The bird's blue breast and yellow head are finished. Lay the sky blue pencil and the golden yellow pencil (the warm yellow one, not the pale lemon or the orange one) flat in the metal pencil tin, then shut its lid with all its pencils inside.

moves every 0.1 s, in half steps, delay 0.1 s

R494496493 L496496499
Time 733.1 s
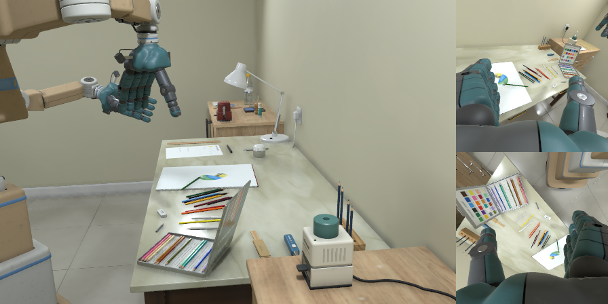C516 R443553569499600500423499564156t500404681i543593684m514593684r486593684l457593684e424481488 L403577695583529453459476412156t500597680i543407683m514407683r486407683l457407683e289559667

hold
R494496500502498501500
R494498508507494504500
R492500517513492509500
R490502525518490512500 L498496499
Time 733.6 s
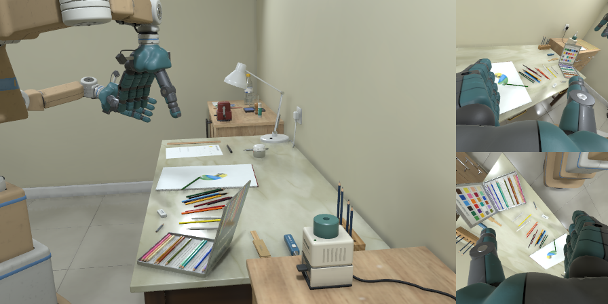C516 R443553571496600504421495562156t500404681i543593684m514593684r486593684l457593684e425482488 L403577695583530453459476412156t500597680i543407683m514407683r486407683l457407683e289559667

R489502536525488514500
R491502544531484514500
R495498551537484513500
R498494561542484511500
R506486567546484510500
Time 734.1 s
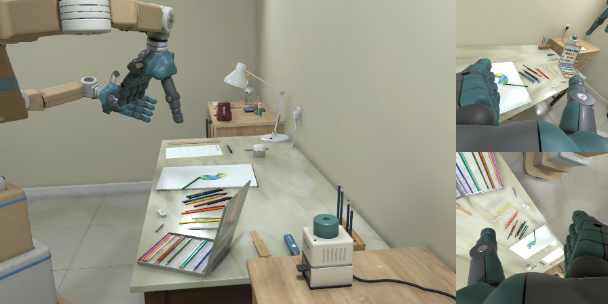C516 R441554584481594529416469546156t500404681i543593684m514593684r486593684l457593684e425487487 L403577695583530453459476412156t500597680i543407683m514407683r486407683l457407683e289559667

R515480571552486509500
R528474573559490503500
R542468571564496497500
R560460569566504492500
R579454563567514488500
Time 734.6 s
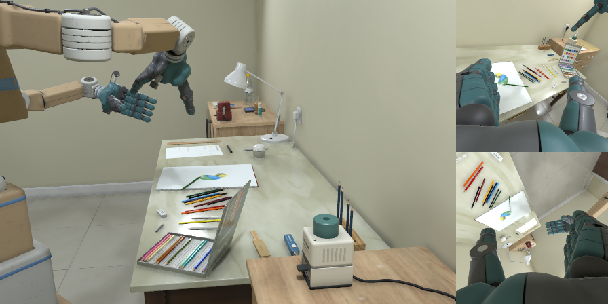C516 R450548605474567569415450515156t500404681i543593684m514593684r486593684l457593684e424501487 L403577695583530453459476412156t500597680i543407683m514407683r486407683l457407683e289559667

R598448556568524482500
R618444545566536478500
R634446528563548479500
R639454510555556483500
R637468494546562487500
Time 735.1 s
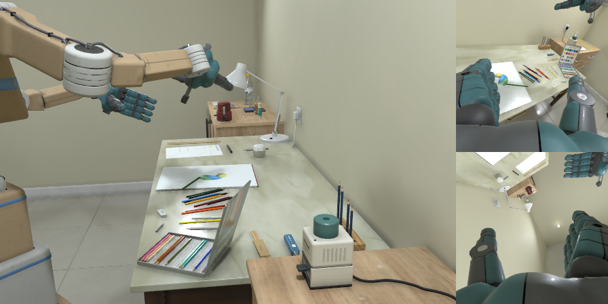C516 R482534617507518598410458514156t500404681i543593684m514593684r486593684l457593684e422518490 L403577695583530453459476412156t500597680i543407683m514407683r486407683l457407683e289559667

R631486477535564492500
R621508465525564501500
R609530458517562508500
R591552453509558512500
R572568451504552515500
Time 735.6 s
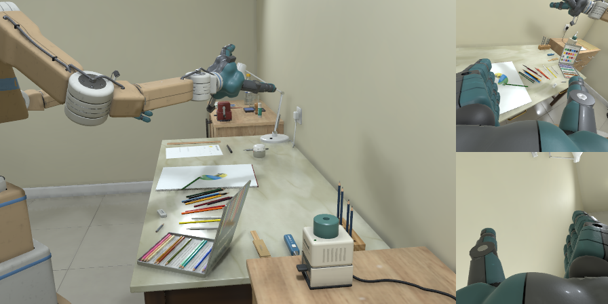C516 R517537610559496580429451550156t500404681i543593684m514593684r486593684l457593684e418535497 L403577695583530453459476412156t500597680i543407683m514407683r486407683l457407683e289559667

R553580452499546521500
R538592457494540524500
R522592465490532525500
R508586475490526523500
R499578480489520522500
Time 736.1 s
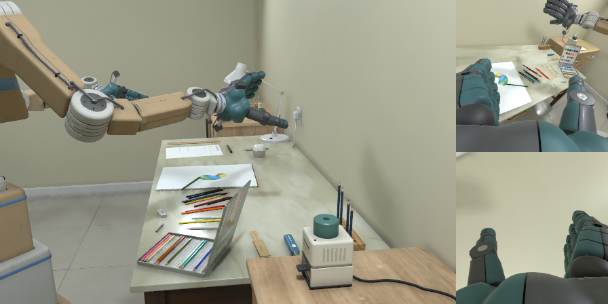C516 R530561599583514553463443573156t500404681i543593684m514593684r486593684l457593684e414546506 L403577695583530453459476412156t500597680i543407683m514407683r486407683l457407683e288559667

R494566485491514519500
R491550490492510517500
R492534494494508514500
R493520496
R495504497499502502500
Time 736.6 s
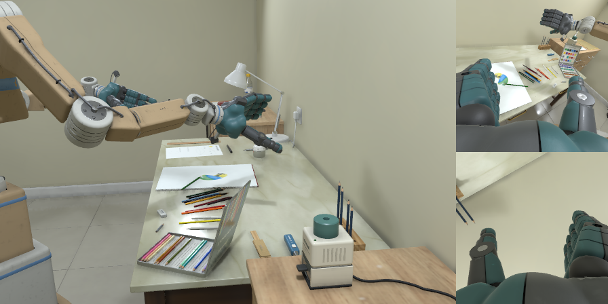C516 R530577596585531542480444581156t500404681i543593684m514593684r486593684l457593684e412552511 L403577695583530453459476412156t500597680i543407683m514407683r486407683l457407683e288559667

R495498497
hold
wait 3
R496492499
R494490500
hold
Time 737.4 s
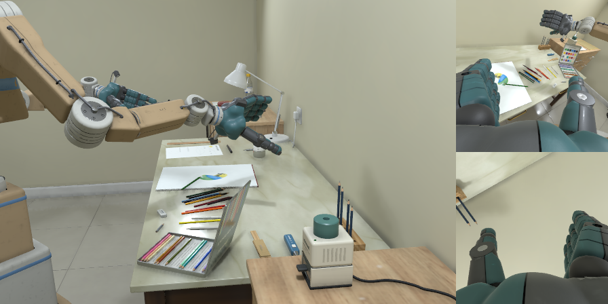C516 R529578596585531542481444581156t500404681i543593684m514593684r486593684l457593684e411552511 L403577695583529453459476412156t500597680i543407683m514407683r486407683l457407683e289559667

hold
R494512500496502507500t500501500i500499500m500499500r500499500l500499500
R490534501490504515500t500506500i500494500m500494500r500494500l500494500
R482554509486502525500t500511500i500488500m500488500r500488500l500488500
R471566516484500531500t500511500i500489500m500489500r500489500l500489500
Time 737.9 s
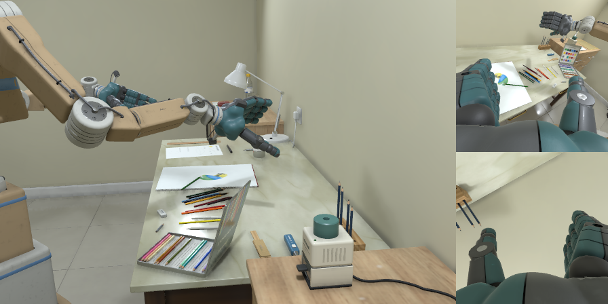C516 R528581596584537539485446583156t500406681i543591684m514591684r486591684l457591684e412552513 L403577695583530453459476412156t500597680i543407683m514407683r486407683l457407683e289559667

R457568526483496536500t500510499i500489499m500489499r500489499l500489499
R447566533481490538500t500509499i500489500m500489500r500489500l500489500
R438556540483484538500t500510499i500489500m500489500r500489500l500489500
R432546546487478535500t500510499i500488500m500488500r500488500l500488500
R426538549491476534500t500511500i500489500m500489500r500489500l500489500
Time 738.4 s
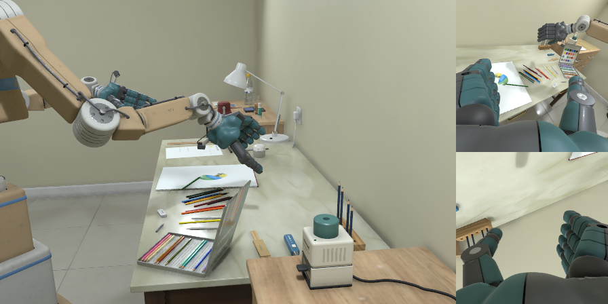C516 R517601604565567536494458590126t500421681i543573684m514573684r486573684l457573684e413554523 L403577695583530453459476412156t500597680i543407683m514407683r486407683l457407683e289559667

R425530552492474533500t500511500i500489500m500489500r500489500l500489500
R421520553494470533500t500511500i500489500m500489500r500489500l500489500
R419510553496468530500t500511500i500489500m500489500r500489500l500489500
R419502551499468527500t500511500i500489500m500489500r500489500l500489500
R419496551501466527500t500511500i500488500m500488500r500488500l500488500
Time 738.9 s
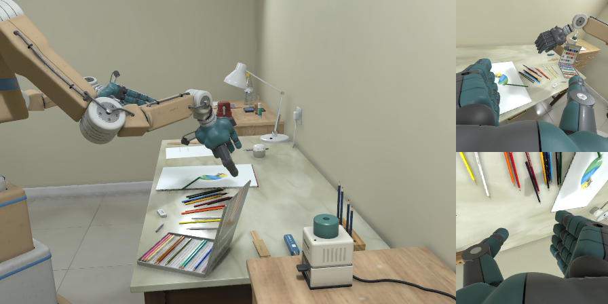C516 R496609619532585543482461590095t500435681i543556684m514556684r486556684l457556684e414555532 L403577695583530453459476412156t500597680i543407683m514407683r486407683l457407683e288559667

R422490548502466524500t500511500i500495500m500495500r500495500l500495500
R427484543505468519500t500511500i500495500m500495500r500495500l500495500
R437484536505472517500t500503500i500498500m500498500r500498500l500498500
R449484526504478514500t500510499i500493499m500493499r500493499l500493499
R462484519505484509500t500504500i500498500m500498500r500498500l500498500
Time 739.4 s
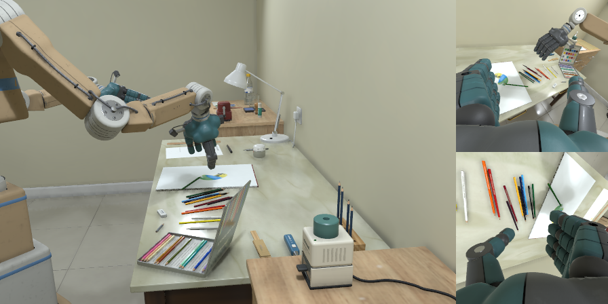C516 R476608631501587550464454581072t500448681i543546684m514546684r486546684l457546684e415554539 L403577695583529453459476412156t500597680i543407683m514407683r486407683l457407683e289559667

R472486512504488507500t500506499i500497499m500497499r500497499l500497499
R485490506t500501500i500502500m500502500r500502500l500502500
hold
hold
hold
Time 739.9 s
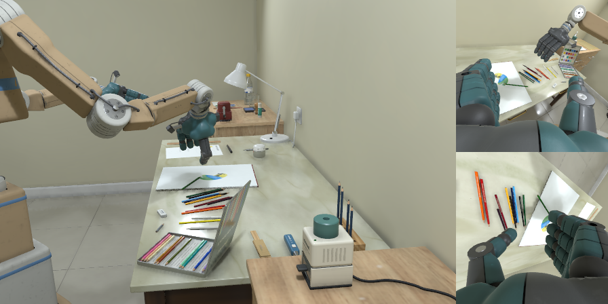C516 R470606635492585552459450576066t500453680i543544683m514544683r486544683l457544683e416554541 L403577695583529453459476412156t500597680i543407683m514407683r486407683l457407683e289559667

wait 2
R496500499 L496500499
R496510499e502510516 L496510499e510504508
R496526499e504526515 L498526499e510522508
R498540499e504538515 L498540499e510534506
R498546501e502540516 L498548499e510536506
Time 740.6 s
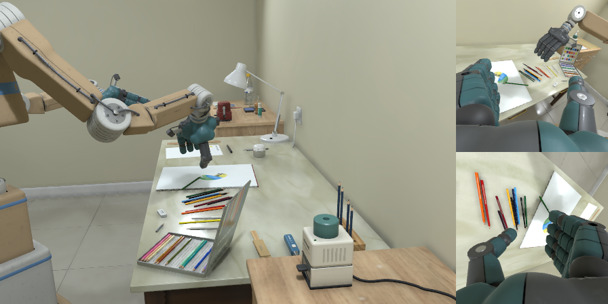C516 R470611635492585552459450576066t500452680i543544683m514544683r486544683l457544683e416557541 L403581695583530453459476412156t500597680i543407683m514407683r486407683l457407683e289562667

R496544501e502540516 L496546499e510534506
R496538499e502538514 L496540499e508534506
R496538499e504538514 L496536499e508532506
R498536499e504538514 L496536499e510532506
R498536499e504538514 L496536499e508534508
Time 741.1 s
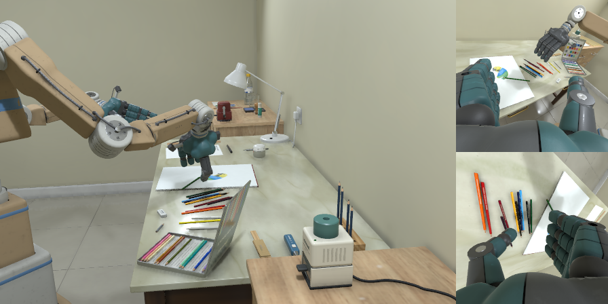C516 R470623635492585552459450576066t500452680i543544683m514544683r486544683l457544683e416569541 L403594695583529453459476412156t500597680i543407683m514407683r486407683l457407683e289574667

R498534499e506538513 L498536499e508534508
R496538499e504538514 L498538499e510534506
R496536499e504538514 L498536499e508534506
R498528499e505536511 L496530499e508534506
R498516499e507530511 L496518499e506528509
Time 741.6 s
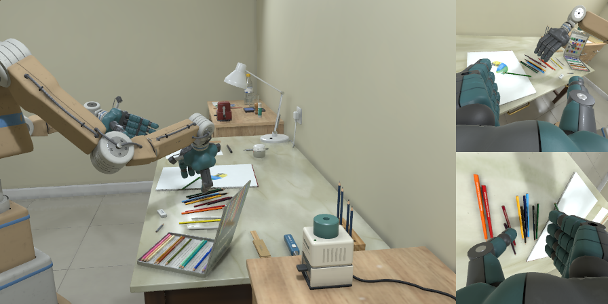C516 R470634635492585552459450576066t500452680i543544683m514544683r486544683l457544683e416580541 L403605695583529453459476412156t500597680i543407683m514407683r486407683l457407683e289585667

hold
hold
hold
hold
hold
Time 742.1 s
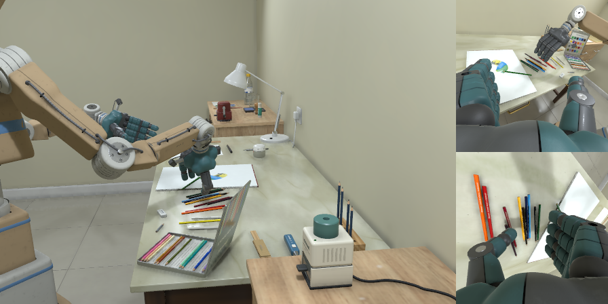C516 R470636635492585552459450576066t500452680i543544683m514544683r486544683l457544683e416584541 L403607695583530453459476412156t500597680i543407683m514407683r486407683l457407683e288589667

R494502516501498496500
R489506536500496492500
R482512555498494486500
R480514565500494484500
R480516565502494483500
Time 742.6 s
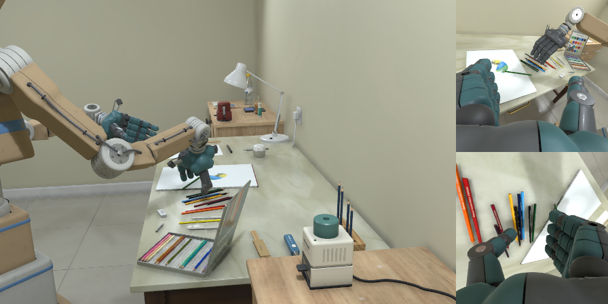C516 R468638643496586551453453575066t500452680i543544683m514544683r486544683l457544683e414586547 L403607695583530453459476412156t500597680i543407683m514407683r486407683l457407683e289589667

R483514559502494483500
R485516543501496487500
R488520526500498492500
R495518512
R497514503
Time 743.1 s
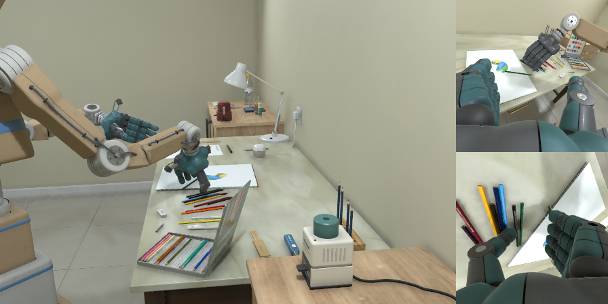C516 R464644656503586551445458573066t500452680i543544683m514544683r486544683l457544683e408589558 L403607695583529453459476412156t500597680i543407683m514407683r486407683l457407683e289589667

R498510499
R497510497
R497510497500500500500
hold
hold
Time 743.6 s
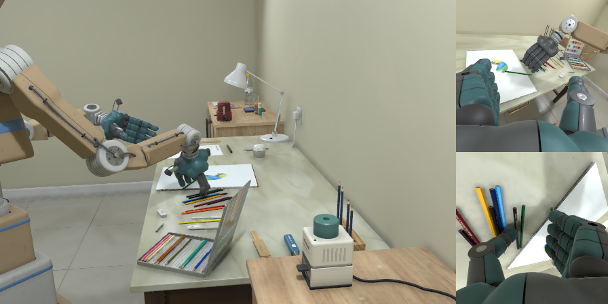C516 R465647656504586551445459573064t500454680i543544683m514544683r486544683l457544683e407589559 L403607695583529453459476412156t500597680i543407683m514407683r486407683l457407683e289589667

hold
R493502506t500497501
R489500511
R485500521t500497501
R482498524t500497501
R484490517
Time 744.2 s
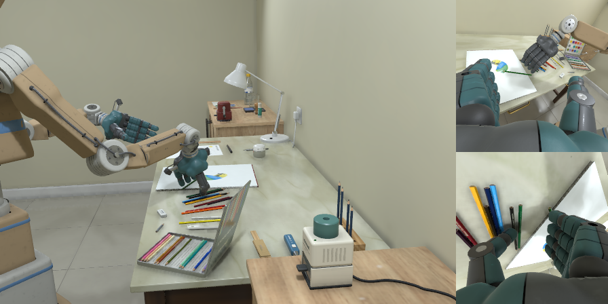C516 R464646658504586551445460573065t500453680i543544683m514544683r486544683l457544683e406589561 L403607695583530453459476412156t500597680i543407683m514407683r486407683l457407683e289589667

R491480505
R505474486t500499500
R514478467t500501499
R515490463
R512502470
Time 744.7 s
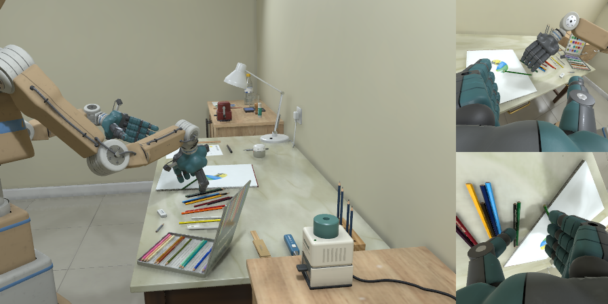C516 R464643657504586551445459573067t500451681i543544683m514544683r486544683l457544683e407589559 L403607695583529453459476412156t500597680i543407683m514407683r486407683l457407683e289589667

R506508484t500501500
R501512496
R496512501
R495514497
R499514490
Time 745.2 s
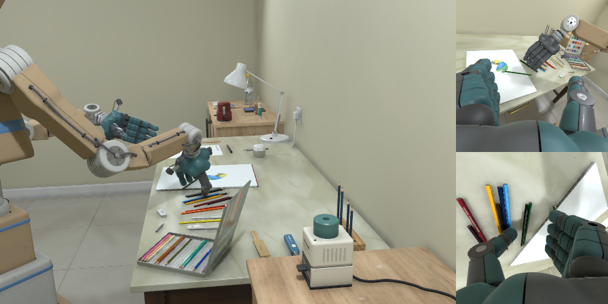C516 R466645653504586552445459572064t500454680i543544683m514544683r486544683l457544683e408589557 L403607695583529453459476412156t500597680i543407683m514407683r486407683l457407683e289589667

R504512482t500497501
R508510475
R510508468t500493501
R510506468t500492501
R511504470t500491501
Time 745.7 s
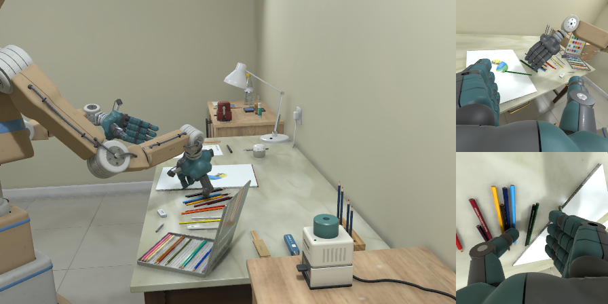C516 R468646650504586552445459572061t500457680i543544683m514544683r486544683l457544683e409589554 L403607696583529453459476412156t500597680i543407683m514407683r486407683l457407683e289589667

R511500472
R510494475
R504482484499500502500
R500472494497500505500
R500474500492500510500t500500499
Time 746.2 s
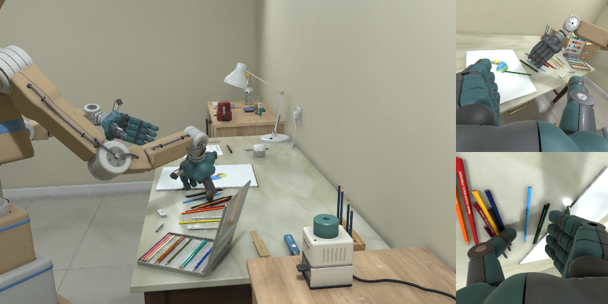C516 R471646643503586551445458573068t500451681i543544683m514544683r486544683l457544683e411588549 L403607695583530453459476412156t500597680i543407683m514407683r486407683l457407683e289589667

R499488498488500518500t500502500
R501494498485500521500t500503500
R501496496485500521500
R501494496486502518500t500502500
R499494496490502515500
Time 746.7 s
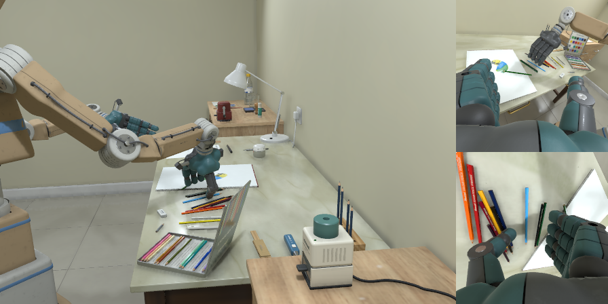C516 R472643643489590542452458577067t500452681i543544683m514544683r486544683l457544683e418580558 L403607695583530453459476412156t500597680i543407683m514407683r486407683l457407683e289589667

R499494496491500511500
R497496497494500508500
R498496499497500503500
R495496497
hold
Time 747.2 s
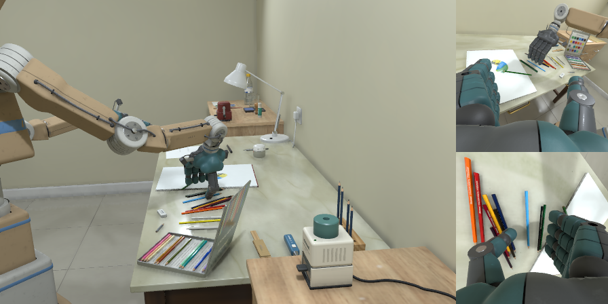C516 R473643642480591536456459580066t500452681i543544683m514544683r486544683l457544683e421573565 L403607695583530453459476412156t500597680i543407683m514407683r486407683l457407683e288590667

hold
Rt500513500i500490500m500490500r500490500l500490500
Rt500515501
Rt500520498i500490500m500490500r500490500l500490500
Rt500520497i500490500m500490500r500490500l500490500
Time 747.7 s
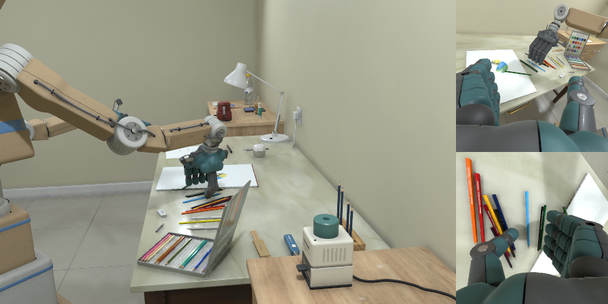C516 R472643642480591536456459580053t500459681i543538684m514538684r486538684l457538684e421574565 L403607695583529453459476412156t500597680i543407683m514407683r486407683l457407683e288590667

Rt500520496
Rt500518496
Rt500517496
Rt500516496
Rt500516496
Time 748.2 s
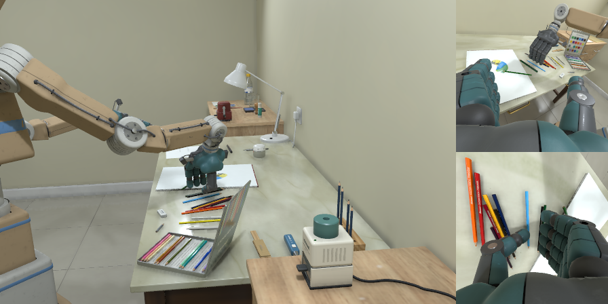C516 R472643642480591536456459580018t500484677i543528683m514528683r486528683l457528683e421574565 L403607695583529453459476412156t500597680i543407683m514407683r486407683l457407683e288590667

Rt500513496
Rt500509497
hold
R498496499
R497508497
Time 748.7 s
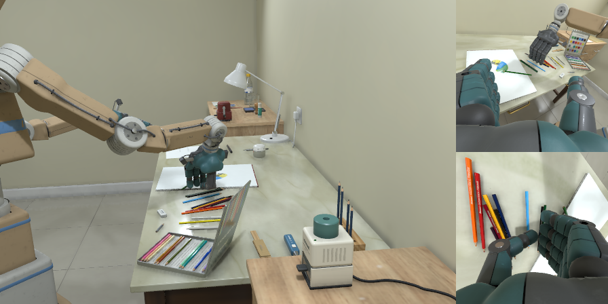C516 R472643642480591536456459580002t500499673i543528683m514528683r486528683l457528683e421574565 L403607695583529453459476412156t500597680i543407683m514407683r486407683l457407683e288590667

R498522494500498500500
R498532492
R498530492500498500500
R496524493
R495516495
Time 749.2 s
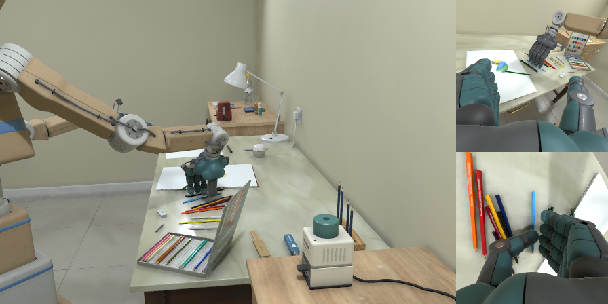C516 R473650641479591535455459579001t500501672i543528683m514528683r486528683l457528683e421572568 L403607695583530453459476412156t500597680i543407683m514407683r486407683l457407683e288590667

R495510497
R496504499
R496500499
R493496498t500501500
hold
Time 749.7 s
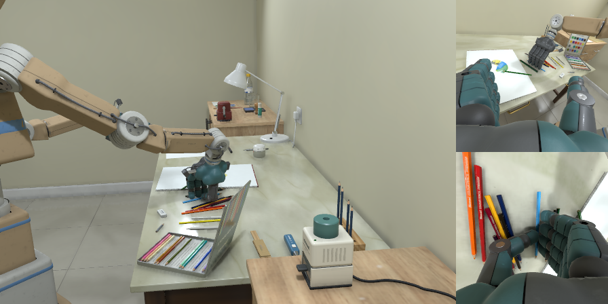C516 R473654641479591535455459579001t500502672i543528683m514528683r486528683l457528683e422570570 L403607695583529453459476412156t500597680i543407683m514407683r486407683l457407683e288590667

Rt500500501
hold
Rt500499502
Rt500498502i500497500m500497500r500497500l500497500
R493496496
Rt500497501i500497500m500497500r500497500l500497500
Rt500496501i500498500m500498500r500498500l500498500
hold
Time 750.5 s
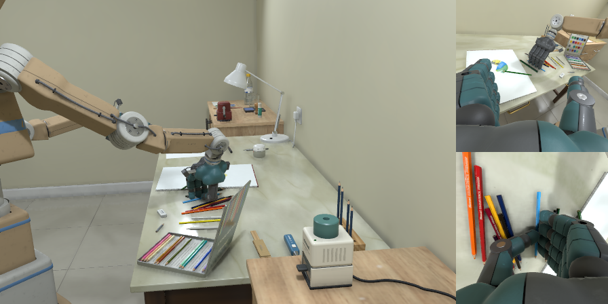C516 R473654641479591535455459579000t500502673i543525683m514525683r486525683l457525683e421571570 L403607695583529453459476412156t500597680i543407683m514407683r486407683l457407683e289589667

Rt500496500i500499500m500499500r500499500l500499500
hold
Rt500497501
Rt500498502
Rt500500502
Rt500502501
Rt500502501
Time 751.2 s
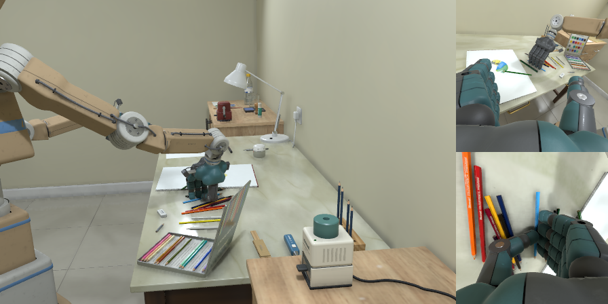C516 R473654641479591535455459579000t500501672i543524683m514524683r486524683l457524683e421571570 L403607695583529453459476412156t500597680i543407683m514407683r486407683l457407683e289589667

Rt500502501
Rt500507495i500499500m500499500r500499500l500499500
hold
Ri500498500m500498500r500498500l500498500
hold
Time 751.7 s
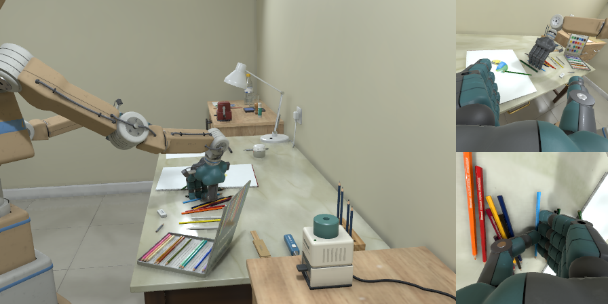C516 R473654641479591535455459579000t500505671i543525684m514525684r486525684l457525684e421571570 L403607695583529453459476412156t500597680i543407683m514407683r486407683l457407683e289589667

Ri500497500m500497500r500497500l500497500
Ri500496499m500496499r500496499l500496499
hold
hold
hold
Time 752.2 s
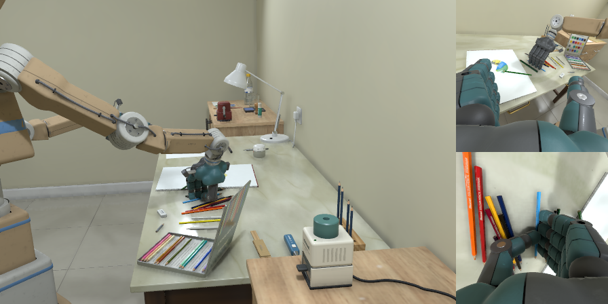C516 R473654641479591535455459579000t500504671i543524684m514524684r486524684l457524684e421571570 L403607695583529453459476412156t500597680i543407683m514407683r486407683l457407683e289589667

hold
R493490498
R493482498
R495470497
R496462499
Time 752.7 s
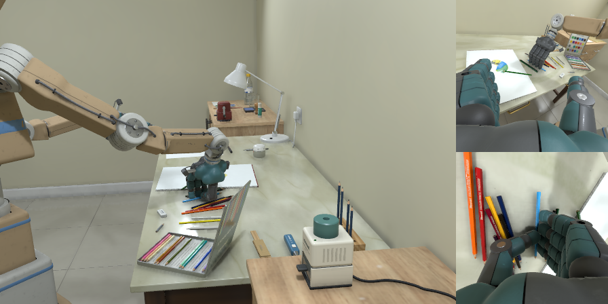C516 R473653641479591535455459579000t500504671i543524684m514524684r486524684l457524684e421572569 L403607695583530453459476412156t500597680i543407683m514407683r486407683l457407683e289590667

R496464499
R493472498
R493482498
hold
hold
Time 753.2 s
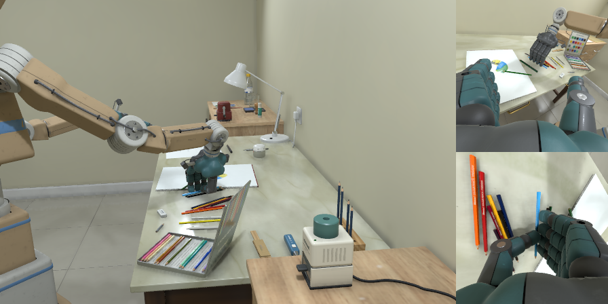C516 R473647641480591535455459579000t500504671i543524684m514524684r486524684l457524684e421573566 L403607695583529453459476412156t500597680i543407683m514407683r486407683l457407683e288589667

hold
R496474499
R497454497501502498500
R496454486505514496500
R493470473510526497500
R491484467514532496500
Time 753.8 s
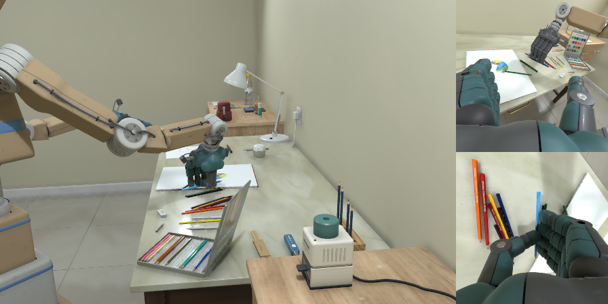C516 R473640640482591537457459581000t500504671i543524684m514524684r486524684l457524684e421575560 L403607695583529453459476412156t500597680i543407683m514407683r486407683l457407683e289589667

R491490465513534494500
R491494467513534494500
R492494469514534496500
R492494469515534496500
R491494467515534494500
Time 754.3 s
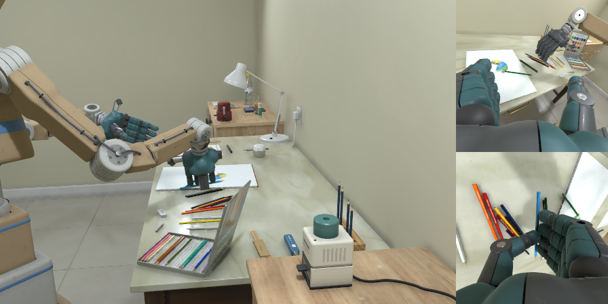C516 R472638631500587550482451585000t500504671i543524684m514524684r486524684l457524684e414586538 L403607695583529453459476412156t500597680i543407683m514407683r486407683l457407683e289589667

R491494467513534494500
R492494469514534496500
R492494469513534494500
R492494469513534494500
R492492471513534494500
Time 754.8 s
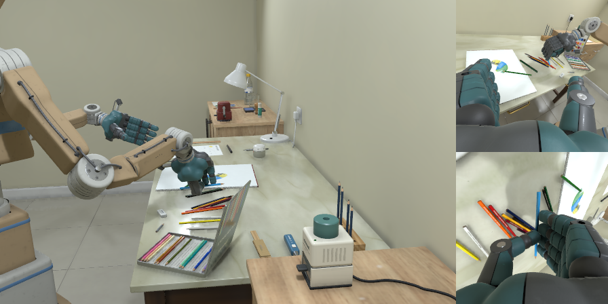C516 R471637623522579557507441580000t500504671i543524684m514524684r486524684l457524684e404591520 L403607695583529453459476412156t500597680i543407683m514407683r486407683l457407683e289589667

R492494471513534494500
R492494471513534494500
R492494469513534494500
R492494471512534492500
R492494471512534492500
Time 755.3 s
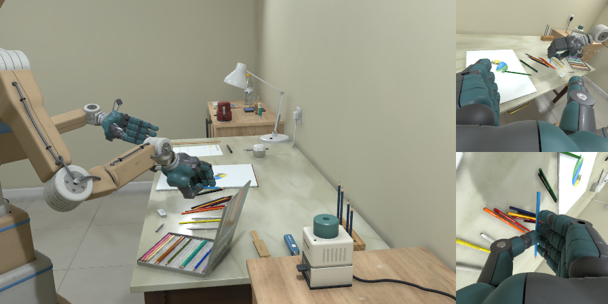C516 R470636615544571555528431566000t500504671i543524684m514524684r486524684l457524684e393595510 L403607695583529453459476412156t500597680i543407683m514407683r486407683l457407683e289589667

R492494469513536494500
R493494467512536497500
R492496465510536499500
R494496462509536502500
R493498458507536504500
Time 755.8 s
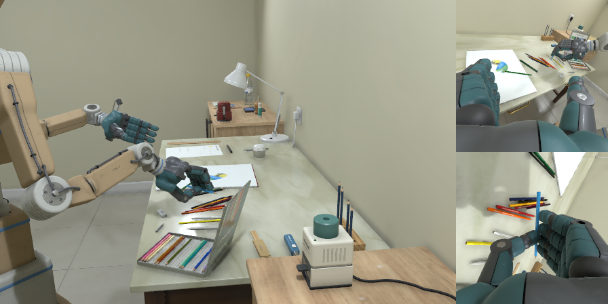C516 R469635606563564545545423546000t500504671i543524684m514524684r486524684l457524684e380600508 L403607695583529453459476412156t500597680i543407683m514407683r486407683l457407683e289589667

R494498456506536507500
R494498454506536509500
R494498456506536509500
R494498456506536509500
R494498456506536509500
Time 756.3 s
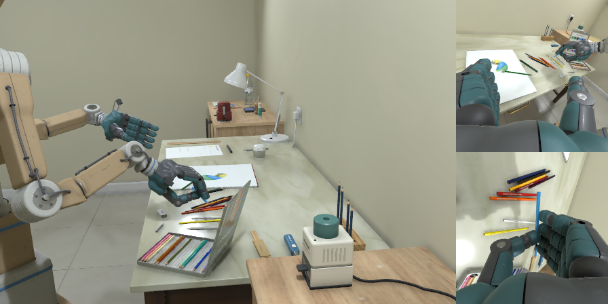C516 R468635593570566527562425522000t500504671i543524684m514524684r486524684l457524684e374602508 L403607695583529453459476412156t500597680i543407683m514407683r486407683l457407683e289589667

R494496454506536509500
R496498454506536509500
R496498454506534509500
R496496455506534509500
R496496454507536511500
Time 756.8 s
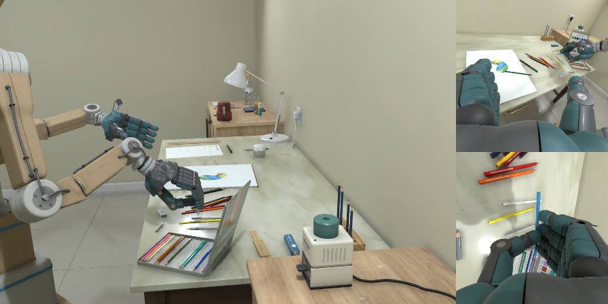C516 R467636581570571508571430495000t500504671i543524684m514524684r486524684l457524684e375601507 L403607695583529453459476412156t500597680i543407683m514407683r486407683l457407683e289589667

R495496452505536511500
R492498440504532514500
R486500425503528520500
R479502408501520527500
R475502401498512530500
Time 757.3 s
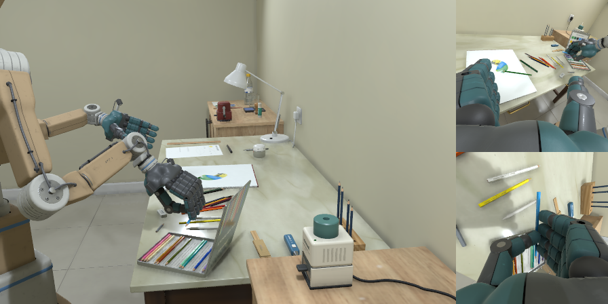C516 R465636565561579492574440468000t500504671i543524684m514524684r486524684l457524684e383595499 L403607695583529453459476412156t500597680i543407683m514407683r486407683l457407683e289589667

R473502402496504530500
R473504410496500530500
R477516430497500526500
R485530452498500517500
R491532475
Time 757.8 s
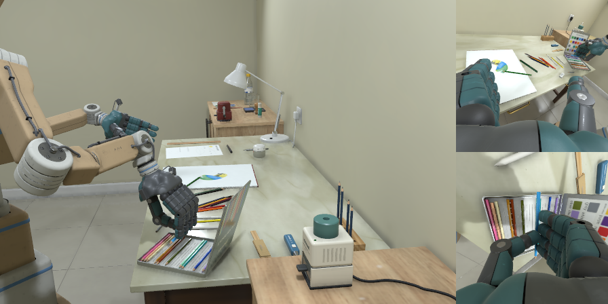C516 R459640541538591486585460465000t500504671i543524684m514524684r486524684l457524684e396568477 L403607695583529453459476412156t500597680i543407683m514407683r486407683l457407683e289589668

R495526491499500502500
R498512499
R496502501
hold
hold
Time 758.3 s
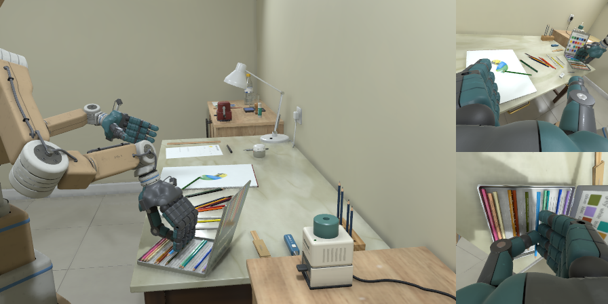C516 R458646538535593486586463465000t500504671i543524684m514524684r486524684l457524684e393570476 L403607695583530453459476412156t500597680i543407683m514407683r486407683l457407683e289589668

hold
hold
R500496500
hold
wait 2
R499510498
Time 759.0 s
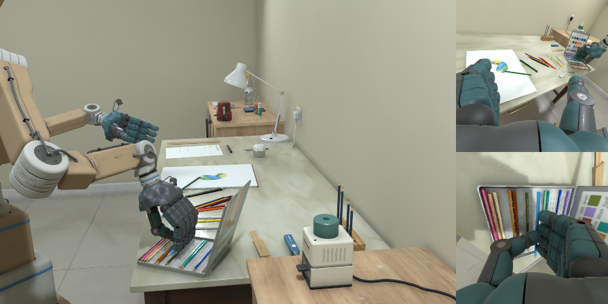C516 R458646538535593486586463466000t500504671i543524684m514524684r486524684l457524684e394570477 L403607695583529453459476412156t500597680i543407683m514407683r486407683l457407683e289589668

R501520498500498500500
R499520498
R498514499
R498510499
R498508499
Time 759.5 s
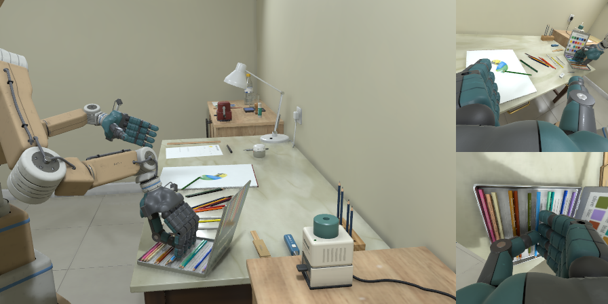C516 R459651538535593486586463466000t500504671i543524684m514524684r486524684l457524684e391574478 L403607695583530453459476412156t500597680i543407683m514407683r486407683l457407683e289589668

R498504501
hold
hold
hold
R498498499
R498502499
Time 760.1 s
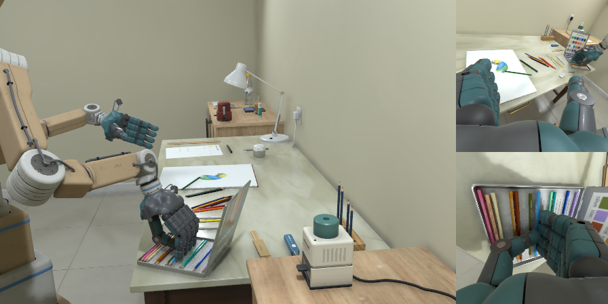C516 R459652538535593486586463466000t500504671i543524684m514524684r486524684l457524684e390576479 L403607695583530453459476412156t500597680i543407683m514407683r486407683l457407683e289589668

hold
Rt500503498i500499499m500499499r500499499l500499499
hold
hold
Rt500494504i500502499m500502499r500502499l500502499
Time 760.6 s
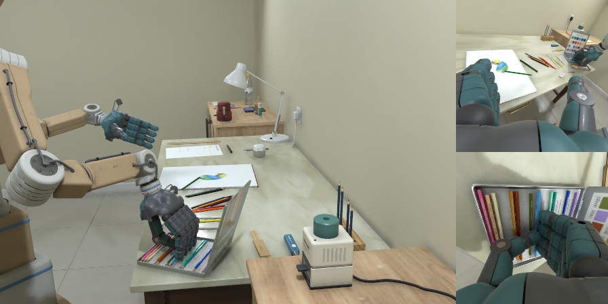C516 R459653538535593486586463466000t500504670i543525684m514525684r486525684l457525684e390576479 L403607695583529453459476412156t500597680i543407683m514407683r486407683l457407683e289589668

R498500499t500493505
Ri500503500m500503500r500503500l500503500
Rt500492505i500504501m500504501r500504501l500504501
Ri500502501m500502501r500502501l500502501
hold
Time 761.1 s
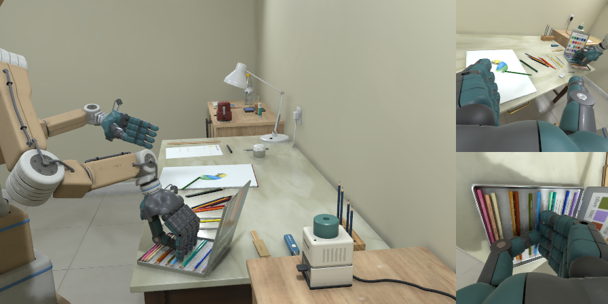C516 R459652538535593486586462467000t500504671i543528683m514528683r486528683l457528683e390576479 L403607695583529453459476412156t500597680i543407683m514407683r486407683l457407683e289589668

hold
hold
hold
R496480499t500463510i500496500m500496500r500496500l500496500
R498456501t500457511i500501500m500501500r500501500l500501500
R508434512501500496500t500449507i500508500m500508500r500508500l500508500
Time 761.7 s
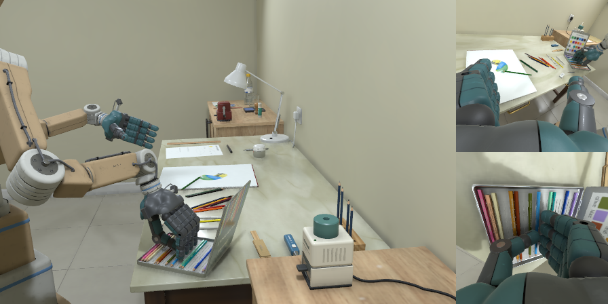C516 R459651538535593486586462466004t500498674i543528684m514528684r486528684l457528684e391575478 L403607695583530453459476412156t500597680i543407683m514407683r486407683l457407683e289589668

R518426526501502489500t500458502i500514500m500514500r500514500l500514500
R535442553501502481500t500479500i500514500m500514500r500514500l500514500
R553470573501500473500t500493499
R559488586500498469500t500501499
R555492587500494469500
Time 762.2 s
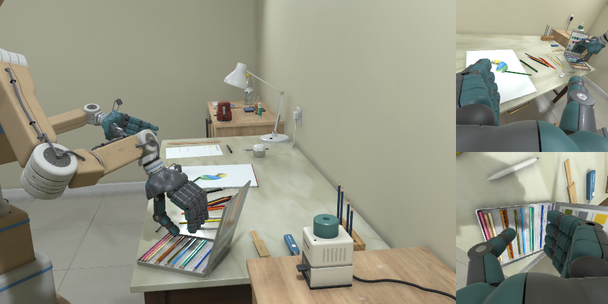C516 R467637548547588487581452465066t500450681i543542684m514542684r486542684l457542684e396576484 L403607695583530453459476412156t500597680i543407683m514407683r486407683l457407683e289589668

R542492580498484471500
R530494571495474474500
R513496556495466481500
R501496543492464488500
R497496536491464490500
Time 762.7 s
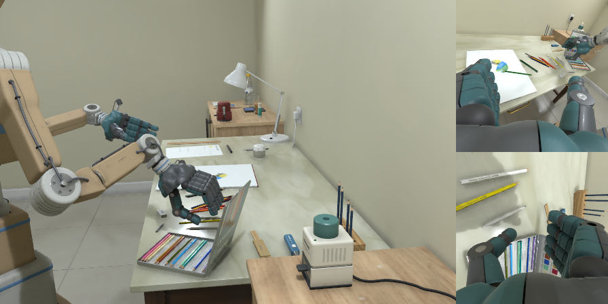C516 R478636568566575495573434480065t500452680i543543684m514543684r486543684l457543684e389594502 L403607695583530453459476412156t500597680i543407683m514407683r486407683l457407683e289589667

R497496536491464490500
R497496536493464489500
R497496536493464489500
R497496536492464492500
R497496536492464492500
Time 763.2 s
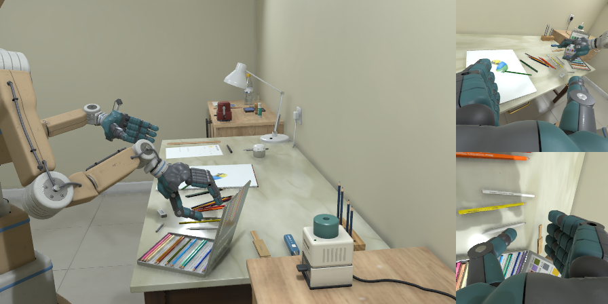C516 R478636579572568513568427510065t500452680i543543684m514543684r486543684l457543684e384595501 L403607695583529453459476412156t500597680i543407683m514407683r486407683l457407683e289589668

R499494535492464492500
R499496534492464492500
R499494535492464492500
R499496535492464492500
R499494534492464492500
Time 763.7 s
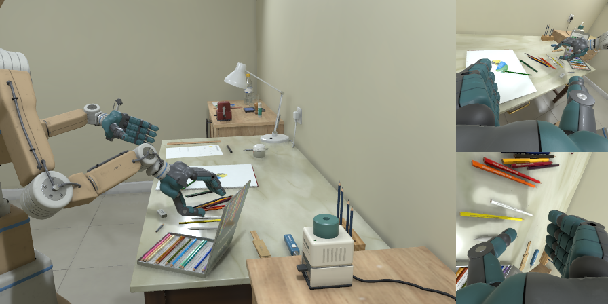C516 R479636589570565531554425538065t500452680i543543684m514543684r486543684l457543684e385595500 L403607695583530453459476412156t500597680i543407683m514407683r486407683l457407683e289589667

R498496532492464494500
R498494532493464496500
R500494529491464498500
R501494527490464501500
R501494525490462503500
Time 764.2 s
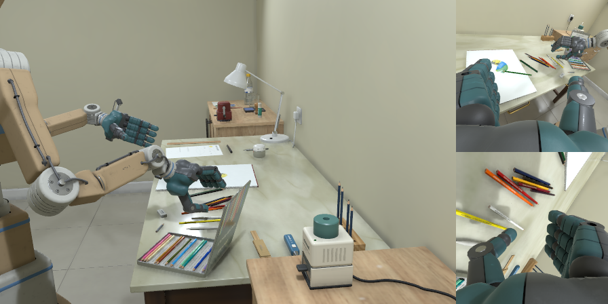C516 R479636598560565547533426559065t500452680i543543684m514543684r486543684l457543684e390592499 L403607695583530453459476412156t500597680i543407683m514407683r486407683l457407683e289589667

R501494525490462503500
R501496525490464503500
R501494525491464505500
R501494525491464505500
R501494525490464503500
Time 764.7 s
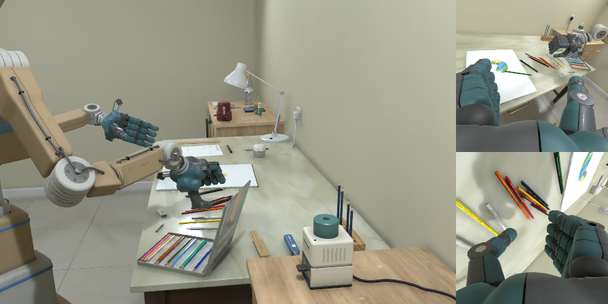C516 R479635606540571559511433573065t500452680i543543684m514543684r486543684l457543684e401586502 L403607695583530453459476412156t500597680i543407683m514407683r486407683l457407683e289589667

R501494525490462503500
R501494525490464503500
R501494527490464503500
R501494527490464503500
R501494527488464503500
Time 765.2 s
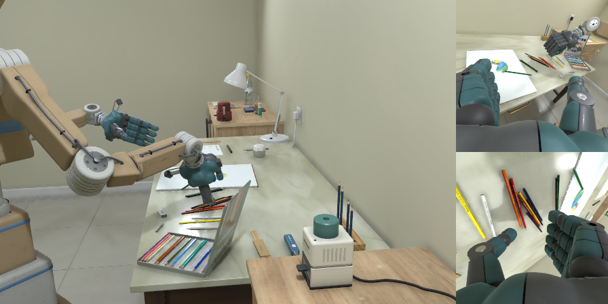C516 R480635613517577562486440578065t500452680i543543684m514543684r486543684l457543684e411583511 L403607695583530453459476412156t500597680i543407683m514407683r486407683l457407683e289589667

R501496527488464501500
R501496527490464501500
R501494525490466503500
R500494523490468503500
R499494521492472500500
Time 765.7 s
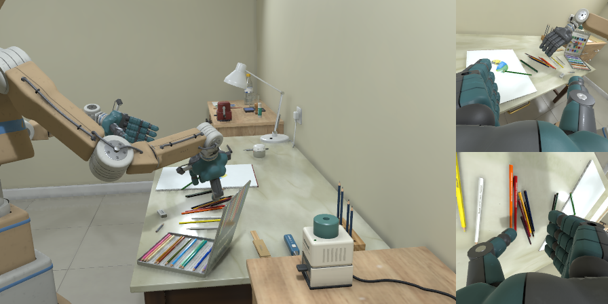C516 R480635620495582557460446574065t500452680i543543684m514543684r486543684l457543684e420579529 L403607695583530453459476412156t500597680i543407683m514407683r486407683l457407683e289589667

R498494517492478500500
R499494513494484502500
R498496509496490501500
hold
hold
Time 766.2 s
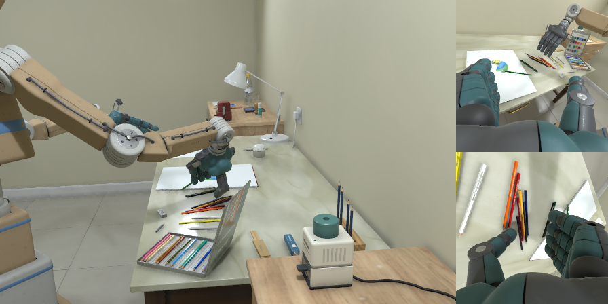C516 R481635625483585550447449568065t500452680i543543684m514543684r486543684l457543684e424575542 L403607695583530453459476412156t500597680i543407683m514407683r486407683l457407683e288589667

R498494499499500498500
R498494499
R494496502
R487504512502498493500
R476512525503494487500
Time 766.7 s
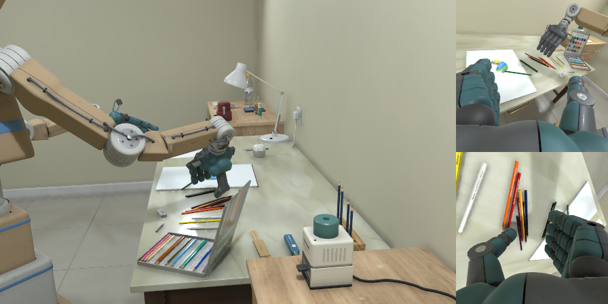C516 R481635625483585549446450568065t500452680i543543684m514543684r486543684l457543684e424575543 L403607695583529453459476412156t500597680i543407683m514407683r486407683l457407683e288589667

R468520536504492482500
R466522542504492482500
R468522536504494484500
R476518527503496487500
R487516514502498491500
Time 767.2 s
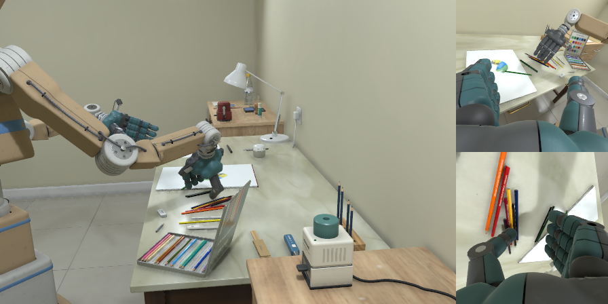C516 R474641634492586551436457563065t500452680i543543684m514543684r486543684l457543684e417583544 L403607695583529453459476412156t500597680i543407683m514407683r486407683l457407683e289589667

R493516504501498498500
R495516497
R496510501
R491506506
R485504512
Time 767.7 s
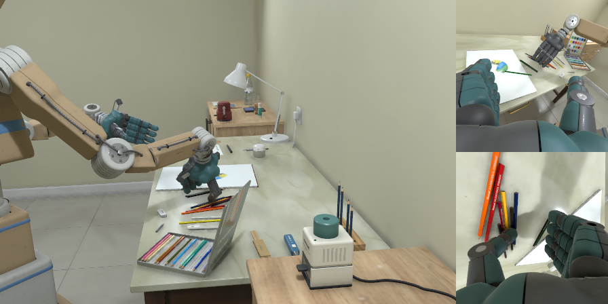C516 R472646636494585552433458561064t500454680i543543684m514543684r486543684l457543684e415585545 L403607695583530453459476412156t500597680i543407683m514407683r486407683l457407683e289589667

R481500520
R476496525
R474498526
R476498525t500498501
R478498525
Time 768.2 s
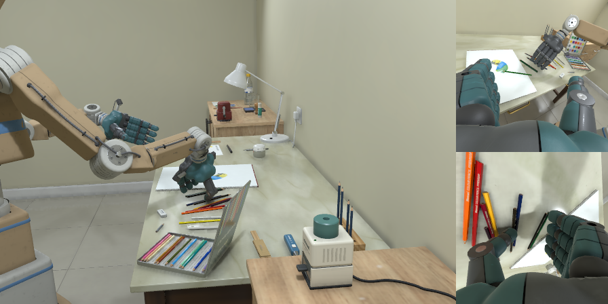C516 R468646642495586551433459562064t500453680i543543684m514543684r486543684l457543684e412587549 L403607695583529453459476412156t500597680i543407683m514407683r486407683l457407683e289589667

R476498525
R476498525
R474500526 L498496499
R474500526
R477496523
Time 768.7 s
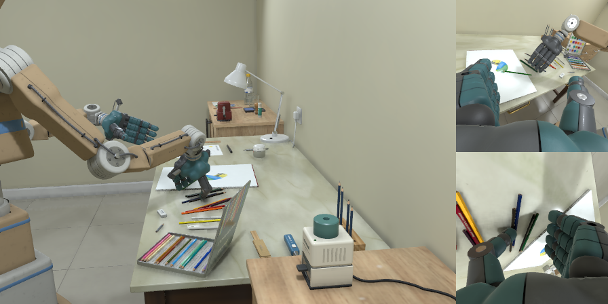C516 R463646648495586551433459562066t500452681i543543684m514543684r486543684l457543684e409589553 L403607695583529453459476412156t500597680i543407683m514407683r486407683l457407683e289589667

R488482509
R502470491t500500501
R518472466t500501500
R530486450
R536494442
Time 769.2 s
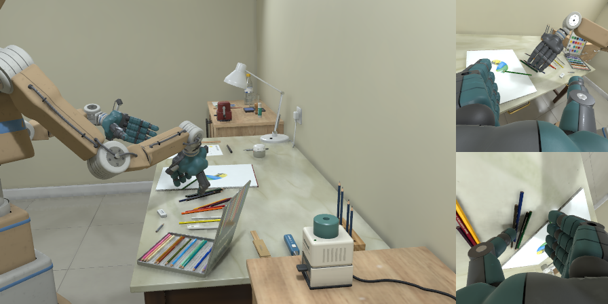C516 R462642648494586551433459562066t500452681i543544684m514544684r486544684l457544684e410589552 L403607695583529453459476412156t500597680i543407683m514407683r486407683l457407683e289589667

R534494443
R530496448
R524498460
R514506475
R503514489
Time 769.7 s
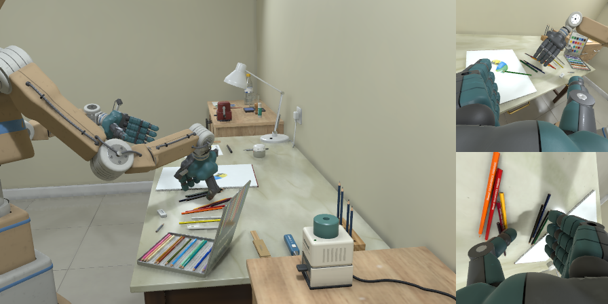C516 R471642635494585552433458562065t500452681i543544684m514544684r486544684l457544684e415585542 L403607695583530453459476412156t500597680i543407683m514407683r486407683l457407683e289589667

R497516497
R496514501
R491508506
R485504512
R479502520t500498500
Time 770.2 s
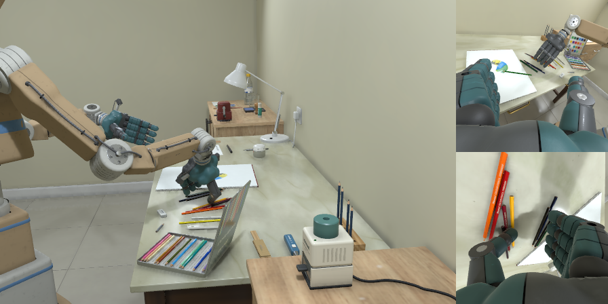C516 R472646634494585552433458562063t500454680i543544684m514544684r486544684l457544684e414586543 L403607695583529453459476412156t500597680i543407683m514407683r486407683l457407683e289589667

R476500525
R474498526t500498500
R474500526
R476500525
R478496525
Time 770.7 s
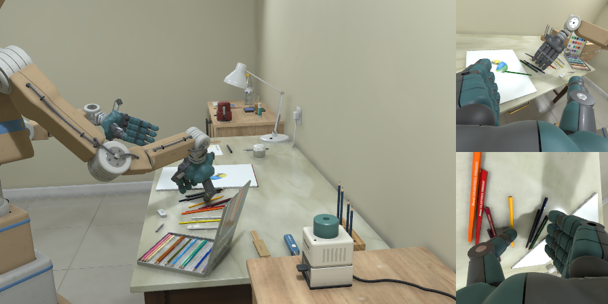C516 R467646640495586551433459562065t500453680i543544684m514544684r486544684l457544684e412588546 L403607695583529453459476412156t500597680i543407683m514407683r486407683l457407683e289589667

R482484517
R491472505499500502500
R507474488494500508500
R517484477488500516500t500501500
R522492473482500519500
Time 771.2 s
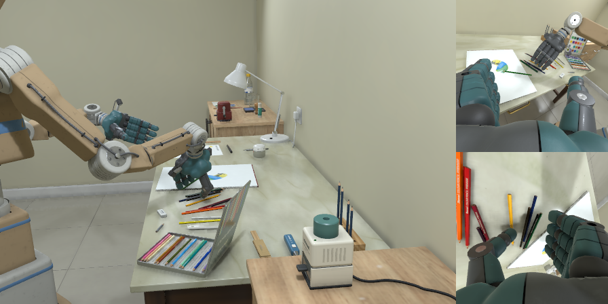C516 R465643642493587549434459563065t500452680i543544684m514544684r486544684l457544684e412587549 L403607695583529453459476412156t500597680i543407683m514407683r486407683l457407683e289589667

R524494473482502517500
R518496474482502517500
R514496475483500515500
R511494480488500509500
R506494486491500506500
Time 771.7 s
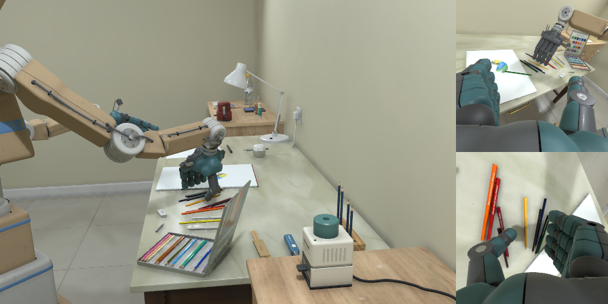C516 R471643635478591535442458570065t500453680i543544684m514544684r486544684l457544684e421576558 L403607695583530453459476412156t500597680i543407683m514407683r486407683l457407683e289590667

R502494491
R497494497498500501500
R496496499
hold
hold
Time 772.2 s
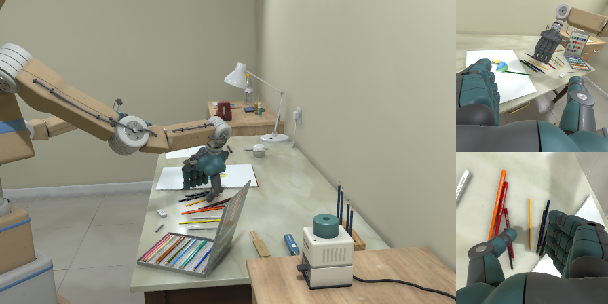C516 R473643633474591532443459571065t500453680i543544684m514544684r486544684l457544684e423573561 L403607695583529453459476412156t500597680i543407683m514407683r486407683l457407683e288590667

hold
hold
R495494497
R493494498
hold
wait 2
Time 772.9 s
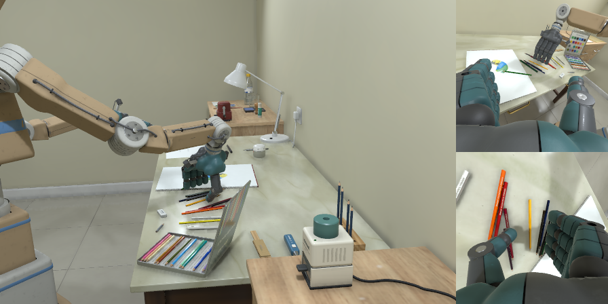C516 R472643633474591532443459571065t500453680i543544684m514544684r486544684l457544684e423573561 L403607695583529453459476412156t500597680i543407683m514407683r486407683l457407683e289590667

Rt500516501i500489500m500489500r500489500l500489500
Rt500519499
Rt500520498i500489500m500489500r500489500l500489500
Rt500520497i500491500m500491500r500491500l500491500
Rt500519497
Rt500518497
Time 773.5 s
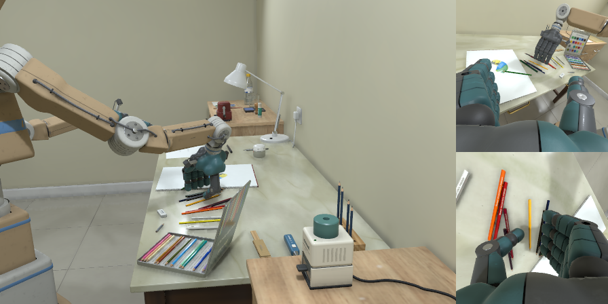C516 R472643633474591532443459571034t500472679i543531684m514531684r486531684l457531684e423573561 L403607695583529453459476412156t500597680i543407683m514407683r486407683l457407683e289590667

Rt500517496
Rt500517495
Rt500516495
hold
hold
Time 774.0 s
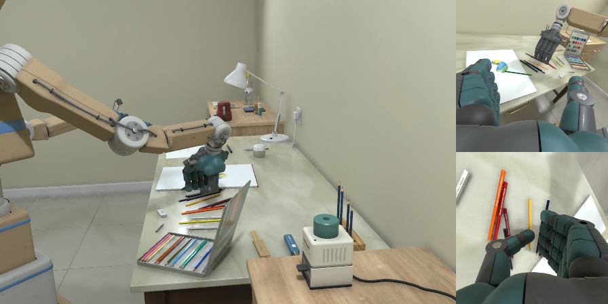C516 R472643633474591532443459571007t500494675i543527684m514527684r486527684l457527684e423573561 L403607695583529453459476412156t500597680i543407683m514407683r486407683l457407683e289590667

hold
R495510497
R496526499
R496534499
R498532499
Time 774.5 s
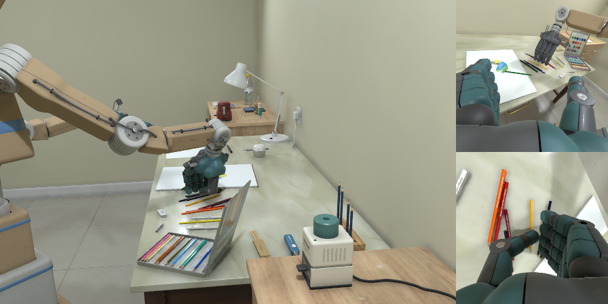C516 R472646633474591532443459571000t500501673i543527684m514527684r486527684l457527684e423573562 L403607695583530453459476412156t500597680i543407683m514407683r486407683l457407683e288590667

R495526497
R495516497
R495510497
R495506497
R493500498
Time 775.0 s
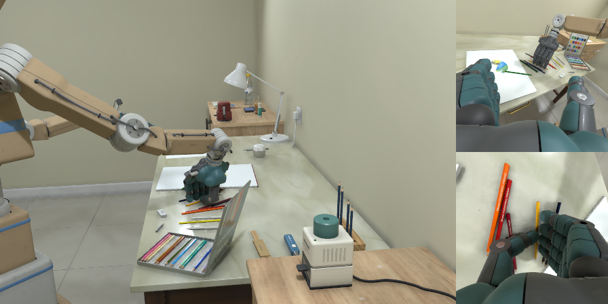C516 R473654633474591532443459571000t500501672i543527684m514527684r486527684l457527684e422571566 L403607695583530453459476412156t500597680i543407683m514407683r486407683l457407683e288590667

hold
R493496498t500499500
hold
R493496498500498500500t500498501i500496500m500496500r500496500l500496500
Rt500497502
hold
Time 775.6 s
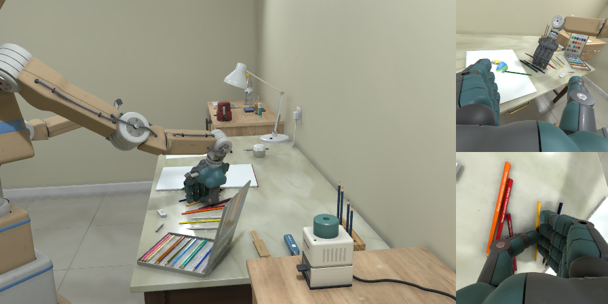C516 R473654633474591531442459571000t500502672i543526684m514526684r486526684l457526684e423571567 L403607695583529453459476412156t500597680i543407683m514407683r486407683l457407683e289589667

Rt500496502
Rt500495503i500498499m500498499r500498499l500498499
hold
Ri500499499m500499499r500499499l500499499
hold
Ri500501500m500501500r500501500l500501500
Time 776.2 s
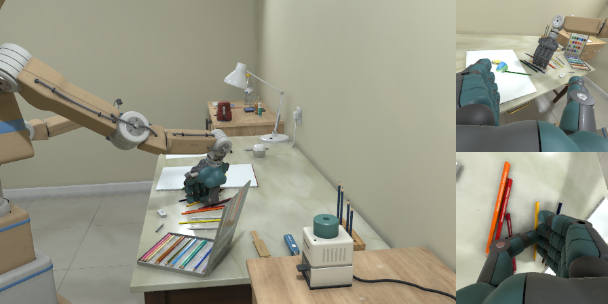C516 R472654633474591532442459570000t500501672i543523683m514523683r486523683l457523683e423570567 L403607695583529453459476412156t500597680i543407683m514407683r486407683l457407683e289589667

Ri500502500m500502500r500502500l500502500
Rt500497503i500502501m500502501r500502501l500502501
Ri500501501m500501501r500501501l500501501
Rt500497502i500499500m500499500r500499500l500499500
Rt500499501i500499500m500499500r500499500l500499500
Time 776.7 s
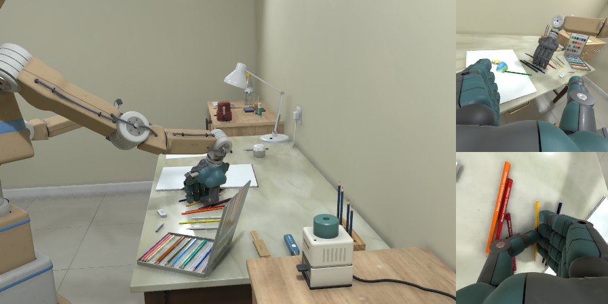C516 R473654633474591532442459570000t500502673i543525684m514525684r486525684l457525684e423570567 L403607695583529453459476412156t500597680i543407683m514407683r486407683l457407683e289589667

Rt500507496
Ri500499500m500499500r500499500l500499500
R493496498t500507496
Ri500498499m500498499r500497499l500497499
Ri500497499m500497499
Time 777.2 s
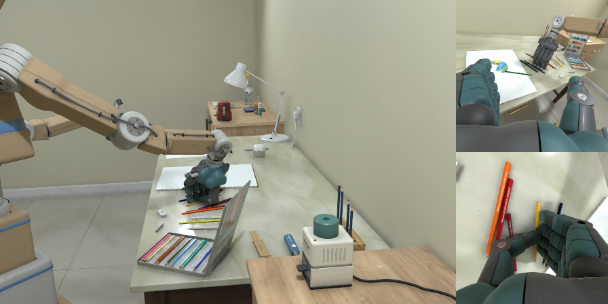C516 R473655633474591531442459571000t500504671i543525684m514525684r486525684l457525684e423570567 L403607695583529453459476412156t500597680i543407683m514407683r486407683l457407683e289589667

Ri500496499m500496499r500496499l500496499
hold
Ri500496499m500496499r500496499l500496499
hold
hold
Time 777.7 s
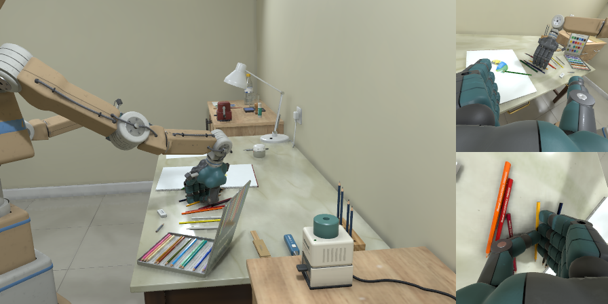C516 R473654633474591531442459571000t500504671i543524684m514524684r486524684l457524684e423571567 L403607695583529453459476412156t500597680i543407683m514407683r486407683l457407683e289590667

R493490498
R493484498
R493472498
R495462497
R495464497
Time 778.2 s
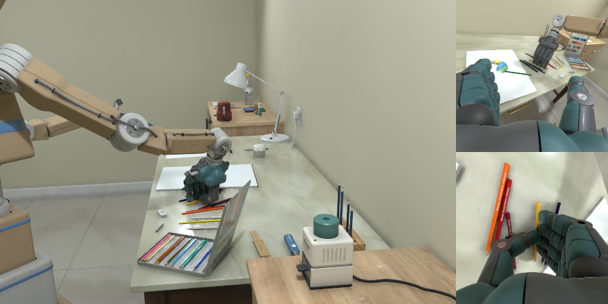C516 R472652633474591531442459571000t500504671i543524684m514524684r486524684l457524684e422572566 L403607695583529453459476412156t500597680i543407683m514407683r486407683l457407683e289590667

R494470500
R494482500
hold
hold
hold
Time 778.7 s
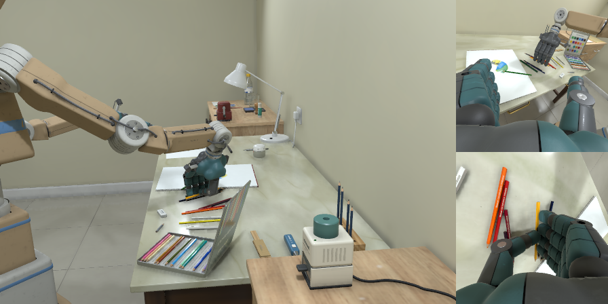C516 R472647633474591531442459571000t500504671i543524684m514524684r486524684l457524684e423572563 L403607695583529453459476412156t500597680i543407683m514407683r486407683l457407683e289590667

R495472497500502500500
R496452495502504499500
R499454488505514496500
R497472482509526495500
R496484476512532497500
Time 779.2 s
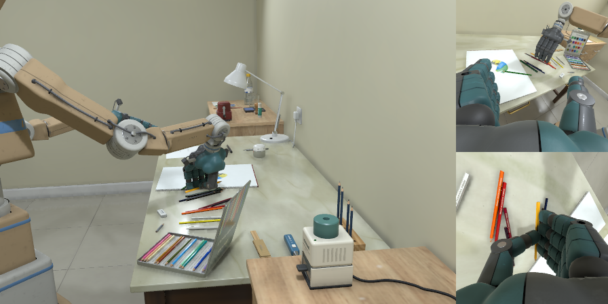C516 R473640632478591535447459574000t500504671i543524684m514524684r486524684l457524684e423575557 L403607695583529453459476412156t500597680i543407683m514407683r486407683l457407683e289589667

R498490476514536496500
R498492476515536496500
R496494476515534496500
R496494478514534496500
R498494478513536494500
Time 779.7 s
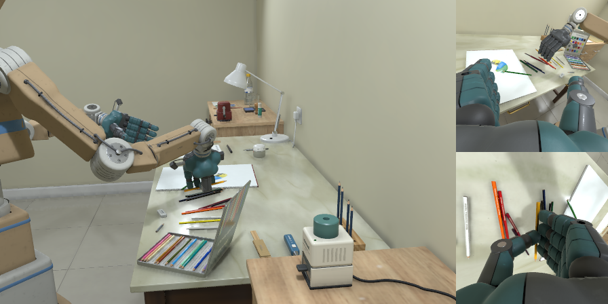C516 R473638626496586550471451582000t500504671i543524684m514524684r486524684l457524684e417583536 L403607695583529453459476412156t500597680i543407683m514407683r486407683l457407683e289589667

R498494478513536494500
R496492476514534496500
R498492478513534494500
R498494478513534494500
R497494480513534494500
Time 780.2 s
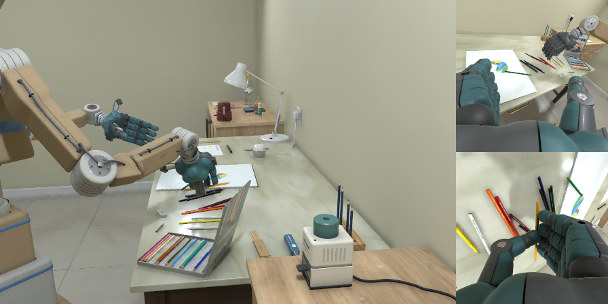C516 R474637620518580558497442581000t500504671i543524684m514524684r486524684l457524684e409588519 L403607695583529453459476412156t500597680i543407683m514407683r486407683l457407683e289589667

R497494480513536494500
R497494480513536494500
R496494478513534494500
R497492480513534494500
R499494480513536494500
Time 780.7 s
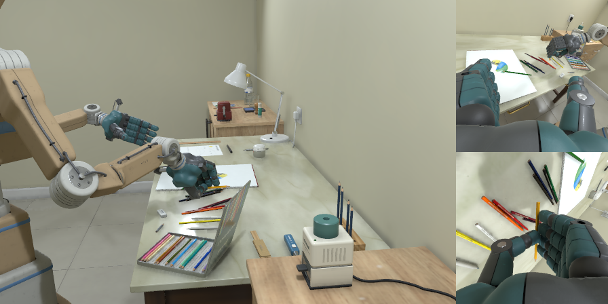C516 R474636614541571557520432571000t500504671i543524684m514524684r486524684l457524684e398592510 L403607695583529453459476412156t500597680i543407683m514407683r486407683l457407683e289589667

R499494480513536494500
R498494478512536497500
R497494474512536499500
R498496471510536499500
R499498467509538502500
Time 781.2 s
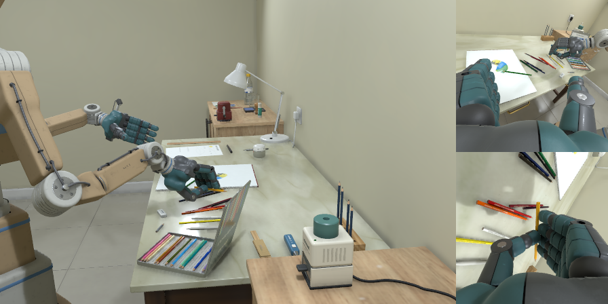C516 R475635608560564548540425552000t500504671i543524684m514524684r486524684l457524684e387597508 L403607695583529453459476412156t500597680i543407683m514407683r486407683l457407683e289589667

R499496465507538504500
R498498463508536506500
R500498463508536508500
R500498461508536508500
R500496461506536509500
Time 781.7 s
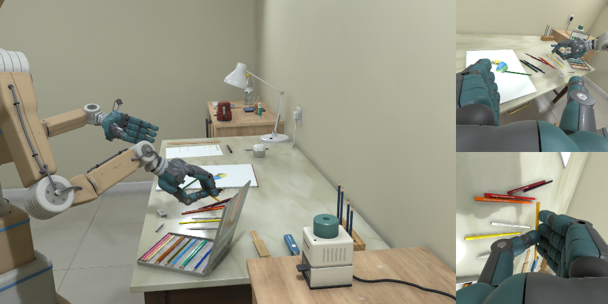C516 R475635597570565530558424529000t500504671i543524684m514524684r486524684l457524684e382600509 L403607695583529453459476412156t500597680i543407683m514407683r486407683l457407683e289589667

R499496459506536509500
R500496461508536508500
R500498461509536510500
R502496460507536511500
R502496460506536509500
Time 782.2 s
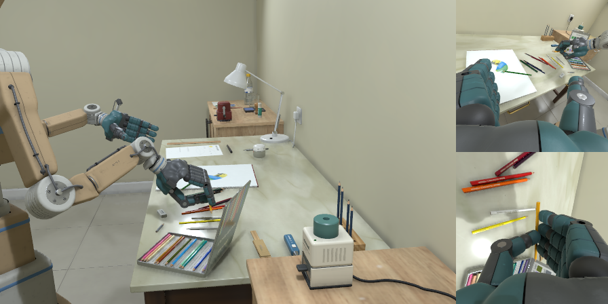C516 R476636586570570512571429501000t500504671i543524684m514524684r486524684l457524684e382600510 L403607695583529453459476412156t500597680i543407683m514407683r486407683l457407683e289589667

R502496460506536509500
R501498458506536509500
R500496452507534511500
R497498435504532515500
R491500415502526522500
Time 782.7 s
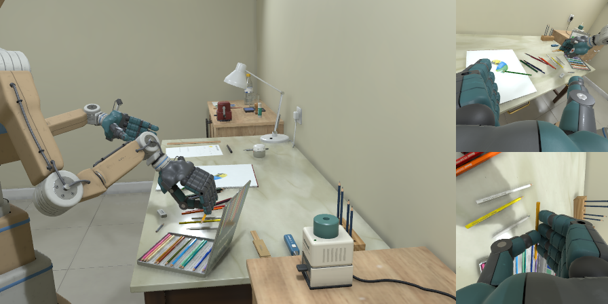C516 R476636574564577495573437472000t500504671i543524684m514524684r486524684l457524684e388597509 L403607695583529453459476412156t500597680i543407683m514407683r486407683l457407683e289589667

R487500400499516527500
R484500395497506528500
R484502396497502528500
R484504403497500528500
R486516425498498521500
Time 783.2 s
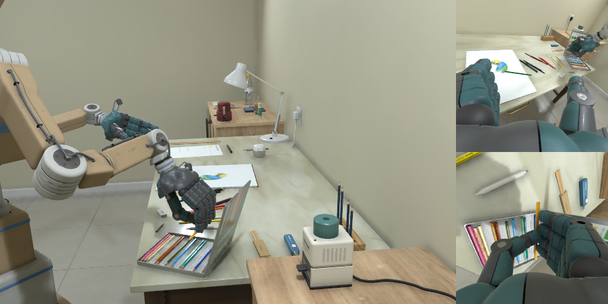C516 R473638547543589487582455465000t500504671i543524684m514524684r486524684l457524684e400575487 L403607695583529453459476412156t500597680i543407683m514407683r486407683l457407683e289589667

R491528451498500515500
R493530475
R496526493
R496514499
hold
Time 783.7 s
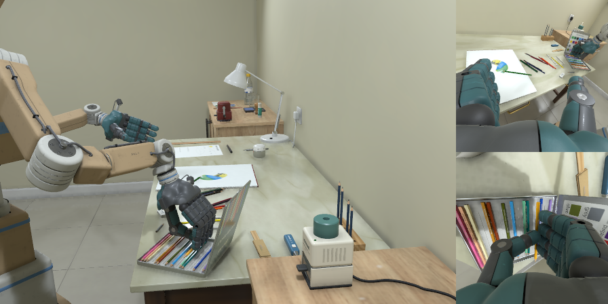C516 R471646538534593486586463465000t500504671i543524684m514524684r486524684l457524684e401568480 L403607695583530453459476412156t500597680i543407683m514407683r486407683l457407683e289589668

hold
R498496499
hold
R499496498
R500496500
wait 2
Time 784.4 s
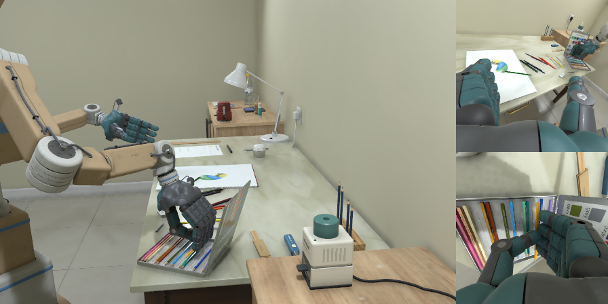C516 R471646538535593486586463465000t500504671i543524684m514524684r486524684l457524684e400569481 L403607695583529453459476412156t500597680i543407683m514407683r486407683l457407683e289589668

R498496499
hold
R497502497
R495514495500498500500
R492520494
R493516496
R496510499
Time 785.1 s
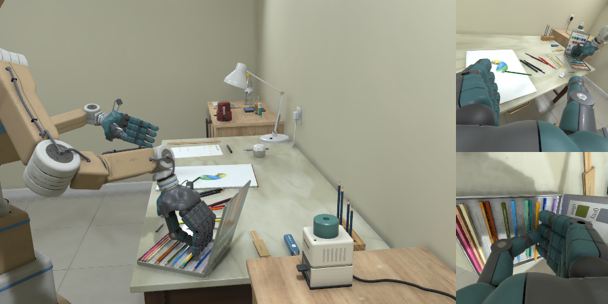C516 R471650537535593486586463466000t500504671i543524684m514524684r486524684l457524684e399571481 L403607695583530453459476412156t500597680i543407683m514407683r486407683l457407683e289589668

R498508501
R498506501
hold
hold
hold
R498500499
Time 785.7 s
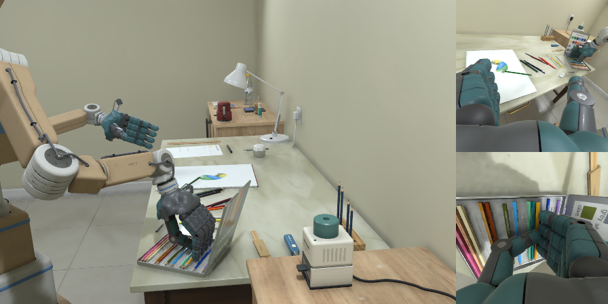C516 R471652537535593486586463466000t500504671i543524684m514524684r486524684l457524684e397574482 L403607695583530453459476412156t500597680i543407683m514407683r486407683l457407683e289589668

R498502499
hold
Rt500503499i500499500m500499500r500499500l500499500
Rt500503498
Ri500499499m500499499r500499499l500499499
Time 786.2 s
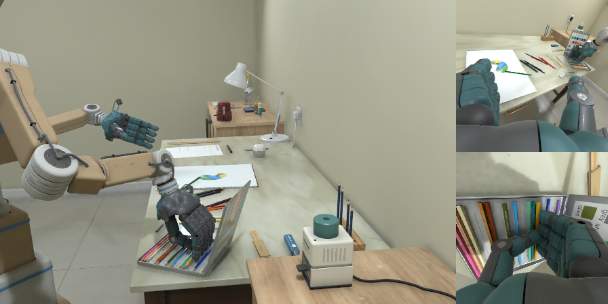C516 R471652537535593486586463466000t500505671i543524684m514524684r486524684l457524684e397574482 L403607695583529453459476412156t500597680i543407683m514407683r486407683l457407683e289589668

Rt500499500i500501499m500501499r500501499l500501499
Rt500494502i500502499m500502499r500502499l500502499
R498500499t500493504i500503500m500503500r500503500l500503500
Rt500492505i500505501m500505501r500505501l500505501
Rt500492504i500503501m500503501r500503501l500503501
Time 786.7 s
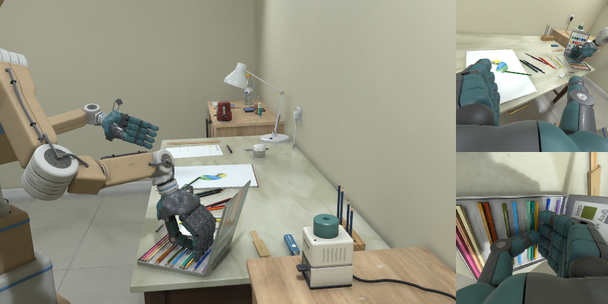C516 R471652537535593486586462466000t500504671i543527683m514527683r486527683l457527683e397574482 L403607695583529453459476412156t500597680i543407683m514407683r486407683l457407683e289589668

Rt500492504
Ri500499500m500499500r500499500l500499500
Ri500499500m500499500r500499500l500499500
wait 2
R496500499
R496492499e500500508 L496486499e505486503
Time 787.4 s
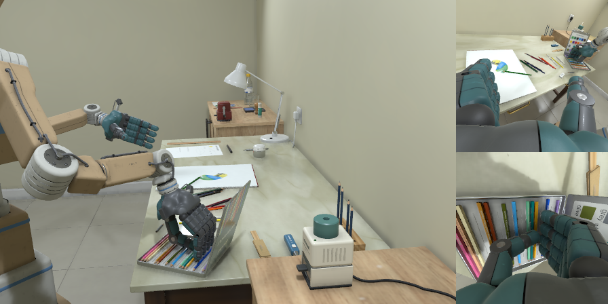C516 R471652537535593486586462466000t500503671i543528684m514528684r486528684l457528684e397574482 L403607695583529453459476412156t500597680i543407683m514407683r486407683l457407683e289589668

R496478499t500492504e500486508 L496470499e505470503
R498460499t500493504e500470508 L498454499e507456504
R498444499t500499501i500501500m500501500r500501500l500501500e505458505 L496446499e507450504
R496442501t500502499e505456505 L496444499e507450504
R496448501t500504499e504462507 L496450501e507452504
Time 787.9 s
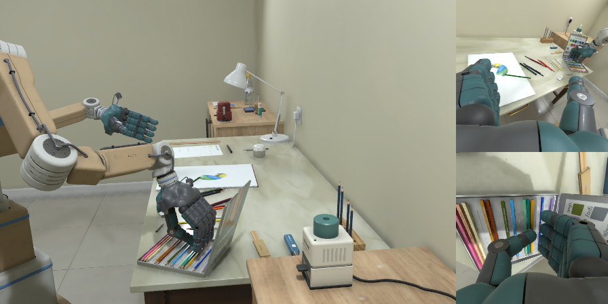C516 R471645537535593486586463466007t500496675i543528684m514528684r486528684l457528684e397566482 L403598695583529453459476412156t500597680i543407683m514407683r486407683l457407683e289582668

R498456499t500503498e502468508 L498458501e509454504
R499458498e502468508 L498458499e507454502
R498458499e501468510 L498458499e507454502
R498456499e500466508 L498456499e507452502
R498460499e499470511 L496462499e509452502
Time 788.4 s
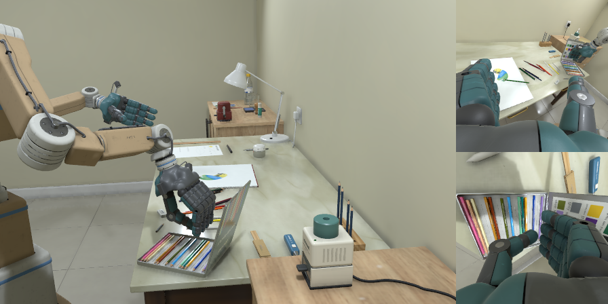C516 R471633537535593486586463466004t500499673i543529684m514529684r486529684l457529684e397555482 L403587695583530453459476412156t500597680i543407683m514407683r486407683l457407683e289571668

R498472499e495482514 L496474499e509460502
hold
R496496501
hold
hold
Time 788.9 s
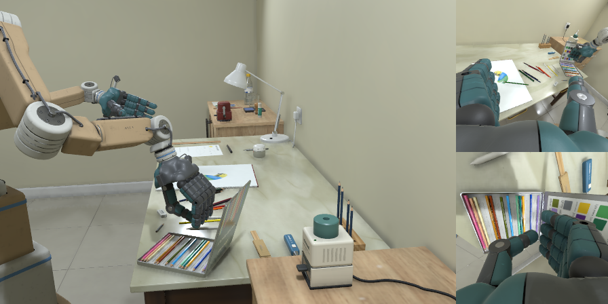C516 R471628537535593486586463466004t500499673i543529684m514529684r486529684l457529684e396550483 L403582695583530453459476412156t500597680i543407683m514407683r486407683l457407683e289564667

hold
R505480495499500496500t500473507i500495499m500495499r500495499l500495499
R514462490495500491500t500471507i500500499m500500499r500500499l500500499
R523444485494500487500t500467506i500507500m500507500r500507500l500507500
R530432481494500485500t500471503i500514500m500514500r500514500l500514500
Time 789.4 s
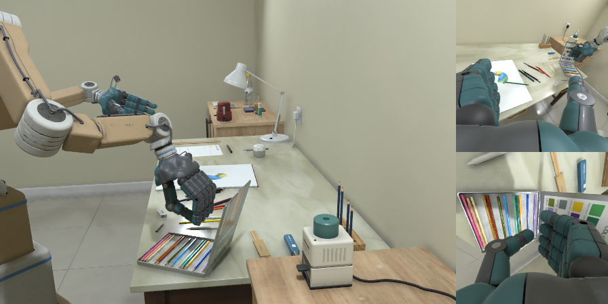C516 R472625536538592485585460467016t500485678i543527684m514527684r486527684l457527684e397547481 L403582695583529453459476412156t500597680i543407683m514407683r486407683l457407683e289564667

R537422477493500481500t500476501i500515500m500515500r500515500l500515500
R539418477493502481500
R545420475493502481500
R552428471493500481500
R560452469494500485500
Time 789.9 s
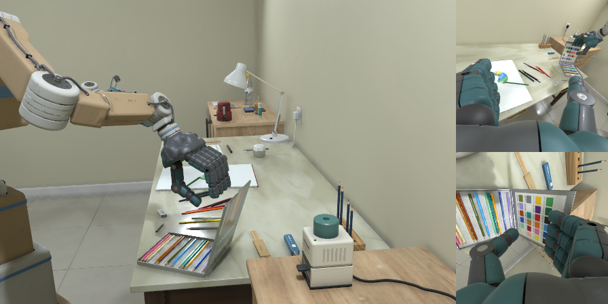C516 R484605530551583480577445469062t500456680i543544684m514544684r486544684l457544684e405531476 L403582695583529453459476412156t500597680i543407683m514407683r486407683l457407683e289564667

R564476470495500491500
R557494474
R546502477
R533502485
R520500490
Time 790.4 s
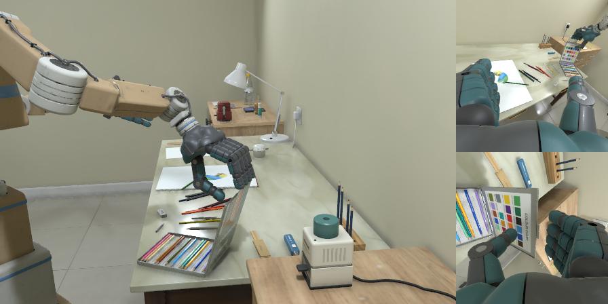C516 R500600523557579477573439471065t500454680i543544684m514544684r486544684l457544684e410525477 L403582695583530453459476412156t500597680i543407683m514407683r486407683l457407683e289564667

R509498495
hold
hold
hold
hold
hold
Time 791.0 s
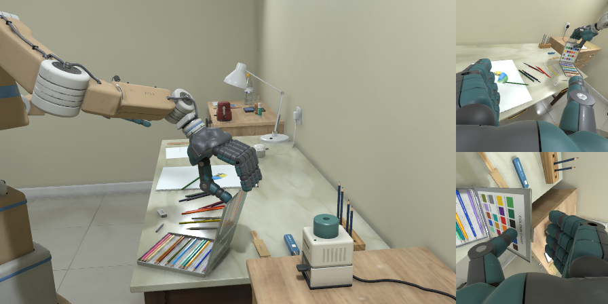C516 R503601522557579477573438471065t500454680i543544684m514544684r486544684l457544684e410526478 L403582695583530453459476412156t500597680i543407683m514407683r486407683l457407683e289564667

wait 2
R489516499
R484538500
R478552502
R472550505
R458524513
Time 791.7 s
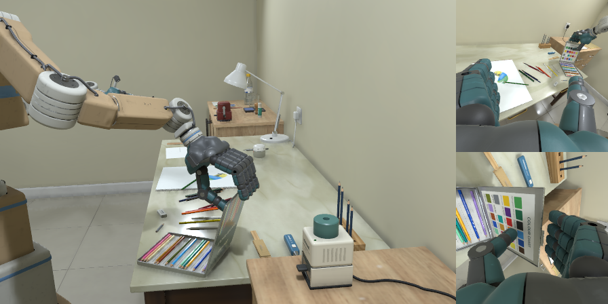C516 R501609522557579477573438471065t500454680i543544684m514544684r486544684l457544684e407534479 L403582695583530453459476412156t500597680i543407683m514407683r486407683l457407683e289564667

R444496522
R436482524
R437482521
R441488520
R442494522500500500500
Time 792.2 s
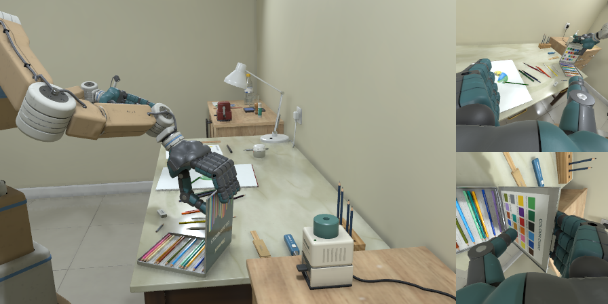C516 R487610527558578477573438471065t500454680i543544684m514544684r486544684l457544684e401539477 L403582695583529453459476412156t500597680i543407683m514407683r486407683l457407683e289564668

R438508523499500498500
R432520525496500495500
R430528525496500493500
R430532525498502494500
R434540524499502496500
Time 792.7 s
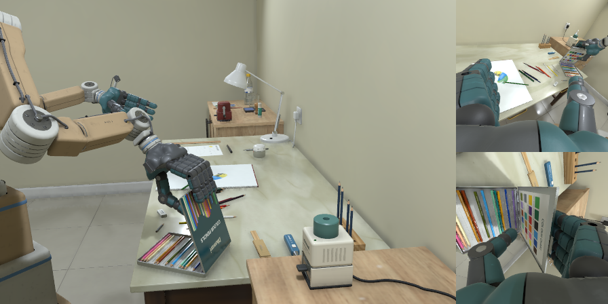C516 R471614534560576476571435472065t500454680i543544684m514544684r486544684l457544684e387553479 L403582695583529453459476412156t500597680i543407683m514407683r486407683l457407683e289564668

R438546523497500497500
R444548522
R449550520500500500500
R459552515502500501500
R466550511503500503500
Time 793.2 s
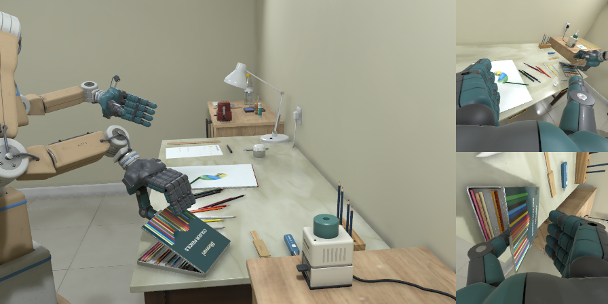C516 R455627540562574474569433473065t500453680i543544684m514544684r486544684l457544684e363571491 L403582695583529453459476412156t500597680i543407683m514407683r486407683l457407683e289564667

R469546508504500505500
R470540510502500506500
R468524511502500508500
R466508513505500509500
R464500512505500511500
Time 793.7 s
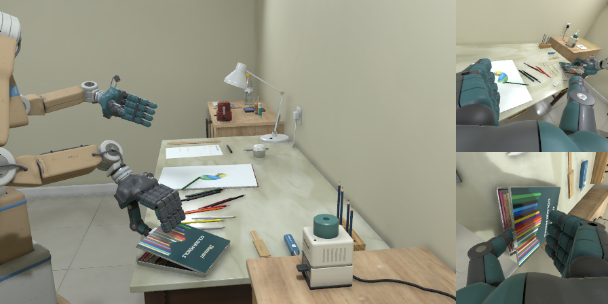C516 R447639543559577476572437471065t500453680i543544684m514544684r486544684l457544684e353576498 L403582695583530453459476412156t500597680i543407683m514407683r486407683l457407683e289564667

R464500512506500513500
R470500510506500515500
R475502509508500521500
R481502507511500524500
R487502506511500526500
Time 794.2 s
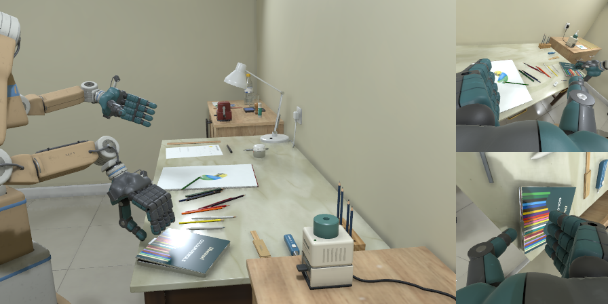C516 R438640547548586480580449468065t500453680i543544684m514544684r486544684l457544684e353575497 L403582695583529453459476412156t500597680i543407683m514407683r486407683l457407683e289564667

R488502503511500526500
R488502503511500526500
R486502504509500526500
R486502504509500526500
R488500503511500524500
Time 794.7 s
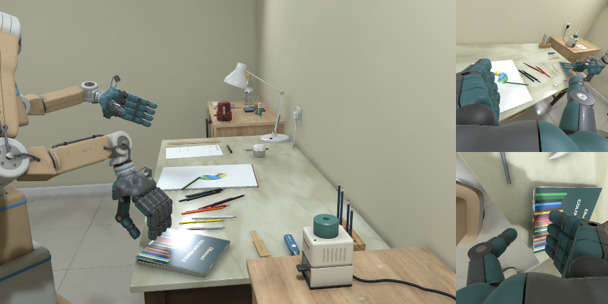C516 R435642548526596489589472464065t500453680i543544684m514544684r486544684l457544684e367570490 L403582695583530453459476412156t500597680i543407683m514407683r486407683l457407683e289564667

R490502503510500522500
R492508502507500517500
R494514502505500511500
R494516502
R496514499
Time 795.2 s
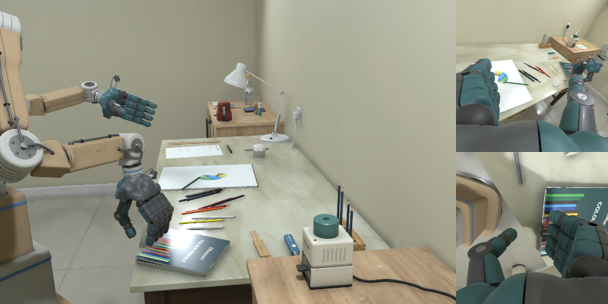C516 R432645549508600496593491463065t500453680i543544684m514544684r486544684l457544684e376565487 L403582695583530453459476412156t500597680i543407683m514407683r486407683l457407683e289564667

R498514499
R498516499
R498520499
R498522499
hold
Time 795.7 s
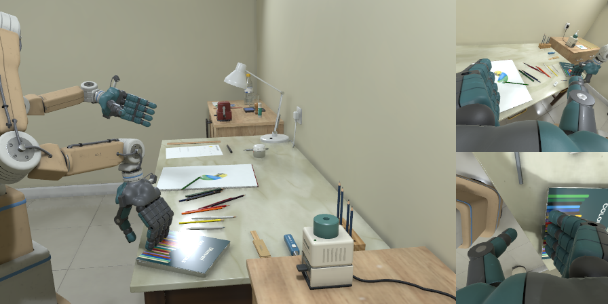C516 R432648549509599497592490463065t500453680i543544683m514544683r486544683l457544683e374567488 L402582695583529453459476412156t500597680i543407683m514407683r486407683l457407683e289564667

R498512499
hold
hold
R498488499t500494501i500507501m500507501r500507501l500507501
R499464498t500488500i500514500m500514500r500514500l500514500
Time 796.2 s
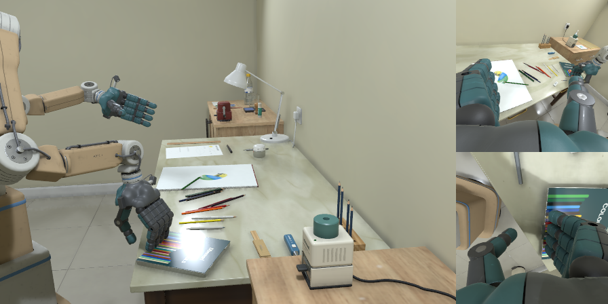C516 R432649549511599496592488463065t500453680i543544683m514544683r486544683l457544683e373568489 L403582695583529453459476412156t500597680i543407683m514407683r486407683l457407683e289564667

R505430496502500499500t500483500i500517500m500517500r500517500l500517500
R507408494502500491500t500481500i500517500m500517500r500517500l500517500
R516406489502500479500t500483500i500513500m500513500r500513500l500513500
R527420484504500468500
R531430483505498465500
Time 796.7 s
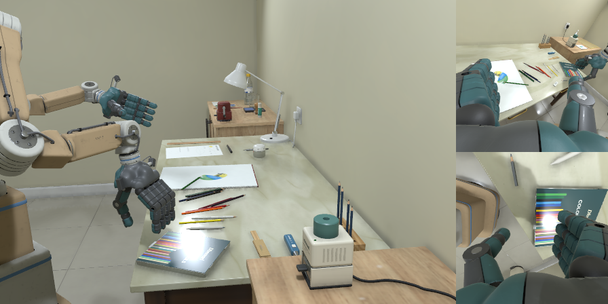C516 R435632548517598498591483463104t500435681i543565684m514565684r486565684l457565684e380557479 L403582695583530453459476412156t500597680i543407683m514407683r486407683l457407683e289564667

R531436485503498466500
R528444488504498468500
R524454489503500474500
R516464491503500481500
R511474495502500485500
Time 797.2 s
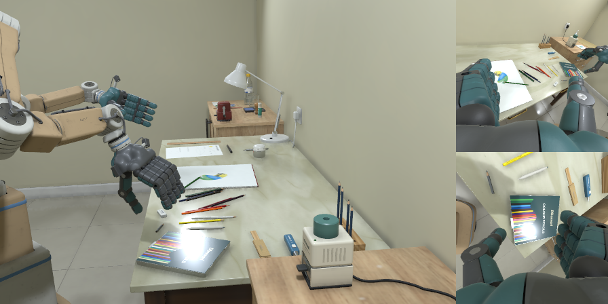C516 R444617544544590501583459462113t500429681i543568684m514568684r486568684l457568684e381545469 L403582695583529453459476412156t500597680i543407683m514407683r486407683l457407683e289564668

R503486497
hold
R498496499
hold
hold
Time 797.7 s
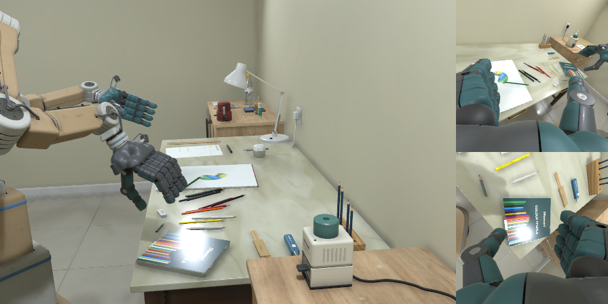C516 R446614544550587502581455462114t500429681i543568684m514568684r486568684l457568684e380542467 L403582695583529453459476412156t500597680i543407683m514407683r486407683l457407683e289564668

hold
hold
hold
hold
hold
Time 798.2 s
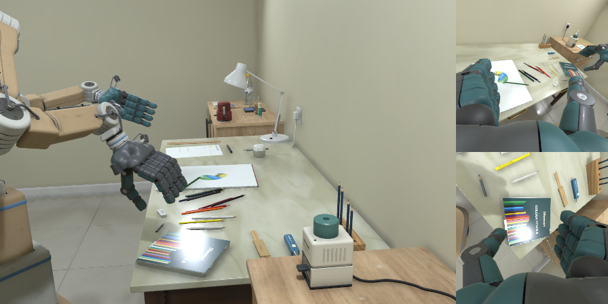C516 R446614543550587502580455462114t500429681i543568684m514568684r486568684l457568684e380542467 L403582695583529453459476412156t500597680i543407683m514407683r486407683l457407683e289564667

done
